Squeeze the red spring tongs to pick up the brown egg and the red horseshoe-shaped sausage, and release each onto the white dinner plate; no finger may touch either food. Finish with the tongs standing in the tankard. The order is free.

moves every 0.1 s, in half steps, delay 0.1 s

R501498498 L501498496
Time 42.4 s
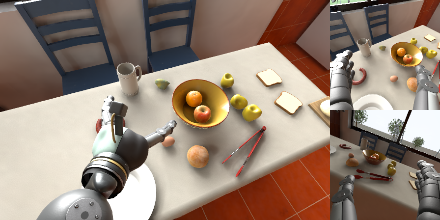C559 R631614255446508584575461553126t500425645i523574647m500574647r477574647e651643134 L489581298519549585597504475126t500576645i523426647m500426647r477426647e442534169

L504500500499502497500t500496500i500504500m500504500r500504500
L509504504497504492500t500492500i500508500m500508500r500508500
L521512513494508483500t500490500i500510500m500510500r500510500
L532522522491514473500t500490500i500510500m500510500r500510500
L541532532489520463500t500491500i500510500m500510500r500510500
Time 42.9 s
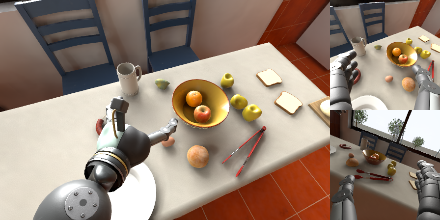C559 R631613255446508584575461553126t500425645i523574647m500574647r477574647e651643135 L492583301528550582595494471114t500567645i523435647m500435647r477435647e441535172

L554538537484526455500t500492500i500510500m500510500r500510500
L562542538481530449500t500494500i500511500m500511500r500511500
L569546538481532449500t500494500i500511500m500511500r500511500
L575548534481536451500t500493500i500511500m500511500r500511500
L583546529479538455500t500492499i500511500m500511500r500511500
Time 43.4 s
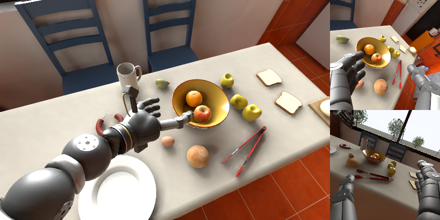C559 R631613256446508584575460553126t500425645i523574647m500574647r477574647e651643135 L509595311568541561572450452088t500557646i523451647m500451647r477451647e437545192

L589544519480538460500t500491499i500510500m500510500r500510500
L598546509480540464500t500491500i500505500m500505500r500505500
L604542499479542472500t500490500i500504500m500504500r500504500
L608538487479542483500t500490500
L608532477480538496500t500498500i500503500m500503500r500503500
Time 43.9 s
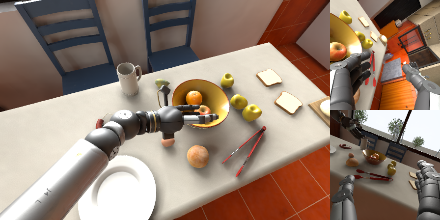C559 R631614256446508584575461553126t500425645i523574647m500574647r477574647e651643134 L535607314595522522530421446065t500545645i523462647m500462647r477462647e442558223

L608528466482536508500t500488499i500508499m500508499r500508499
L606526461484534519500t500498500i500500499m500500499r500500499
L599526462484532530500t500496500i500501500m500501500r500501500e558502581
L588530468486530540500t500501500i500496500m500496500r500496500e571488587
R501500496 L577532479491528548500e586482593
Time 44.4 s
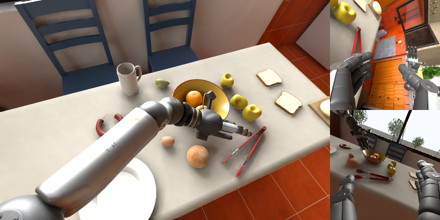C559 R631613256446508584575460553126t500425645i523574647m500574647r477574647e651643134 L563616304592537486526416452055t500538645i523465646m500465646r477465646e456564245

L566540492497526555500i500498500m500498500r500498500e606474590
L558544506503522557500e619462591
L553546513509520559500
L551548518514518562500
L551546518520516562500
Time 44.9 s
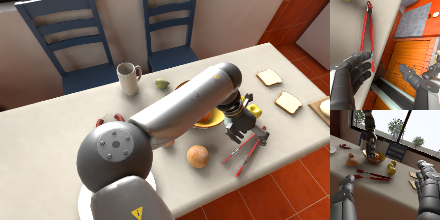C559 R631614255446508584575461553126t500425645i523574647m500574647r477574647e651643134 L580629305557576470553438443057t500539645i523463646m500463646r477463646e484556268

L553546517525512562500
L554544515526510558500
L552542510527508552500
L545544507524506542500
L535548505519504533500
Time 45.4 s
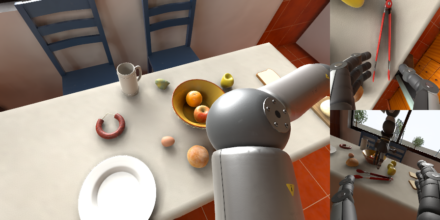C559 R631614255446508584575461553126t500425645i523574647m500574647r477574647e651643134 L593642310508599486568485428058t500539645i523463646m500463646r477463646e527547276

R498498499 L521544502511504522500
L511538500506502511500
L503530499
L499520497
L499508497
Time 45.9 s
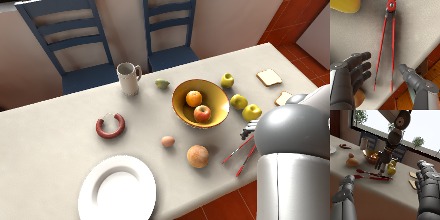C559 R631614255446508584575461553126t500425645i523574647m500574647r477574647e651643134 L597653311493600494567500426058t500539645i523463646m500463646r477463646e547552274

L499502497
hold
hold
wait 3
L497496497
hold
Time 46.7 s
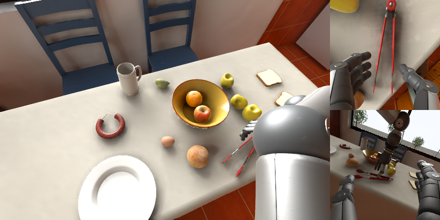C559 R631614255446508584575461553126t500425645i523574647m500574647r477574647e651643134 L597654311493600494567500426058t500539645i523463646m500463646r477463646e547553274

hold
hold
L497500497
L498502495
L498506495
L499508493
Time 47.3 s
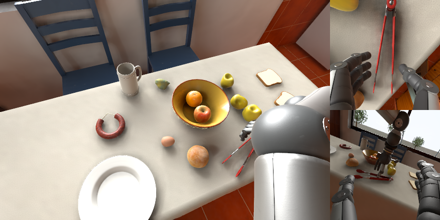C559 R631614255446508584575461553126t500425645i523574647m500574647r477574647e651643134 L597654310493600494567500426058t500539645i523463646m500463646r477463646e546553274

L499508493
L499508493
L498508495
L497508497
L498510499
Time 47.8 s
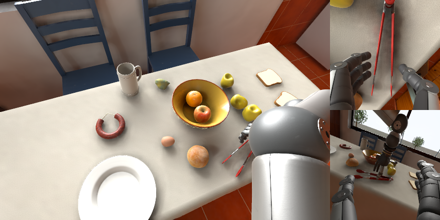C559 R631614255446508584575461553126t500425645i523574647m500574647r477574647e651643134 L596657309493600494567500426058t500539645i523463646m500463646r477463646e546554274

L498510499
L499508497
L499508497
L499508497
L498508499
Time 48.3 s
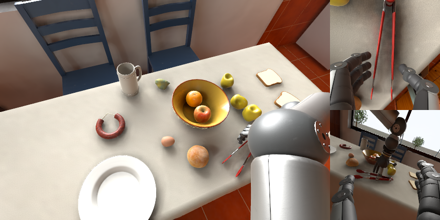C559 R631614255446508584575461553126t500425645i523574647m500574647r477574647e651643134 L596660309494600494567500426058t500539645i523463646m500463646r477463646e546556274

L498510499
L499510497
L499508497
L499508497
L499508497
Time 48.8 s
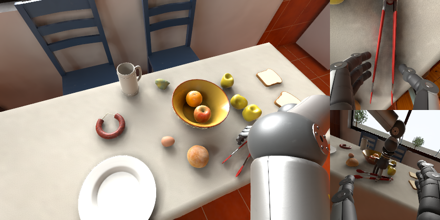C559 R631614255446508584575461553126t500425645i523574647m500574647r477574647e651643134 L596662309493600494567500426058t500539645i523463646m500463646r477463646e547558274

L498508499
L498510499
L499498497
Li500499501
hold
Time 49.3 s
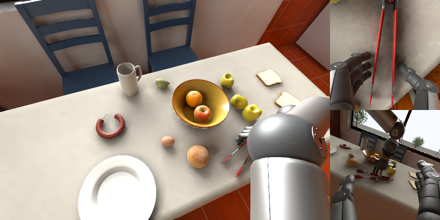C559 R631614255446508584575461553126t500425645i523574647m500574647r477574647e651643134 L596664309493600494567500426058t500539645i523463646m500463646r477463646e547559274

hold
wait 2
L496496499500498500500
L496494499t500498500i500502500m500502500r500502500
Lt500495500i500505500m500505500r500505500
hold
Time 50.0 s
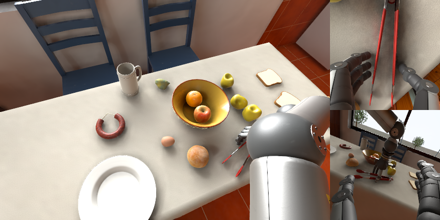C559 R631614255446508584575461553126t500425645i523574647m500574647r477574647e651643134 L596663309493600494568500427057t500538645i523463647m500463646r477463646e547558274

Lt500495500i500505500m500505500r500505500
Lt500495500i500505500m500505500r500505500
Lt500495500i500505500m500505500r500505500
Lt500495500i500505500m500505500r500499500
Lt500494500i500505500m500505500r500499500
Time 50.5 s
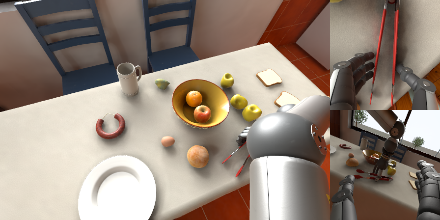C559 R631614255446508584575461553126t500425645i523574647m500574647r477574647e651643134 L596663309493600494568500427043t500532645i523470647m500471646r477470647e547558274

Lt500499500i500505500m500505500
Li500505500m500499500
L498498499i500505500
Lt500492498i500502499m500504499r500503499
Lt500479493i500508497m500511497r500509498
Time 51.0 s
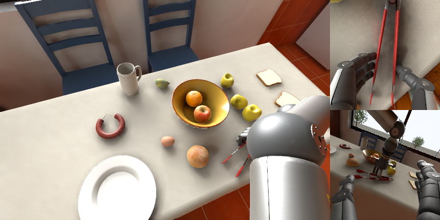C559 R631614255446508584575461553126t500425645i523574647m500574647r477574647e651643134 L596663309493600494568500427041t500531645i523476647m500472647r477469647e547558274

Lt500469488i500513496m500516496r500515497
Lt500472488i500515495m500516496r500515497
Lt500479491i500516495m500516495r500515496
Lt500487495i500514496m500515496r500513497
Lt500493499i500510498m500511497r500509498
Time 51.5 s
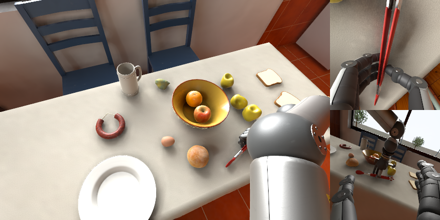C559 R631614255446508584575461553126t500425645i523574647m500574647r477574647e651643134 L596663310493600494568500427006t500508638i523486644m500484644r477481644e547558274

Lt500495500i500508498m500508498r500506499
Lt500492498i500508498m500509498r500506499
L499492497t500489497i500508498
L499484497t500488496r500506499
L499472497t500487495i500509497m500509497r500507498
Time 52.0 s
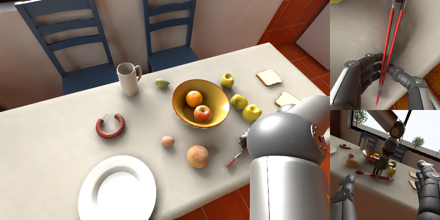C559 R631614255446508584575461553126t500425645i523574647m500574647r477574647e651643134 L596663309493600494568500427007t500512642i523489645m500487645r477485645e547558274

L499462497t500486494m500510496r500508497
L495452496499496497500t500485493i500511496m500512496r500509496
L490446494496490494500t500482492i500512495m500513495r500511496
L482448491489480489500t500480489i500514494m500514494r500512495
L477450487485472483500t500478489m500515494r500512495e439474508
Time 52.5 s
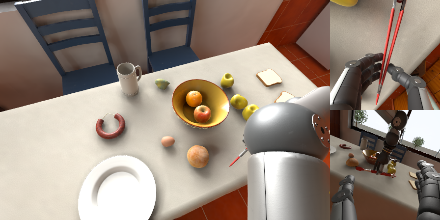C559 R631614255446508584575461553126t500425645i523574647m500574647r477574647e651643134 L596652309496600493570498429006t500512643i523490645m500488645r477485645e542552275

L473456481480464479500i500515494r500513495e419484509
L470458477475456477500e407500506
L468460477470452477500
L473458476468452477500
L477456476465452480500
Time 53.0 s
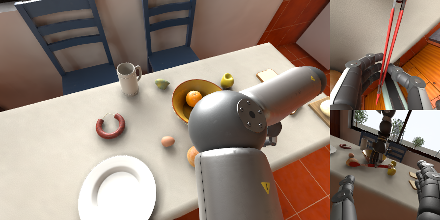C559 R631614255446508584575461553126t500425645i523574647m500574647r477574647e651644134 L589641304520595476588472461006t500511643i523490646m500488646r477486645e518549276

L481454477462454481500
L487454478459456484500
L491456479457458485500
L496458479456460487500
L497460480455462488500
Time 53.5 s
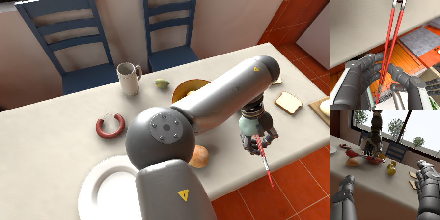C559 R631614255446508584575461553126t500425645i523574647m500574647r477574647e651644134 L585628298549577460587452514006t500512643i523490646m500488646r477486645e498556273

L501460481452464491500
L505462483451464493500
L509462482448466494500
L507464481448468496500
L508464486446470496500
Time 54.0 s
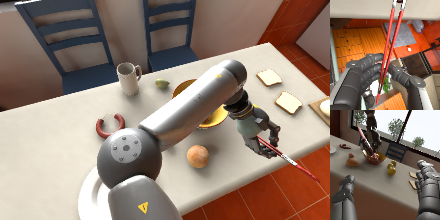C559 R631614255446508584575461553126t500425645i523574647m500574647r477574647e651644134 L586617294570552451570464562006t500512643i523490646m500488646r477486645e487566269

L508466486445472497500
L505470487444472499500
L505472487442474498500
L502472490442476500500t500479489i500515493m500516493
L499472491442478500500
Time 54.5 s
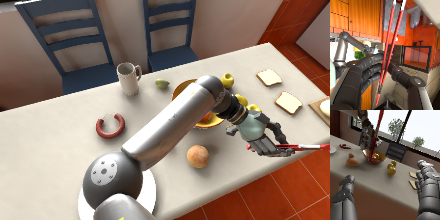C559 R631614255446508584575461553126t500425645i523574647m500574647r477574647e651644134 L588608291584525451549503587006t500512643i523490646m500488646r477486645e479578262

L492474493442480500500
L488478493442480500500
L482478497441482502500
L477480499439482501500
L470482501440484500500
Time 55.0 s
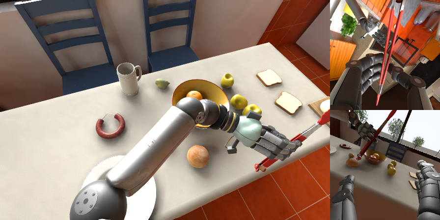C559 R631614255446508584575461553126t500425645i523574647m500574647r477574647e651644134 L585601290592501461533551579006t500512643i523490646m500488646r477486645e471591252

L463484500442484500500
L455484504442484500500
L448488505440486500500
L439490506439486497500
L432490509441486498500
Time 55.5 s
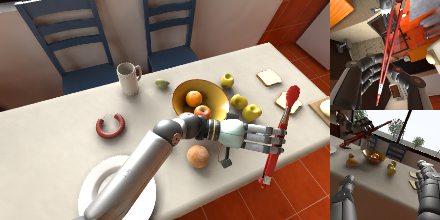C559 R631614255446508584575461553126t500425645i523574647m500574647r477574647e651644134 L574597292597485479523587543006t500512643i523490646m500488646r477486645e462600236

L426494511441486498500
L421496514441486496500
L413498517442484494500
L409500517442484494500
L404504520441482491500
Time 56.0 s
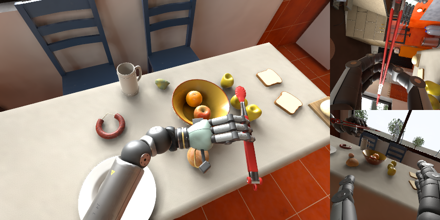C559 R631614255446508584575461553126t500425645i523574647m500574647r477574647e651643134 L553596296597478504523597493006t500512643i523490646m500488646r477486645e455607216

L403506522444482490500
L402510523444480490500
L402514525444478490500
L403518526445478487500
L403522528448476485500
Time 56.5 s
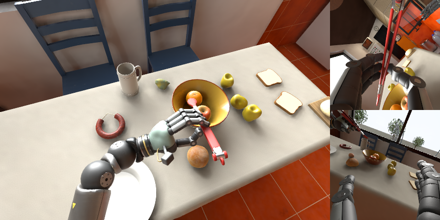C559 R631614255446508584575461553126t500425645i523574647m500574647r477574647e651643134 L525600304592480534536578449006t500512643i523490646m500488646r477486645e455613199

L407526527448474485500t500480490
L412526527450472484500
L414532526451470483500
L419534526454468481500
L422536527455466482500
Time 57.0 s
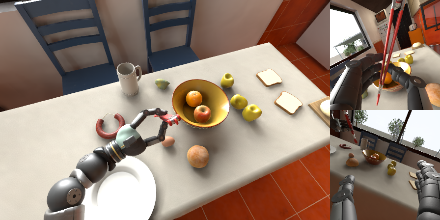C559 R631614255446508584575461553126t500425645i523574647m500574647r477574647e651643134 L499608312577491563560540431006t500512643i523490646m500488646r477486645e458617190

L425538526460464482500
L438540520468468483500e514512486
L450540517475474486500
L466536510482480491500
L479528504487486495500
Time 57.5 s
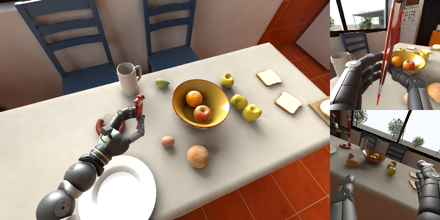C559 R631613255446508584575460553126t500425645i523574647m500574647r477574647e651643134 L480619320556505583583506444006t500512643i523490646m500488646r477486645e461620187

L491518501
L498510499
L501504498
hold
hold
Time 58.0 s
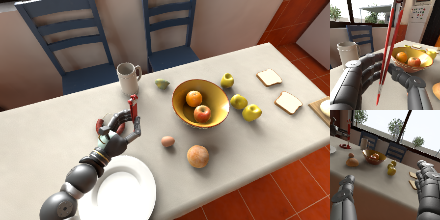C559 R631614256446508584575461553126t500425645i523574647m500574647r477574647e651643134 L477625321551509586586500449006t500512643i523490646m500488646r477486645e463621186

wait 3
L503496497
hold
hold
L501496496
Lt500480491i500516492m500516492
hold
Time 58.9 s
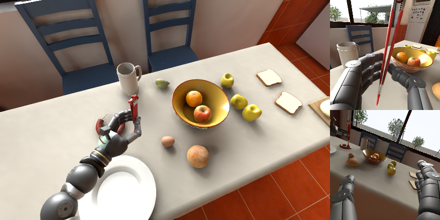C559 R631614256446508584575461553126t500425645i523574647m500574647r477574647e651643134 L477625321551509586586500449006t500512643i523490646m500488646r477486645e463622186

L501500498
L501504498
L501508498
L501512496
L501510496t500478489i500514493m500515493
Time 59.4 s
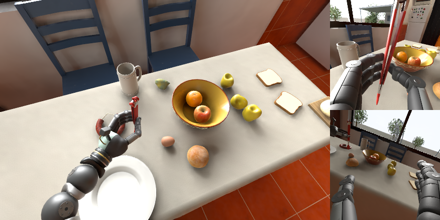C559 R631614256446508584575461553126t500425645i523574647m500574647r477574647e651643134 L477626321551509586586500449006t500513644i523491645m500489645r477487645e463622186

L501506498t500483492i500511495m500511495r500509496
Lt500494498i500504499m500504499r500503499
Lt500501500i500499500m500499500r500499500
hold
Lr500499500
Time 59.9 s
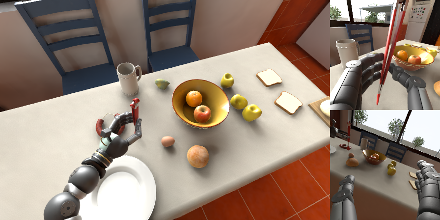C559 R631614256446508584575461553126t500425645i523574647m500574647r477574647e651643134 L477628321551509586586500449008t500514645i523490646m500488646r477486645e464622186

Lt500499499i500500499m500500499
Lt500500499i500499499m500499499r500498500
Lt500505499i500492500m500494500r500493500
Lt500509499i500487500m500489500r500488500
Lt500512498i500483500m500485500r500484500
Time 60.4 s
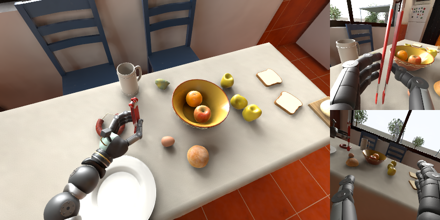C559 R631614256446508584575461553126t500425645i523574647m500574647r477574647e651643134 L477628321551509586586500449021t500521646i523484646m500482646r477480646e463622186

Lt500514498i500481499m500483499r500482499
Lt500513498i500483499m500484499r500484499
Lt500506500i500494500m500495500r500495500
Lt500500501i500502501m500502501r500503501
Li500505501m500505501r500507501
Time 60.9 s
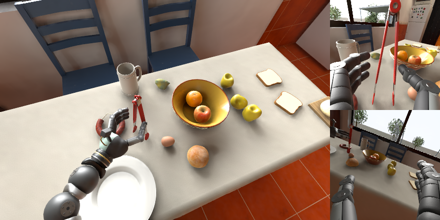C559 R631614255446508584575461553126t500425645i523574647m500574647r477574647e651643134 L477628321551509586586500449060t500538644i523461645m500461646r477458645e463622186

Lr500506501
hold
hold
hold
hold
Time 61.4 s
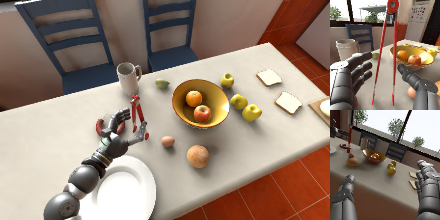C559 R631614255446508584575461553126t500425645i523574647m500574647r477574647e651643134 L477628321551509586586500449053t500536645i523466646m500466647r477465647e463622186

hold
L501494496
L501488496500502500500
L501480498500504500500
L501474498500504500500t500498500i500502500m500502500r500502500
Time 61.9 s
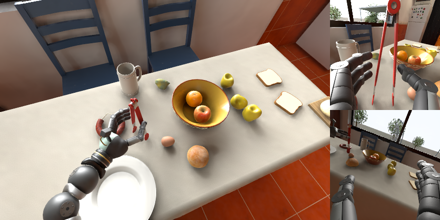C559 R631614255446508584575461553126t500425645i523574647m500574647r477574647e651643134 L477627321551509585586500449052t500536645i523466646m500466647r477466647e463622186

L501472498500504500500t500497500i500501500m500501500
L501472498t500491498i500504499m500505499r500505499
L501476498t500499500i500501500m500501500r500501500
L501486498
L501492498
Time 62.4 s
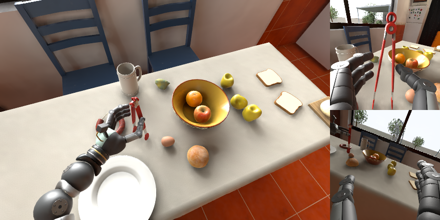C559 R631614255446508584575461553126t500425645i523574647m500574647r477574647e651643134 L477621321554509584584500446044t500531644i523468646m500469646r477469646e461620188

hold
hold
hold
hold
hold
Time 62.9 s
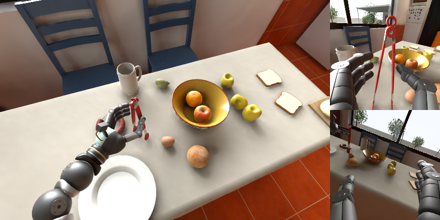C559 R631614255446508584575461553126t500425645i523574647m500574647r477574647e651643134 L477620321554509584584500446048t500533645i523467646m500468647r477468647e461620188

hold
hold
hold
hold
hold
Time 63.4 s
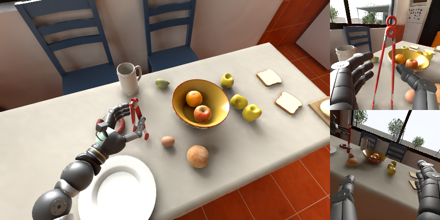C559 R631614255446508584575461553126t500425645i523574647m500574647r477574647e651643134 L477620321554509584584500446048t500533645i523467646m500468647r477468647e461620188

L504502500
L510508502
L511510504
L511508504
hold
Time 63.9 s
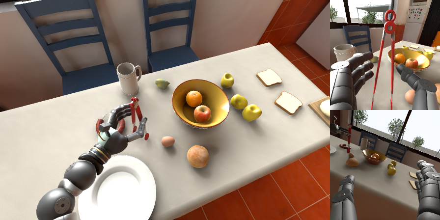C559 R631614255446508584575461553126t500425645i523574647m500574647r477574647e651643134 L479622322554509584584500446048t500533645i523467646m500468647r477468647e462620188

L503500499
Lt500498500i500501500m500502500r500502500
Lt500495500i500505500m500505500r500505500
Lr500505500
Lt500496500i500505500m500504500r500504500
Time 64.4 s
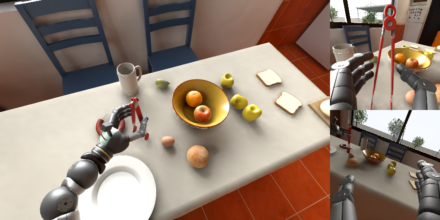C559 R631614255446508584575460553126t500425645i523574647m500574647r477574647e651643134 L479623322554509584584500446045t500532645i523469646m500469647r477470647e462621189

Li500501500m500501500
Lt500494499i500502500m500503500r500503500
Lt500495499r500503499
Lt500495499i500502500r500503499
Lm500502499r500504499
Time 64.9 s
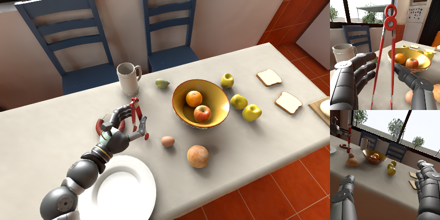C559 R631614255446508584575461553126t500425645i523574647m500574647r477574647e651643134 L479623322554509584584500446034t500526644i523473646m500474646r477473647e462621189

Lt500496499i500503499m500503499r500505499
Lt500496499
Li500502500m500502500
Lr500505499
L501496496
L501492496t500495499
L501484498
L501474498
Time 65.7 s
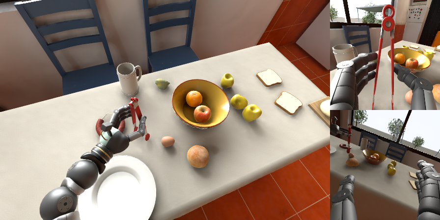C559 R631614256446508584575461553126t500425645i523574647m500574647r477574647e651643134 L480622322554509584584500446031t500525644i523476646m500476646r477475646e462621189

L499464497i500502499m500503499
L494460498
L489462500
L476470501
L465480501501498498500
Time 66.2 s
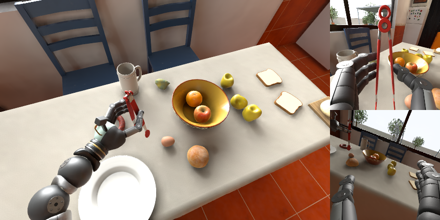C559 R631614255446508584575461553126t500425645i523574647m500574647r477574647e651643134 L478614323554509584584500446030t500524644i523477646m500476646r477476646e460619190

L454488501
L452494502500498500500
L449496503
L449496503502496501500e480476507
L454496503e483478506
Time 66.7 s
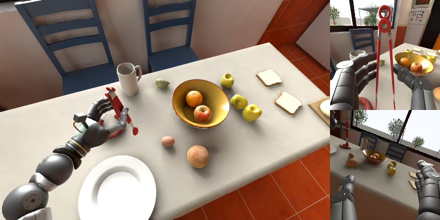C559 R631614256446508584575461553126t500425645i523574647m500574647r477574647e651643134 L464612324552509585585500448030t500524644i523477646m500476646r477476646e456614192

L461496500500498500500
L472494500500498500500
L483496500
hold
hold
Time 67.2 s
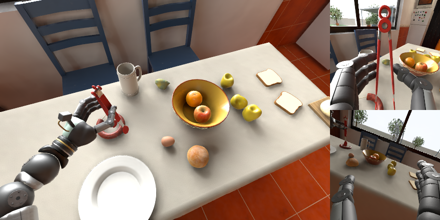C559 R631614256446508584575461553126t500425645i523574647m500574647r477574647e651643134 L456612325551508586586500449030t500524644i523477646m500476646r477476646e453610194

hold
L496498499500502500500
L490500498500504500500
L483502500500506500500
L480504501500510500500
L482510501500508500500
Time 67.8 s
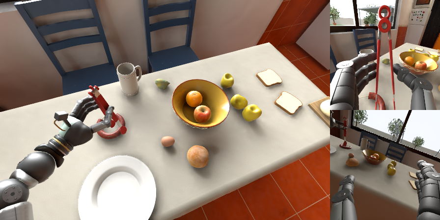C559 R631614255446508584575460553126t500425645i523574647m500574647r477574647e651643134 L453613325554508584584500446030t500524644i523477646m500476646r477476646e451607196

L487518501500506500500
L494524498
L499528497
L501530496
L501532498
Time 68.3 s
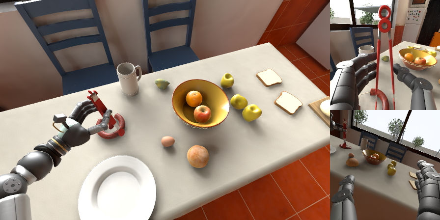C559 R631614256446508584575461553126t500425645i523574647m500574647r477574647e651643134 L451620326557508582582500443030t500524644i523477646m500476646r477476646e449604200

L501532498
L499534497
L500538496t500496499i500501500m500502500r500502500
L501538496
L501538496
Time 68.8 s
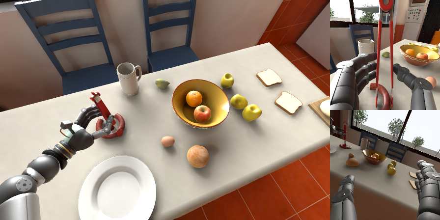C559 R631614255446508584575461553126t500425645i523574647m500574647r477574647e651643134 L451629326557508582582500443030t500524644i523477646m500477646r477476646e450605202

L501536498r500503500
L499526497
L499518497
L501508498
hold
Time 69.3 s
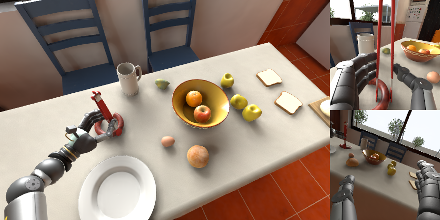C559 R631614255446508584575461553126t500425645i523574647m500574647r477574647e651643134 L451636326557508582582500443031t500525644i523476646m500476646r477476647e451606204

hold
Lt500492498i500503500m500504499r500505499
Lt500483494i500508498m500509497r500510497
Lt500473489i500514496m500515496r500515495
Lt500472487i500515495m500516495r500516494
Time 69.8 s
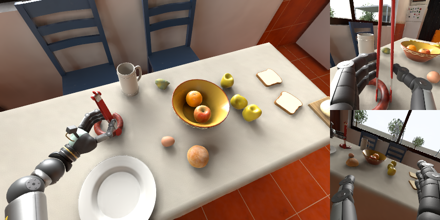C559 R631614255446508584575461553126t500425645i523574647m500574647r477574647e651643134 L451636326557508582582500443028t500523644i523477646m500477646r477477647e451606204

Lt500472487i500515495m500516495r500517494
Lm500516495r500517495
L496498499496500499500
L492496503494500493500
L486492509490500487500
L480488513488500482500
L474482516484500476500
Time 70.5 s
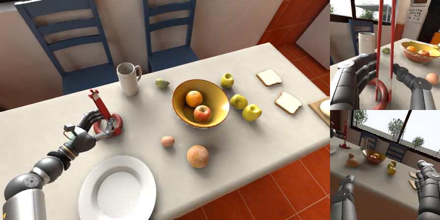C559 R631614256446508584575461553126t500425645i523574647m500574647r477574647e651643134 L448636327558509581582491443027t500522644i523478646m500478646r477477647e450603209

L473478515483500474500
L473480513481500473500
L477482510481500473500
L479482504480500470500
L482482501480498470500
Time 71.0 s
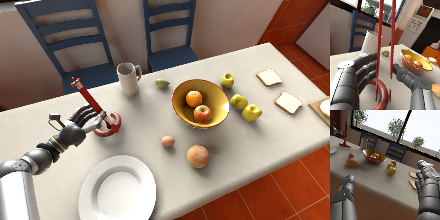C559 R631614256446508584575460553126t500425645i523574647m500574647r477574647e651643134 L442633331560508580576464446027t500522644i523478646m500478646r477477647e450595220

L492478493481498473500
L500474485482500475500
L506470479487500480500
L513468477490500483500
L515476478492502488500
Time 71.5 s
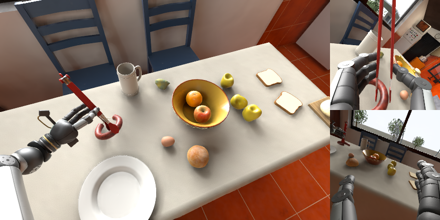C559 R631614256446508584575460553126t500425645i523574647m500574647r477574647e651643134 L439627330561507579565439455027t500522644i523478646m500478646r477477647e449591223

L511482483496502494500
L508488490
L505492493
hold
hold
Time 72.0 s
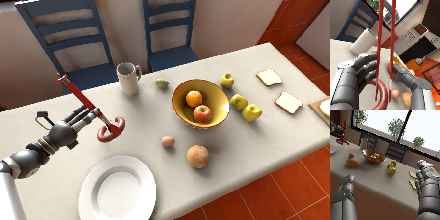C559 R631614256446508584575461553126t500425645i523574647m500574647r477574647e651643134 L441624327562507578561433457027t500522644i523478646m500478646r477477647e449594220

hold
hold
L502492490
L501490481499498497500e500518474
L498486467499496497500e501534449
L495482453500494500500e503542432
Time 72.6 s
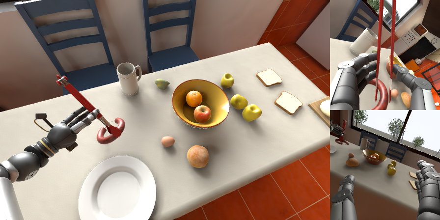C559 R631614256446508584575461553126t500425645i523574647m500574647r477574647e651643134 L441623324561507579561433458027t500522644i523478646m500478646r477477647e449596217

L492478439502492501500t500473488r500518494e512548423
L490476429500490500500e516548418
L490480423501488498500e516544412
L491482421501488498500e518534412
L491484421500490500500
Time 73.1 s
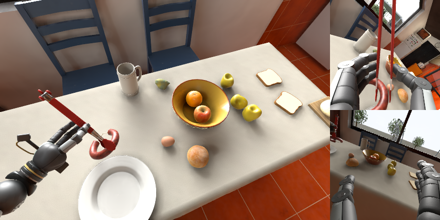C559 R631614255446508584575461553126t500425645i523574647m500574647r477574647e651643134 L438619307553507584565433464027t500522644i523478646m500478646r477477647e452608195

L490486423500490500500
L490490423501490498500
L490494423503490499500e526518429
L495500427502490501500e523508425
L499506433503492503500e526508435
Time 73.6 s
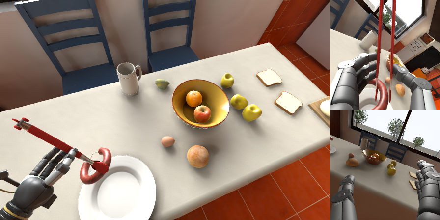C559 R631614255446508584575461553126t500425645i523574647m500574647r477574647e651643134 L435617284543507590569434472027t500522644i523478646m500478646r477477647e460616170

L508514443503494508500e531512450
L516524455506496513500e534516458
L528526468509498521500e536516465
L538526476511500526500
L545522479512500529500
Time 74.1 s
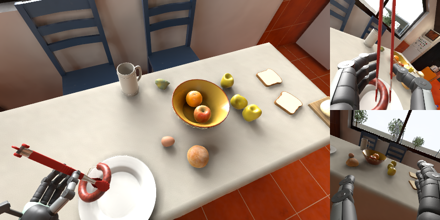C559 R631613255446508584575460553126t500425645i523574647m500574647r477574647e651643134 L439623274539507592578445471027t500522644i523478646m500478646r477477647e468619160

L549518481513500533500
L549516481512500535500
L549518481513500533500
L547520480513502533500
L546522482513502533500
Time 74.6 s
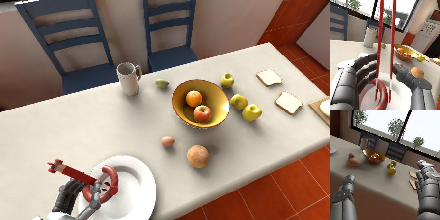C559 R631614255446508584575461553126t500425645i523574647m500574647r477574647e651643134 L451629269536508593591476467027t500522644i523478646m500478646r477477647e479623151

L538520485510500528500
L530516488509500521500
L521512491507502516500
L514508493503500508500
L506502496501500503500
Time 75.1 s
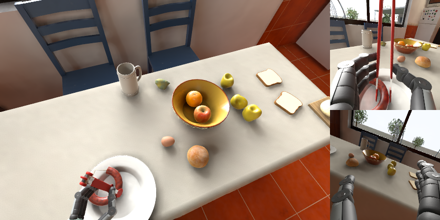C559 R631613255446508584575460553126t500425645i523574647m500574647r477574647e651643134 L460634266534508594594500466027t500522644i523478646m500478646r477477647e489625145

hold
hold
L503500499500500500500t500486495i500507498m500508498r500509497
L503500497t500501500i500501500m500501500r500501500
L503500497i500499500m500499500r500499500
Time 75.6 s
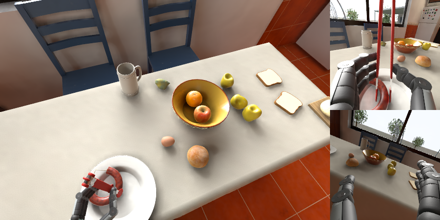C559 R631613255446508584575460553126t500425645i523574647m500574647r477574647e651643134 L460634266534508594594500466027t500522644i523478646m500477646r477477647e489625145

L503500497
Lt500499500i500499500m500499500r500499500
L503496499t500500499i500499500m500499500
L503496499t500503500i500495500m500496500r500496500
L503496497t500509500i500490500m500491500r500491499
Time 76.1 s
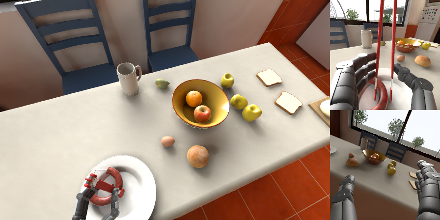C559 R631614255446508584575460553126t500425645i523574647m500574647r477574647e651643134 L461634265534508594594500465034t500527644i523475646m500474647r477473647e489625145

L503494497t500513500i500485500m500487500r500487499
L501488498t500513500i500486500m500487500r500489499
L500480500t500508500i500494500m500494499r500495499
L500474500t500501500i500503500m500503500r500502500
L501468498t500500501m500505500r500505500
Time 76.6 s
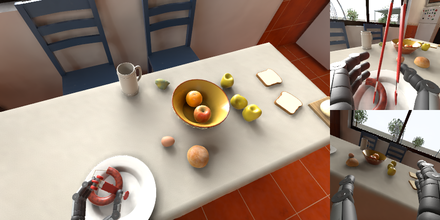C559 R631613255446508584575460553126t500425645i523574647m500574647r477574647e651643134 L461631265534508594594500465062t500541645i523460646m500460646r477461646e489625144

L501466498i500505500m500505500
L501464498i500505500m500504500r500505500
L501464498t500495499i500501500m500502500r500501500
L501466498t500485497i500506499m500506499r500506499
L500468500t500498499i500502500m500502500r500502500
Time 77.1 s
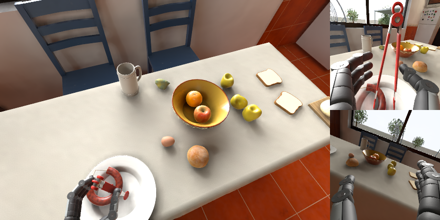C559 R631613255446508584575460553126t500425645i523574647m500574647r477574647e651643134 L461622265534509593594500465054t500538645i523466646m500467646r477466646e488624144

L500476500t500498500
L501484498
hold
L501496498
hold
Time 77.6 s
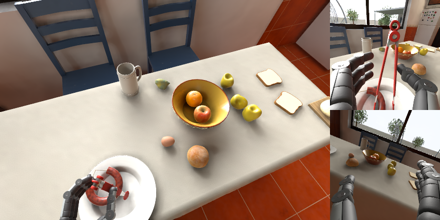C559 R631613255446508584575460553126t500425645i523574647m500574647r477574647e651643134 L461618265534508594594500465048t500534644i523468646m500468646r477468646e487623144

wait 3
L500500500
hold
L500500500
hold
hold
L506500500500506500500
L512502503500512500500
L513502505
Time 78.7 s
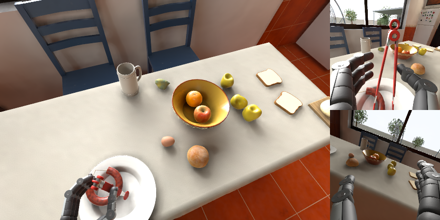C559 R631613255446508584575460553126t500425645i523574647m500574647r477574647e651643134 L462618266537508592593500463048t500534644i523468646m500468646r477468646e486623144

L511502504
L510500502
hold
L501498498
Lt500499500i500501500m500501500r500501500
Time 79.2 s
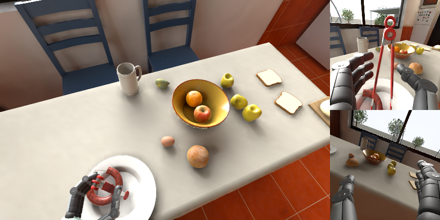C559 R631614255446508584575461553126t500425645i523574647m500574647r477574647e651643134 L464619267539508592592500461048t500534644i523468646m500468646r477468646e485623145

Lt500496500i500505500m500505500r500505500
hold
Lt500496500i500504500m500505500r500505500
Lt500496500i500504500r500504500
Lt500499500i500499500m500499500r500499500
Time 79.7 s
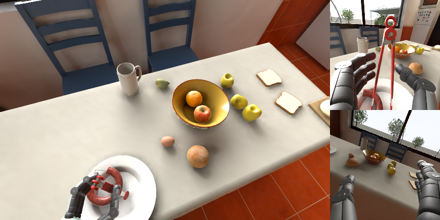C559 R631613255446508584575460553126t500425645i523574647m500574647r477574647e651643134 L464619267539508592592500461037t500529645i523473646m500474646r477474646e485623145

Lt500497500i500501500m500501500r500501500
Lt500499500
Li500500501m500500501r500500501
Lt500497500i500502500m500502500r500502500
Lt500499500i500501500m500501500r500501500
Lt500499500
Lt500496499i500503499m500503499r500503499
Lt500498500i500503500m500503500r500503500
Lt500496500i500504500m500504500r500505500
Lt500502500i500504500m500504500r500499500
Lt500502500i500504500m500504500r500499500
Li500504500m500499500
Li500504500m500499500
Li500504500
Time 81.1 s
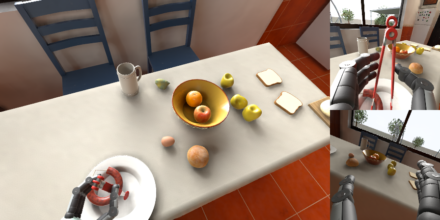C559 R631613255446508584575460553126t500425645i523574647m500574647r477574647e651643134 L464619267539508592592500461031t500528645i523481646m500478647r477475647e485623145

Li500504500
Lt500498500i500500499m500501500r500502500
Lt500495499i500501499m500503499r500503499
Lt500497500i500500499m500502500r500502500
Li500501500
Lt500498500i500502500
Lt500497499m500502499r500502499
Lt500496499i500503499m500503499r500503499
hold
Lt500496499i500503499
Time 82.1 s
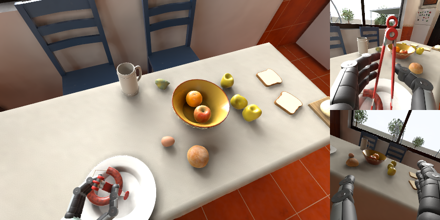C559 R631613255446508584575460553126t500425645i523574647m500574647r477574647e651643134 L464619267539508592592500461029t500526645i523483646m500479646r477477646e485623145

L501494498
L501488498
L501476498
L503466499t500495499
L504458501500502500500
L506454507500504500500
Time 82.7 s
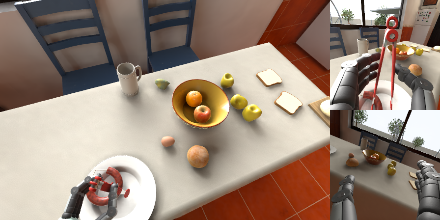C559 R631613255446508584575460553126t500425645i523574647m500574647r477574647e651643134 L464614267539509592592500461029t500526645i523483646m500480646r477477646e484622145

L511460515500508500500t500495499r500503500
L519468527502514501500m500503499r500503499
L529480540502522501500t500495499i500502500m500504499r500504499
L537492552500528500500t500496499i500502500
L542498562500532500500i500502500m500502500r500502500
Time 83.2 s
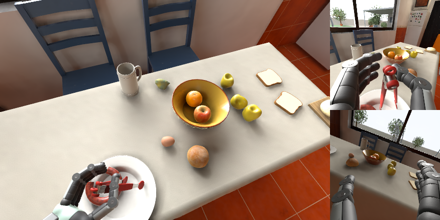C559 R631613255446508584575460553126t500425645i523574647m500574647r477574647e651643134 L469605273549508587587500450022t500522644i523485646m500482646r477480646e475620151

L536502551500528500500i500502500m500502500r500502500
L518502525t500503501i500498501m500498501r500498501
L506498502t500500502i500501501m500501501r500501501
Lt500498502i500503501m500503501r500503501
L501498496500500500500i500504500r500504500
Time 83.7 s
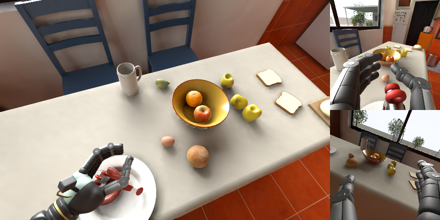C559 R631614256446508584575461553126t500425645i523574647m500574647r477574647e651643134 L476606283564508576576500435020t500521644i523486646m500483646r477480646e464617163

Lt500495500i500505500m500505500r500505500
Lt500494500i500505500m500505500r500505500
Lt500494500i500505500m500505500r500505500
Lt500494500i500505500m500505500r500505500
Lt500494500m500505500r500505500
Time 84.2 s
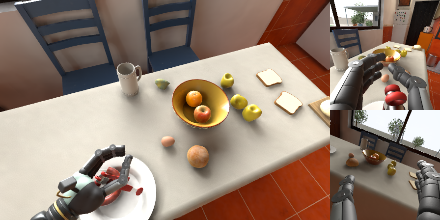C559 R631614255446508584575460553126t500425645i523574647m500574647r477574647e651643134 L476606283564508576576500435007t500515645i523493647m500490647r477487647e464617163

L502498501t500502500i500492500m500495500r500497500
L505496504t500504500i500490500
L510496508
L511496511
L511498511
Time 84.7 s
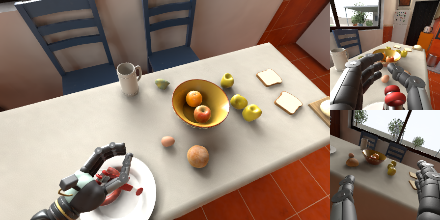C559 R631614255446508584575460553126t500425645i523574647m500574647r477574647e651643134 L476606284564509576576500435009t500514645i523487647m500487647r477486647e464618164

L511498511m500499500
L509498510
L509496510
L510496508
L508496507
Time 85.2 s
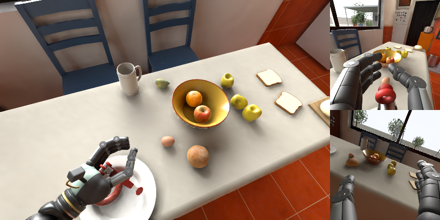C559 R631614255446508584575460553126t500425645i523574647m500574647r477574647e651643134 L479605288564508576576500435012t500516645i523485647m500486647r477486647e464619168

L507498505
L507498505
L505496504
L506496502
L504498501
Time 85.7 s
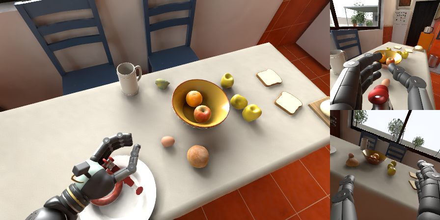C559 R631614255446508584575461553126t500425645i523574647m500574647r477574647e651643134 L480605290564508576576500435012t500516645i523485647m500486647r477486647e464619169

hold
L501496496
L499496493
L496498490
L494498487
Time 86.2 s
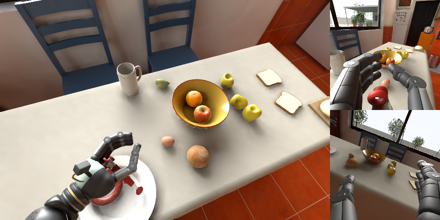C559 R631614255446508584575461553126t500425645i523574647m500574647r477574647e651643134 L480605290564508576576500435012t500516645i523485647m500486647r477486647e464619169

L491498484
L491498484
L493498486
hold
hold
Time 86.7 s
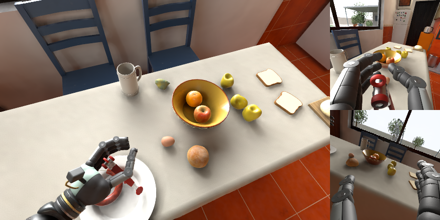C559 R631614255446508584575460553126t500425645i523574647m500574647r477574647e651643134 L478605287564508576576500435012t500516645i523485647m500486647r477486647e464618167

hold
L500500496t500503500i500498500m500498500r500498500
L499502493t500506500i500494500m500494500r500494500
L496506488500498500500t500509500i500491500m500491500r500491500
L493510484499496497500t500511500i500489500m500489500r500489500
L491512484t500512500i500489500m500488500r500488500
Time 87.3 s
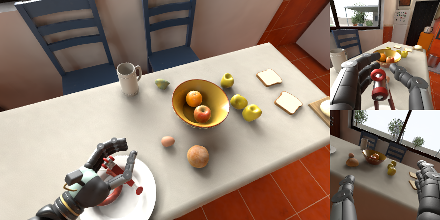C559 R631614255446508584575460553126t500425645i523574647m500574647r477574647e651643134 L477606285564508576577500436021t500520645i523481647m500481647r477481647e465618165

L491512484498498499500t500513500i500489500m500488500r500488500
L490514483498496499500i500491500m500491500r500491500
L491512484499496497500
L491512484499498497500
L491512484499498497500
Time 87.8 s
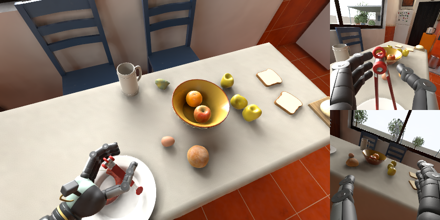C559 R631614255446508584575460553126t500425645i523574647m500574647r477574647e651643134 L475610281562508578579497438051t500535645i523466647m500466647r477466647e467619161

L491512484499498497500
L491512484498496499500
L491512484498496499500
L491514484499498497500
L493512484499498497500
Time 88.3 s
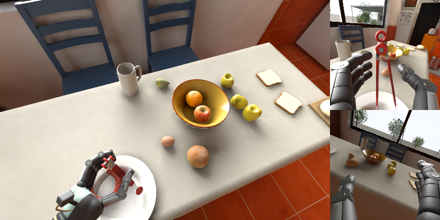C559 R631614255446508584575460553126t500425645i523574647m500574647r477574647e651643134 L472614278559508580580495441053t500536645i523465647m500465647r477465647e470619157

L493510484498498499500
L494508487498498499500
L497506492
hold
L501498498
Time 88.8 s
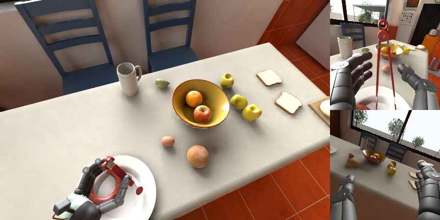C559 R631613255446508584575460553126t500425645i523574647m500574647r477574647e651643134 L470617274558509581581493442053t500536645i523465647m500465647r477465647e471619155

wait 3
Lt500498500i500502500m500502500r500502500
Lt500494500i500505500m500505500r500505500
Li500505500m500505500r500505500
Lt500494500i500505500m500505500r500505500
Lt500494500i500506500m500506500r500505500
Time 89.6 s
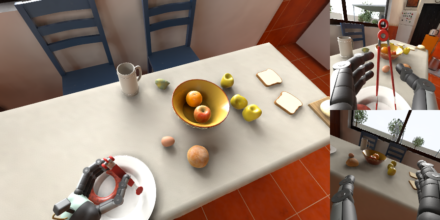C559 R631614255446508584575460553126t500425645i523574647m500574647r477574647e651643134 L470617274558509581581493442043t500531645i523470647m500470647r477470647e471619155

Li500506500m500506500r500505500
Lt500496499i500502500m500502500r500502500
Lt500498500i500502500m500501500r500501500
Lt500497499i500502499m500502499r500501499
Lt500494498i500503499m500503499r500503499
Lt500497500i500503500m500503500r500503500
Lt500496500i500504500m500504500r500504500
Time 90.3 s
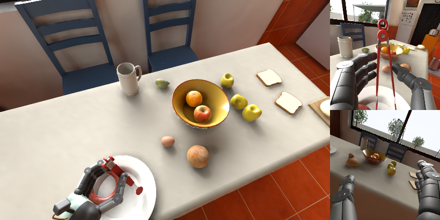C559 R631614255446508584575460553126t500425645i523574647m500574647r477574647e651643134 L470617274558509581581493442030t500524644i523476646m500476646r477475646e471619155

Lt500502500i500504500m500499500
Lt500500501i500501500m500501500r500499500
Lt500496499m500501500r500501500
Lt500492497i500502499m500504499r500502499
Lt500492497
Lt500493498i500503499r500503499
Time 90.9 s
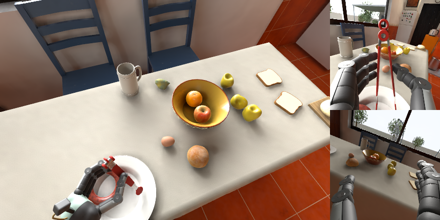C559 R631614255446508584575460553126t500425645i523574647m500574647r477574647e651643134 L470617274558509581581493442028t500523645i523477647m500477647r477477646e471619155

Lt500495499i500503499
Lr500503499
hold
hold
L501494498
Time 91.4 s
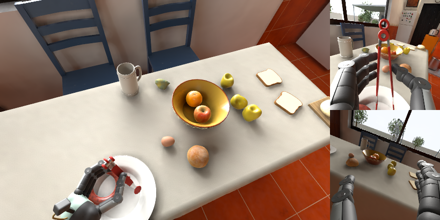C559 R631614255446508584575460553126t500425645i523574647m500574647r477574647e651643134 L470617274558509581581493442026t500522644i523478646m500478646r477477646e471619155

L501486498
L501476498
L501466498
L503458499
L507454503500502500500
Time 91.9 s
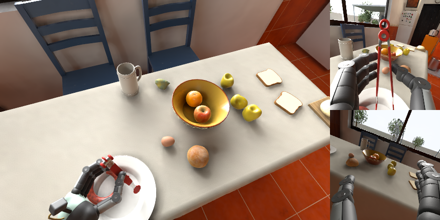C559 R631614255446508584575460553126t500425645i523574647m500574647r477574647e651643134 L470613275558509581581493442026t500522644i523478646m500478646r477477646e470618155

L512458513500506500500
L517468522502512501500
L523480533502516501500
L532490543504520501500
L537498552504524501500
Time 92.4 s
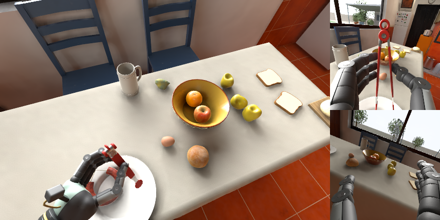C559 R631613255446508584575460553126t500425645i523574647m500574647r477574647e651643134 L474604279565509576576493436026t500522644i523478646m500478646r477477646e464616162

L540502555504526501500
L540504555503526503500
L539502552503526503500
L539502552501526503500
L539504552502524501500
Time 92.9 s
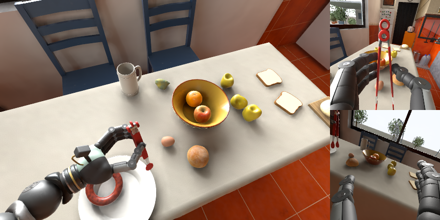C559 R631614256446508584575460553126t500425645i523574647m500574647r477574647e651643134 L484605294581508558558497419026t500522644i523478646m500478646r477477646e453610182

L539504552504524501500
L538502550503524503500
L531500540501520503500
L524500531502516501500
L518500520502512501500
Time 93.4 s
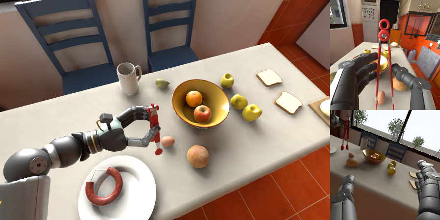C559 R631614256446508584575461553126t500425645i523574647m500574647r477574647e651643134 L495606308592508538538499408026t500522644i523478646m500478646r477477646e447597205

L510498513501506503500
L505498504
hold
hold
hold
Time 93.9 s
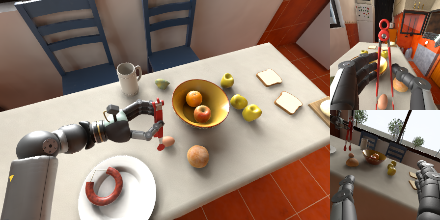C559 R631614255446508584575460553126t500425645i523574647m500574647r477574647e651643134 L497607312594509533533500406026t500522644i523478646m500478646r477477646e446593212

hold
hold
L501494496
hold
L501496496
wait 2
L503500499500502500500
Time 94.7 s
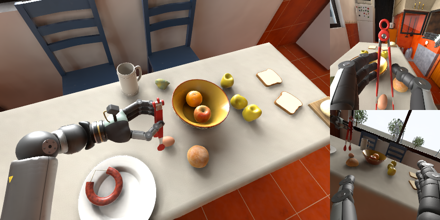C559 R631614256446508584575461553126t500425645i523574647m500574647r477574647e651643134 L497607312594509533533500406026t500522644i523478646m500478646r477477646e446593211

L505502504500504500500
L509504510500508500500
L511510515500510500500
L516514515
L520516510500504500500
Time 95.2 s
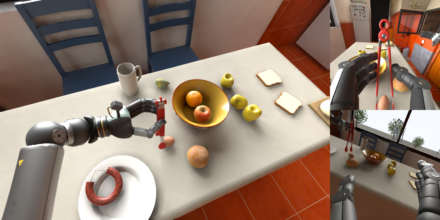C559 R631614256446508584575461553126t500425645i523574647m500574647r477574647e651643134 L499609315596509527527500404026t500522644i523478646m500478646r477477646e446588217

L524518505
L525520503
L525522503
L521520502
L514520501
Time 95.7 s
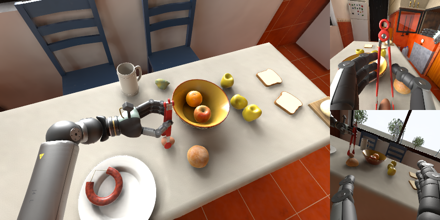C559 R631614255446508584575461553126t500425645i523574647m500574647r477574647e651643134 L505615317596509526526500403026t500522644i523478646m500478646r477477646e448590221

L509518499
L503512497
L501506496
hold
hold
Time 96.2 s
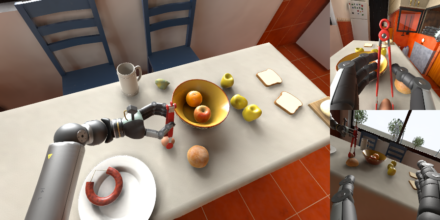C559 R631614255446508584575460553126t500425645i523574647m500574647r477574647e651643134 L507619317596509526526500403026t500522644i523479646m500478646r477478646e449591221

L501500498
hold
Lt500493498i500503499m500504499r500503500
Lt500487495i500507498m500508498r500507499
Lt500481493i500510498m500511497r500510498
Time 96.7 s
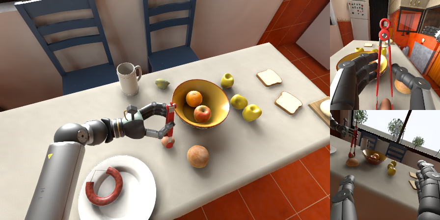C559 R631614255446508584575461553126t500425645i523574647m500574647r477574647e651643134 L507619318596509526526500403025t500521644i523479646m500479646r477478646e449591222

Li500510498
Lt500482493m500511497r500510497
Li500510497
hold
L501496496
L501490496
L501478498e494490498
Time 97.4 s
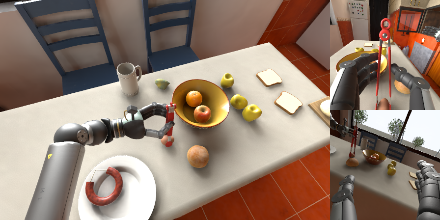C559 R631614256446508584575461553126t500425645i523574647m500574647r477574647e651643134 L507619317596509526526500404021t500519644i523481646m500480646r477479646e449591221

L501464498
L501452496
L501450496
L501458496
L501470496
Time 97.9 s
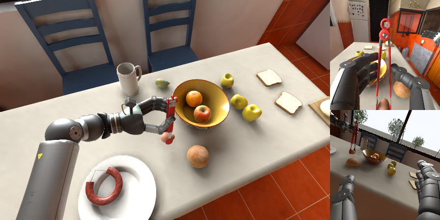C559 R631614255446508584575460553126t500425645i523574647m500574647r477574647e651643134 L507609317596509526526500404021t500519644i523481646m500480646r477479646e447590220

L501484498
hold
L501496496
hold
L501496496
hold
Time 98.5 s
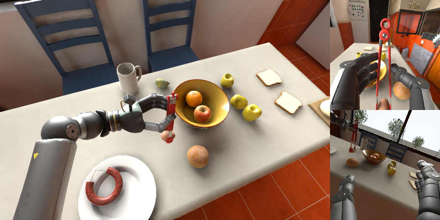C559 R631614256446508584575461553126t500425645i523574647m500574647r477574647e651643134 L507607317596509526526500403021t500519644i523481646m500480646r477479646e447589220

hold
L497496492
L493496484500498500500
L489496474500494500500
L482494465500492500500
L473494455500490500500
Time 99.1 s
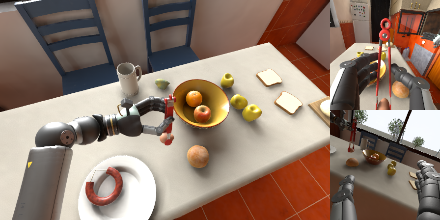C559 R631614256446508584575461553126t500425645i523574647m500574647r477574647e651643134 L505607314595509529529500404021t500519644i523481646m500480646r477479646e447592216

L469494449503486499500
L465494443502486501500
L464492440500486500500
L465492441500486500500e506524425
L465494441500486500500e509520424
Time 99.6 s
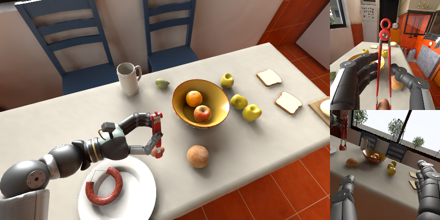C559 R631614255446508584575461553126t500425645i523574647m500574647r477574647e651643134 L494606299590509543543500410021t500519644i523481646m500480646r477479646e448603193

L465494441501486498500
L465494443501486498500
L465494443500486500500
L465492441500486500500
L465494441500486500500
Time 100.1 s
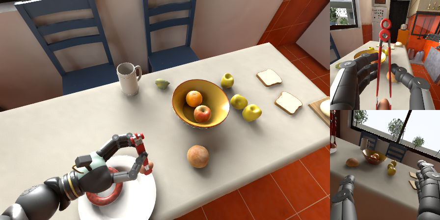C559 R631614255446508584575461553126t500425645i523574647m500574647r477574647e651643134 L485605285584509554554500416021t500519644i523481646m500480646r477479646e452607178

L465494443500486500500
L468496446501486498500
L471500449501488498500
L476508458500490500500
L482516469500492500500
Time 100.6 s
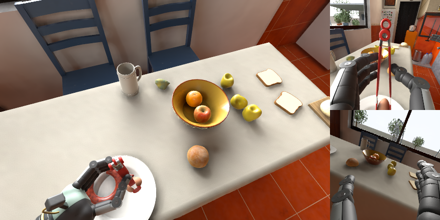C559 R631614255446508584575461553126t500425645i523574647m500574647r477574647e651643134 L475605271576509564565500424021t500519644i523481646m500480646r477479646e459610161

L490524481
L496528490
L500528496
L501526498
L501522498
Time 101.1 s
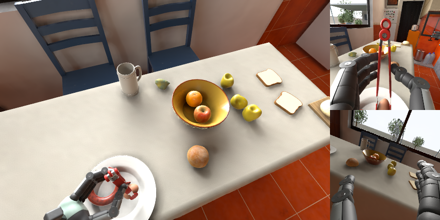C559 R631613255446508584575460553126t500425645i523574647m500574647r477574647e651643134 L473612268574508566567500426021t500519644i523481646m500480646r477479646e461610156

L501516498
L501512498
L503508497
L503504497
hold
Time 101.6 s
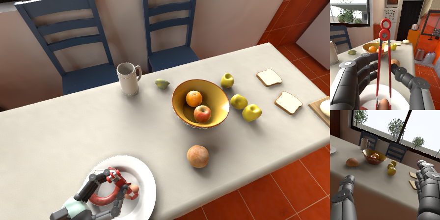C559 R631613255446508584575460553126t500425645i523574647m500574647r477574647e651643134 L473617268574508566567500425021t500519644i523481646m500480646r477479646e462610156

L501498498
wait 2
Lt500486495i500509497m500509497r500509498
Lt500491497i500506498m500507498r500506498
Lt500494499i500504499m500505499r500504499
Lt500496499i500503499m500504499r500503499
Lt500497499i500502499m500503499r500502499
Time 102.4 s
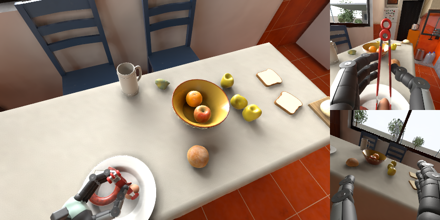C559 R631614255446508584575460553126t500425645i523574647m500574647r477574647e651643134 L473617268574509566567500425022t500520644i523481646m500480646r477479646e461610156

Lt500497500i500501500m500502500r500501500
Lt500498500m500501500
Li500500501r500501500
hold
L501494498t500496498i500501499
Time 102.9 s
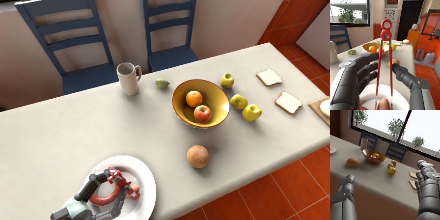C559 R631614255446508584575460553126t500425645i523574647m500574647r477574647e651643134 L473617268574509566567500425026t500523646i523479647m500479647r477478647e461610156

L501488498i500502499
L503478499t500495498
L503470499
L503460497
L501454498
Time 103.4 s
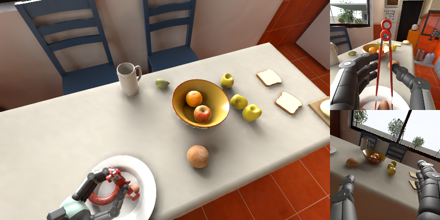C559 R631614255446508584575460553126t500425645i523574647m500574647r477574647e651643134 L473613268574509566567500425026t500523645i523480646m500479647r477478647e461610156

L501452503502498501500
L499452508
L498456521500496500500
L496460537500496500500
L494466558500494500500
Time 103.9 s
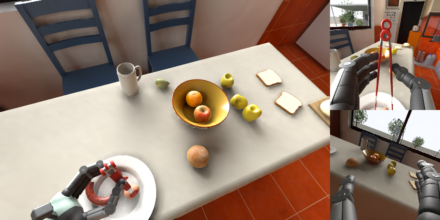C559 R631613255446508584575460553126t500425645i523574647m500574647r477574647e651643134 L473601270573509568568500427026t500522645i523480646m500479647r477478647e460610159

L491472576500490500500
L489476586500488500500
L490476591500488500500
L488476594500488500500
L488476594502488501500e481486563
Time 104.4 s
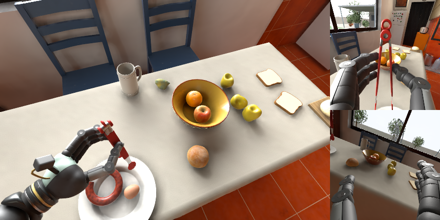C559 R631614255446508584575460553126t500425645i523574647m500574647r477574647e651643134 L470594291567509573574500432026t500522645i523480646m500479647r477478647e454610175

L489478592502486501500
L487478592500486500500
L487476592500488500500
L488476594502488501500
L488476594502486501500
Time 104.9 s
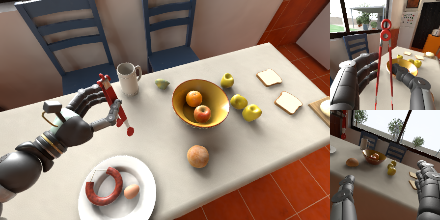C559 R631614256446508584575461553126t500425645i523574647m500574647r477574647e651643134 L466588318559509580580500440026t500522645i523480646m500479647r477478647e450605193

L487478592500486500500
L487476592500486500500
L487476592500488500500e492454564
L489478592500488500500
L489478592500486500500
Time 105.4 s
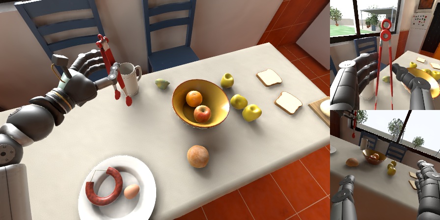C559 R631614256446508584575461553126t500425645i523574647m500574647r477574647e651643134 L462582344550508586586500449026t500522645i523480646m500479647r477478647e447596212

L489476592502486501500
L488478588501488503500
L490482574499490502500
L490482558500490500500
L493488538
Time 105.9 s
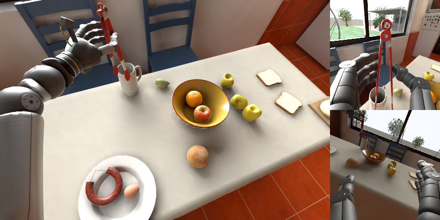C559 R631614256446508584575461553126t500425645i523574647m500574647r477574647e651643134 L459577371541509591591500459026t500522645i523480646m500479647r477478647e449579232

L496492520502496501500
L499494508
hold
hold
L502498494
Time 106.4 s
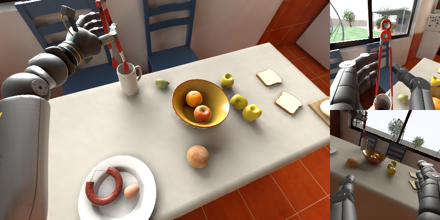C559 R631614256446508584575460553126t500425645i523574647m500574647r477574647e651643134 L457576376538508592592500462026t500522645i523480646m500479647r477478647e451577235

Lt500494498m500503499r500504499
L504498500t500490497i500503499m500505498r500506498
L508498507t500487496i500505499m500507498r500507498
L512498518e519504527
L516498524i500506499m500507498r500506499e526506536
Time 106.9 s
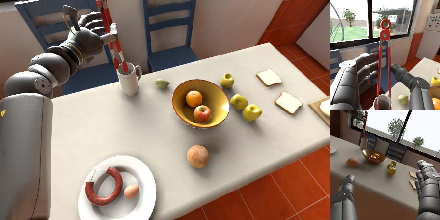C559 R631614255446508584575460553126t500425645i523574647m500574647r477574647e651643134 L458576378538508592592500461020t500518644i523481646m500481646r477480646e451577236

L519500527t500491497i500507498m500507498r500506499
L516504524m500507498
L512514513t500491497
L509520506
L504526500
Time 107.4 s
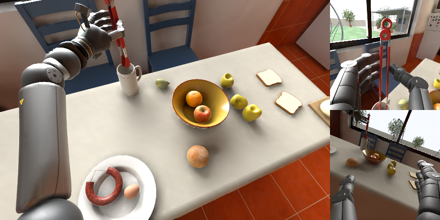C559 R631614256446508584575461553126t500425645i523574647m500574647r477574647e651643134 L462579384538508592592500461015t500516644i523483646m500483646r477484646e457578244

L501530496
L501534496
L501534496
L502544494
L502556494i500506498m500506498r500504499
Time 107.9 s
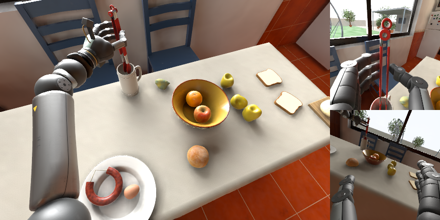C559 R631614256446508584575461553126t500425645i523574647m500574647r477574647e651643134 L462589385538508592592500462014t500516644i523483646m500483646r477484646e459582244

L501562496
L500566496
L501568496
L501562496
L501556496
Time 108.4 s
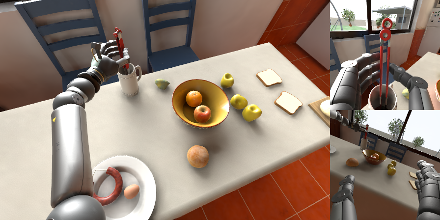C559 R631614256446508584575461553126t500425645i523574647m500574647r477574647e651643134 L462608385538508592592500461014t500516644i523484646m500484645r477484645e463588246

L501544496
L501530496
L502518494
L502508494
L501504496
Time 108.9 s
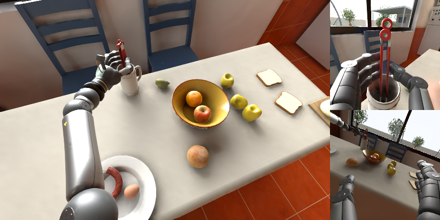C559 R631614256446508584575460553126t500425645i523574647m500574647r477574647e651643134 L462618385538508592592500462014t500516644i523484645m500484645r477485645e468591249

hold
hold
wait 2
Lt500496499i500503500m500503500r500502500
Lt500501500i500500501m500500501r500499500
Li500499500m500499500
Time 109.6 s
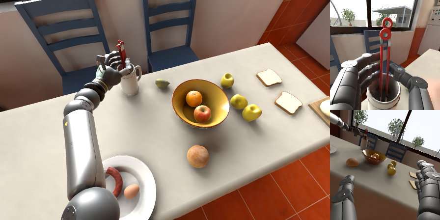C559 R631614255446508584575461553126t500425645i523574647m500574647r477574647e651643134 L462618385538508592592501462015t500516644i523483646m500484646r477484646e469591250

hold
Lt500499499i500500499m500500499r500500499
Li500500499m500500499r500499499
Lt500503499i500496499m500496499r500495500
Lt500510500i500490500m500490500r500490501
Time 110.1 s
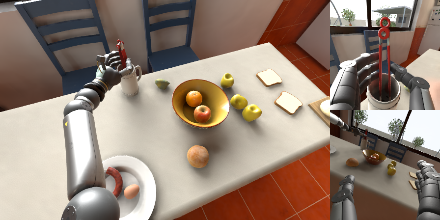C559 R631614256446508584575461553126t500425645i523574647m500574647r477574647e651643134 L462618385538508592592500462020t500519644i523481646m500482646r477482645e469591250

Lt500516500i500486500m500484500r500488501
Lt500519501i500488501m500483501r500487501
Lt500512501i500493501m500492501
Lt500504500m500498500r500496500
L500496494t500501500i500498500m500500501r500498500
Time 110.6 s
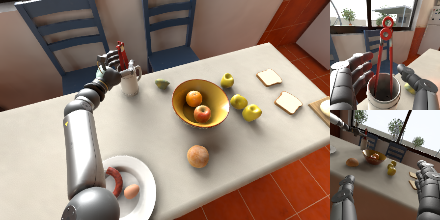C559 R631614256446508584575461553126t500425645i523574647m500574647r477574647e651643134 L462619385538508592592500462055t500537645i523467646m500464646r477467647e469591250

L498496488t500503500i500495500m500497500r500495500
L497494481t500507500i500491500m500493500r500492500
L493494474t500510500i500489500m500490500r500489500
L488490465500500500500t500510500i500490500m500490500r500490500e466512456
L484486455
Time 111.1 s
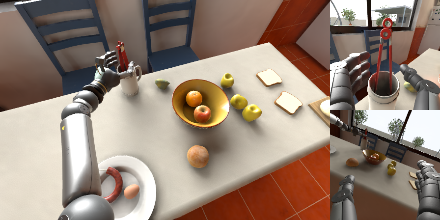C559 R631614256446508584575461553126t500425645i523574647m500574647r477574647e651643134 L461618382538508592592500462066t500542645i523458647m500459647r477459647e465593245

L482482443
L477478435e462514433
L476476430e465512432
L476476436e471506439
L481480449
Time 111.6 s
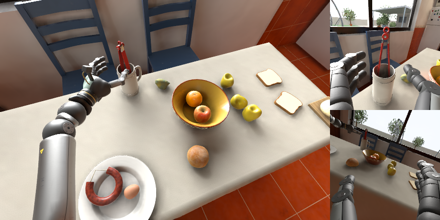C559 R631613255446508584575460553126t500425645i523574647m500574647r477574647e651643134 L455614367538509592592500462079t500549645i523452647m500452647r477452647e454596227

L488486465
L493490480
L497494490
hold
hold
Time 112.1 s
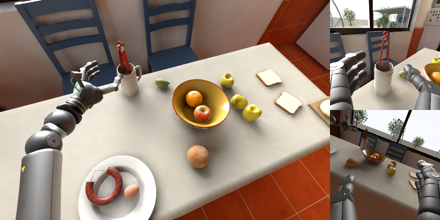C559 R631614256446508584575461553126t500425645i523574647m500574647r477574647e651643134 L452611359538509592592500462079t500549645i523452647m500452647r477452647e450596219

hold
hold
hold
hold
hold
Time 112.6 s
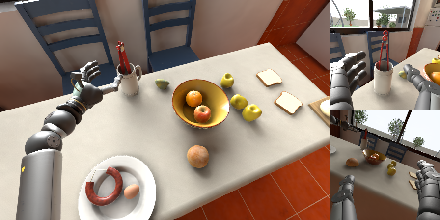C559 R631614256446508584575461553126t500425645i523574647m500574647r477574647e651643134 L452611359538509592592500462079t500549645i523452647m500452647r477452647e450596219

hold
hold
hold
hold
hold
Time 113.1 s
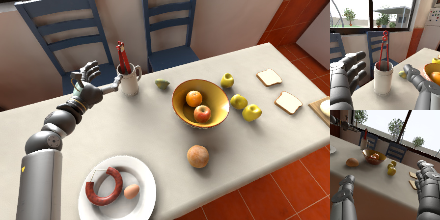C559 R631614256446508584575461553126t500425645i523574647m500574647r477574647e651643134 L452611359538509592592500462079t500549645i523452647m500452647r477452647e450596219

done
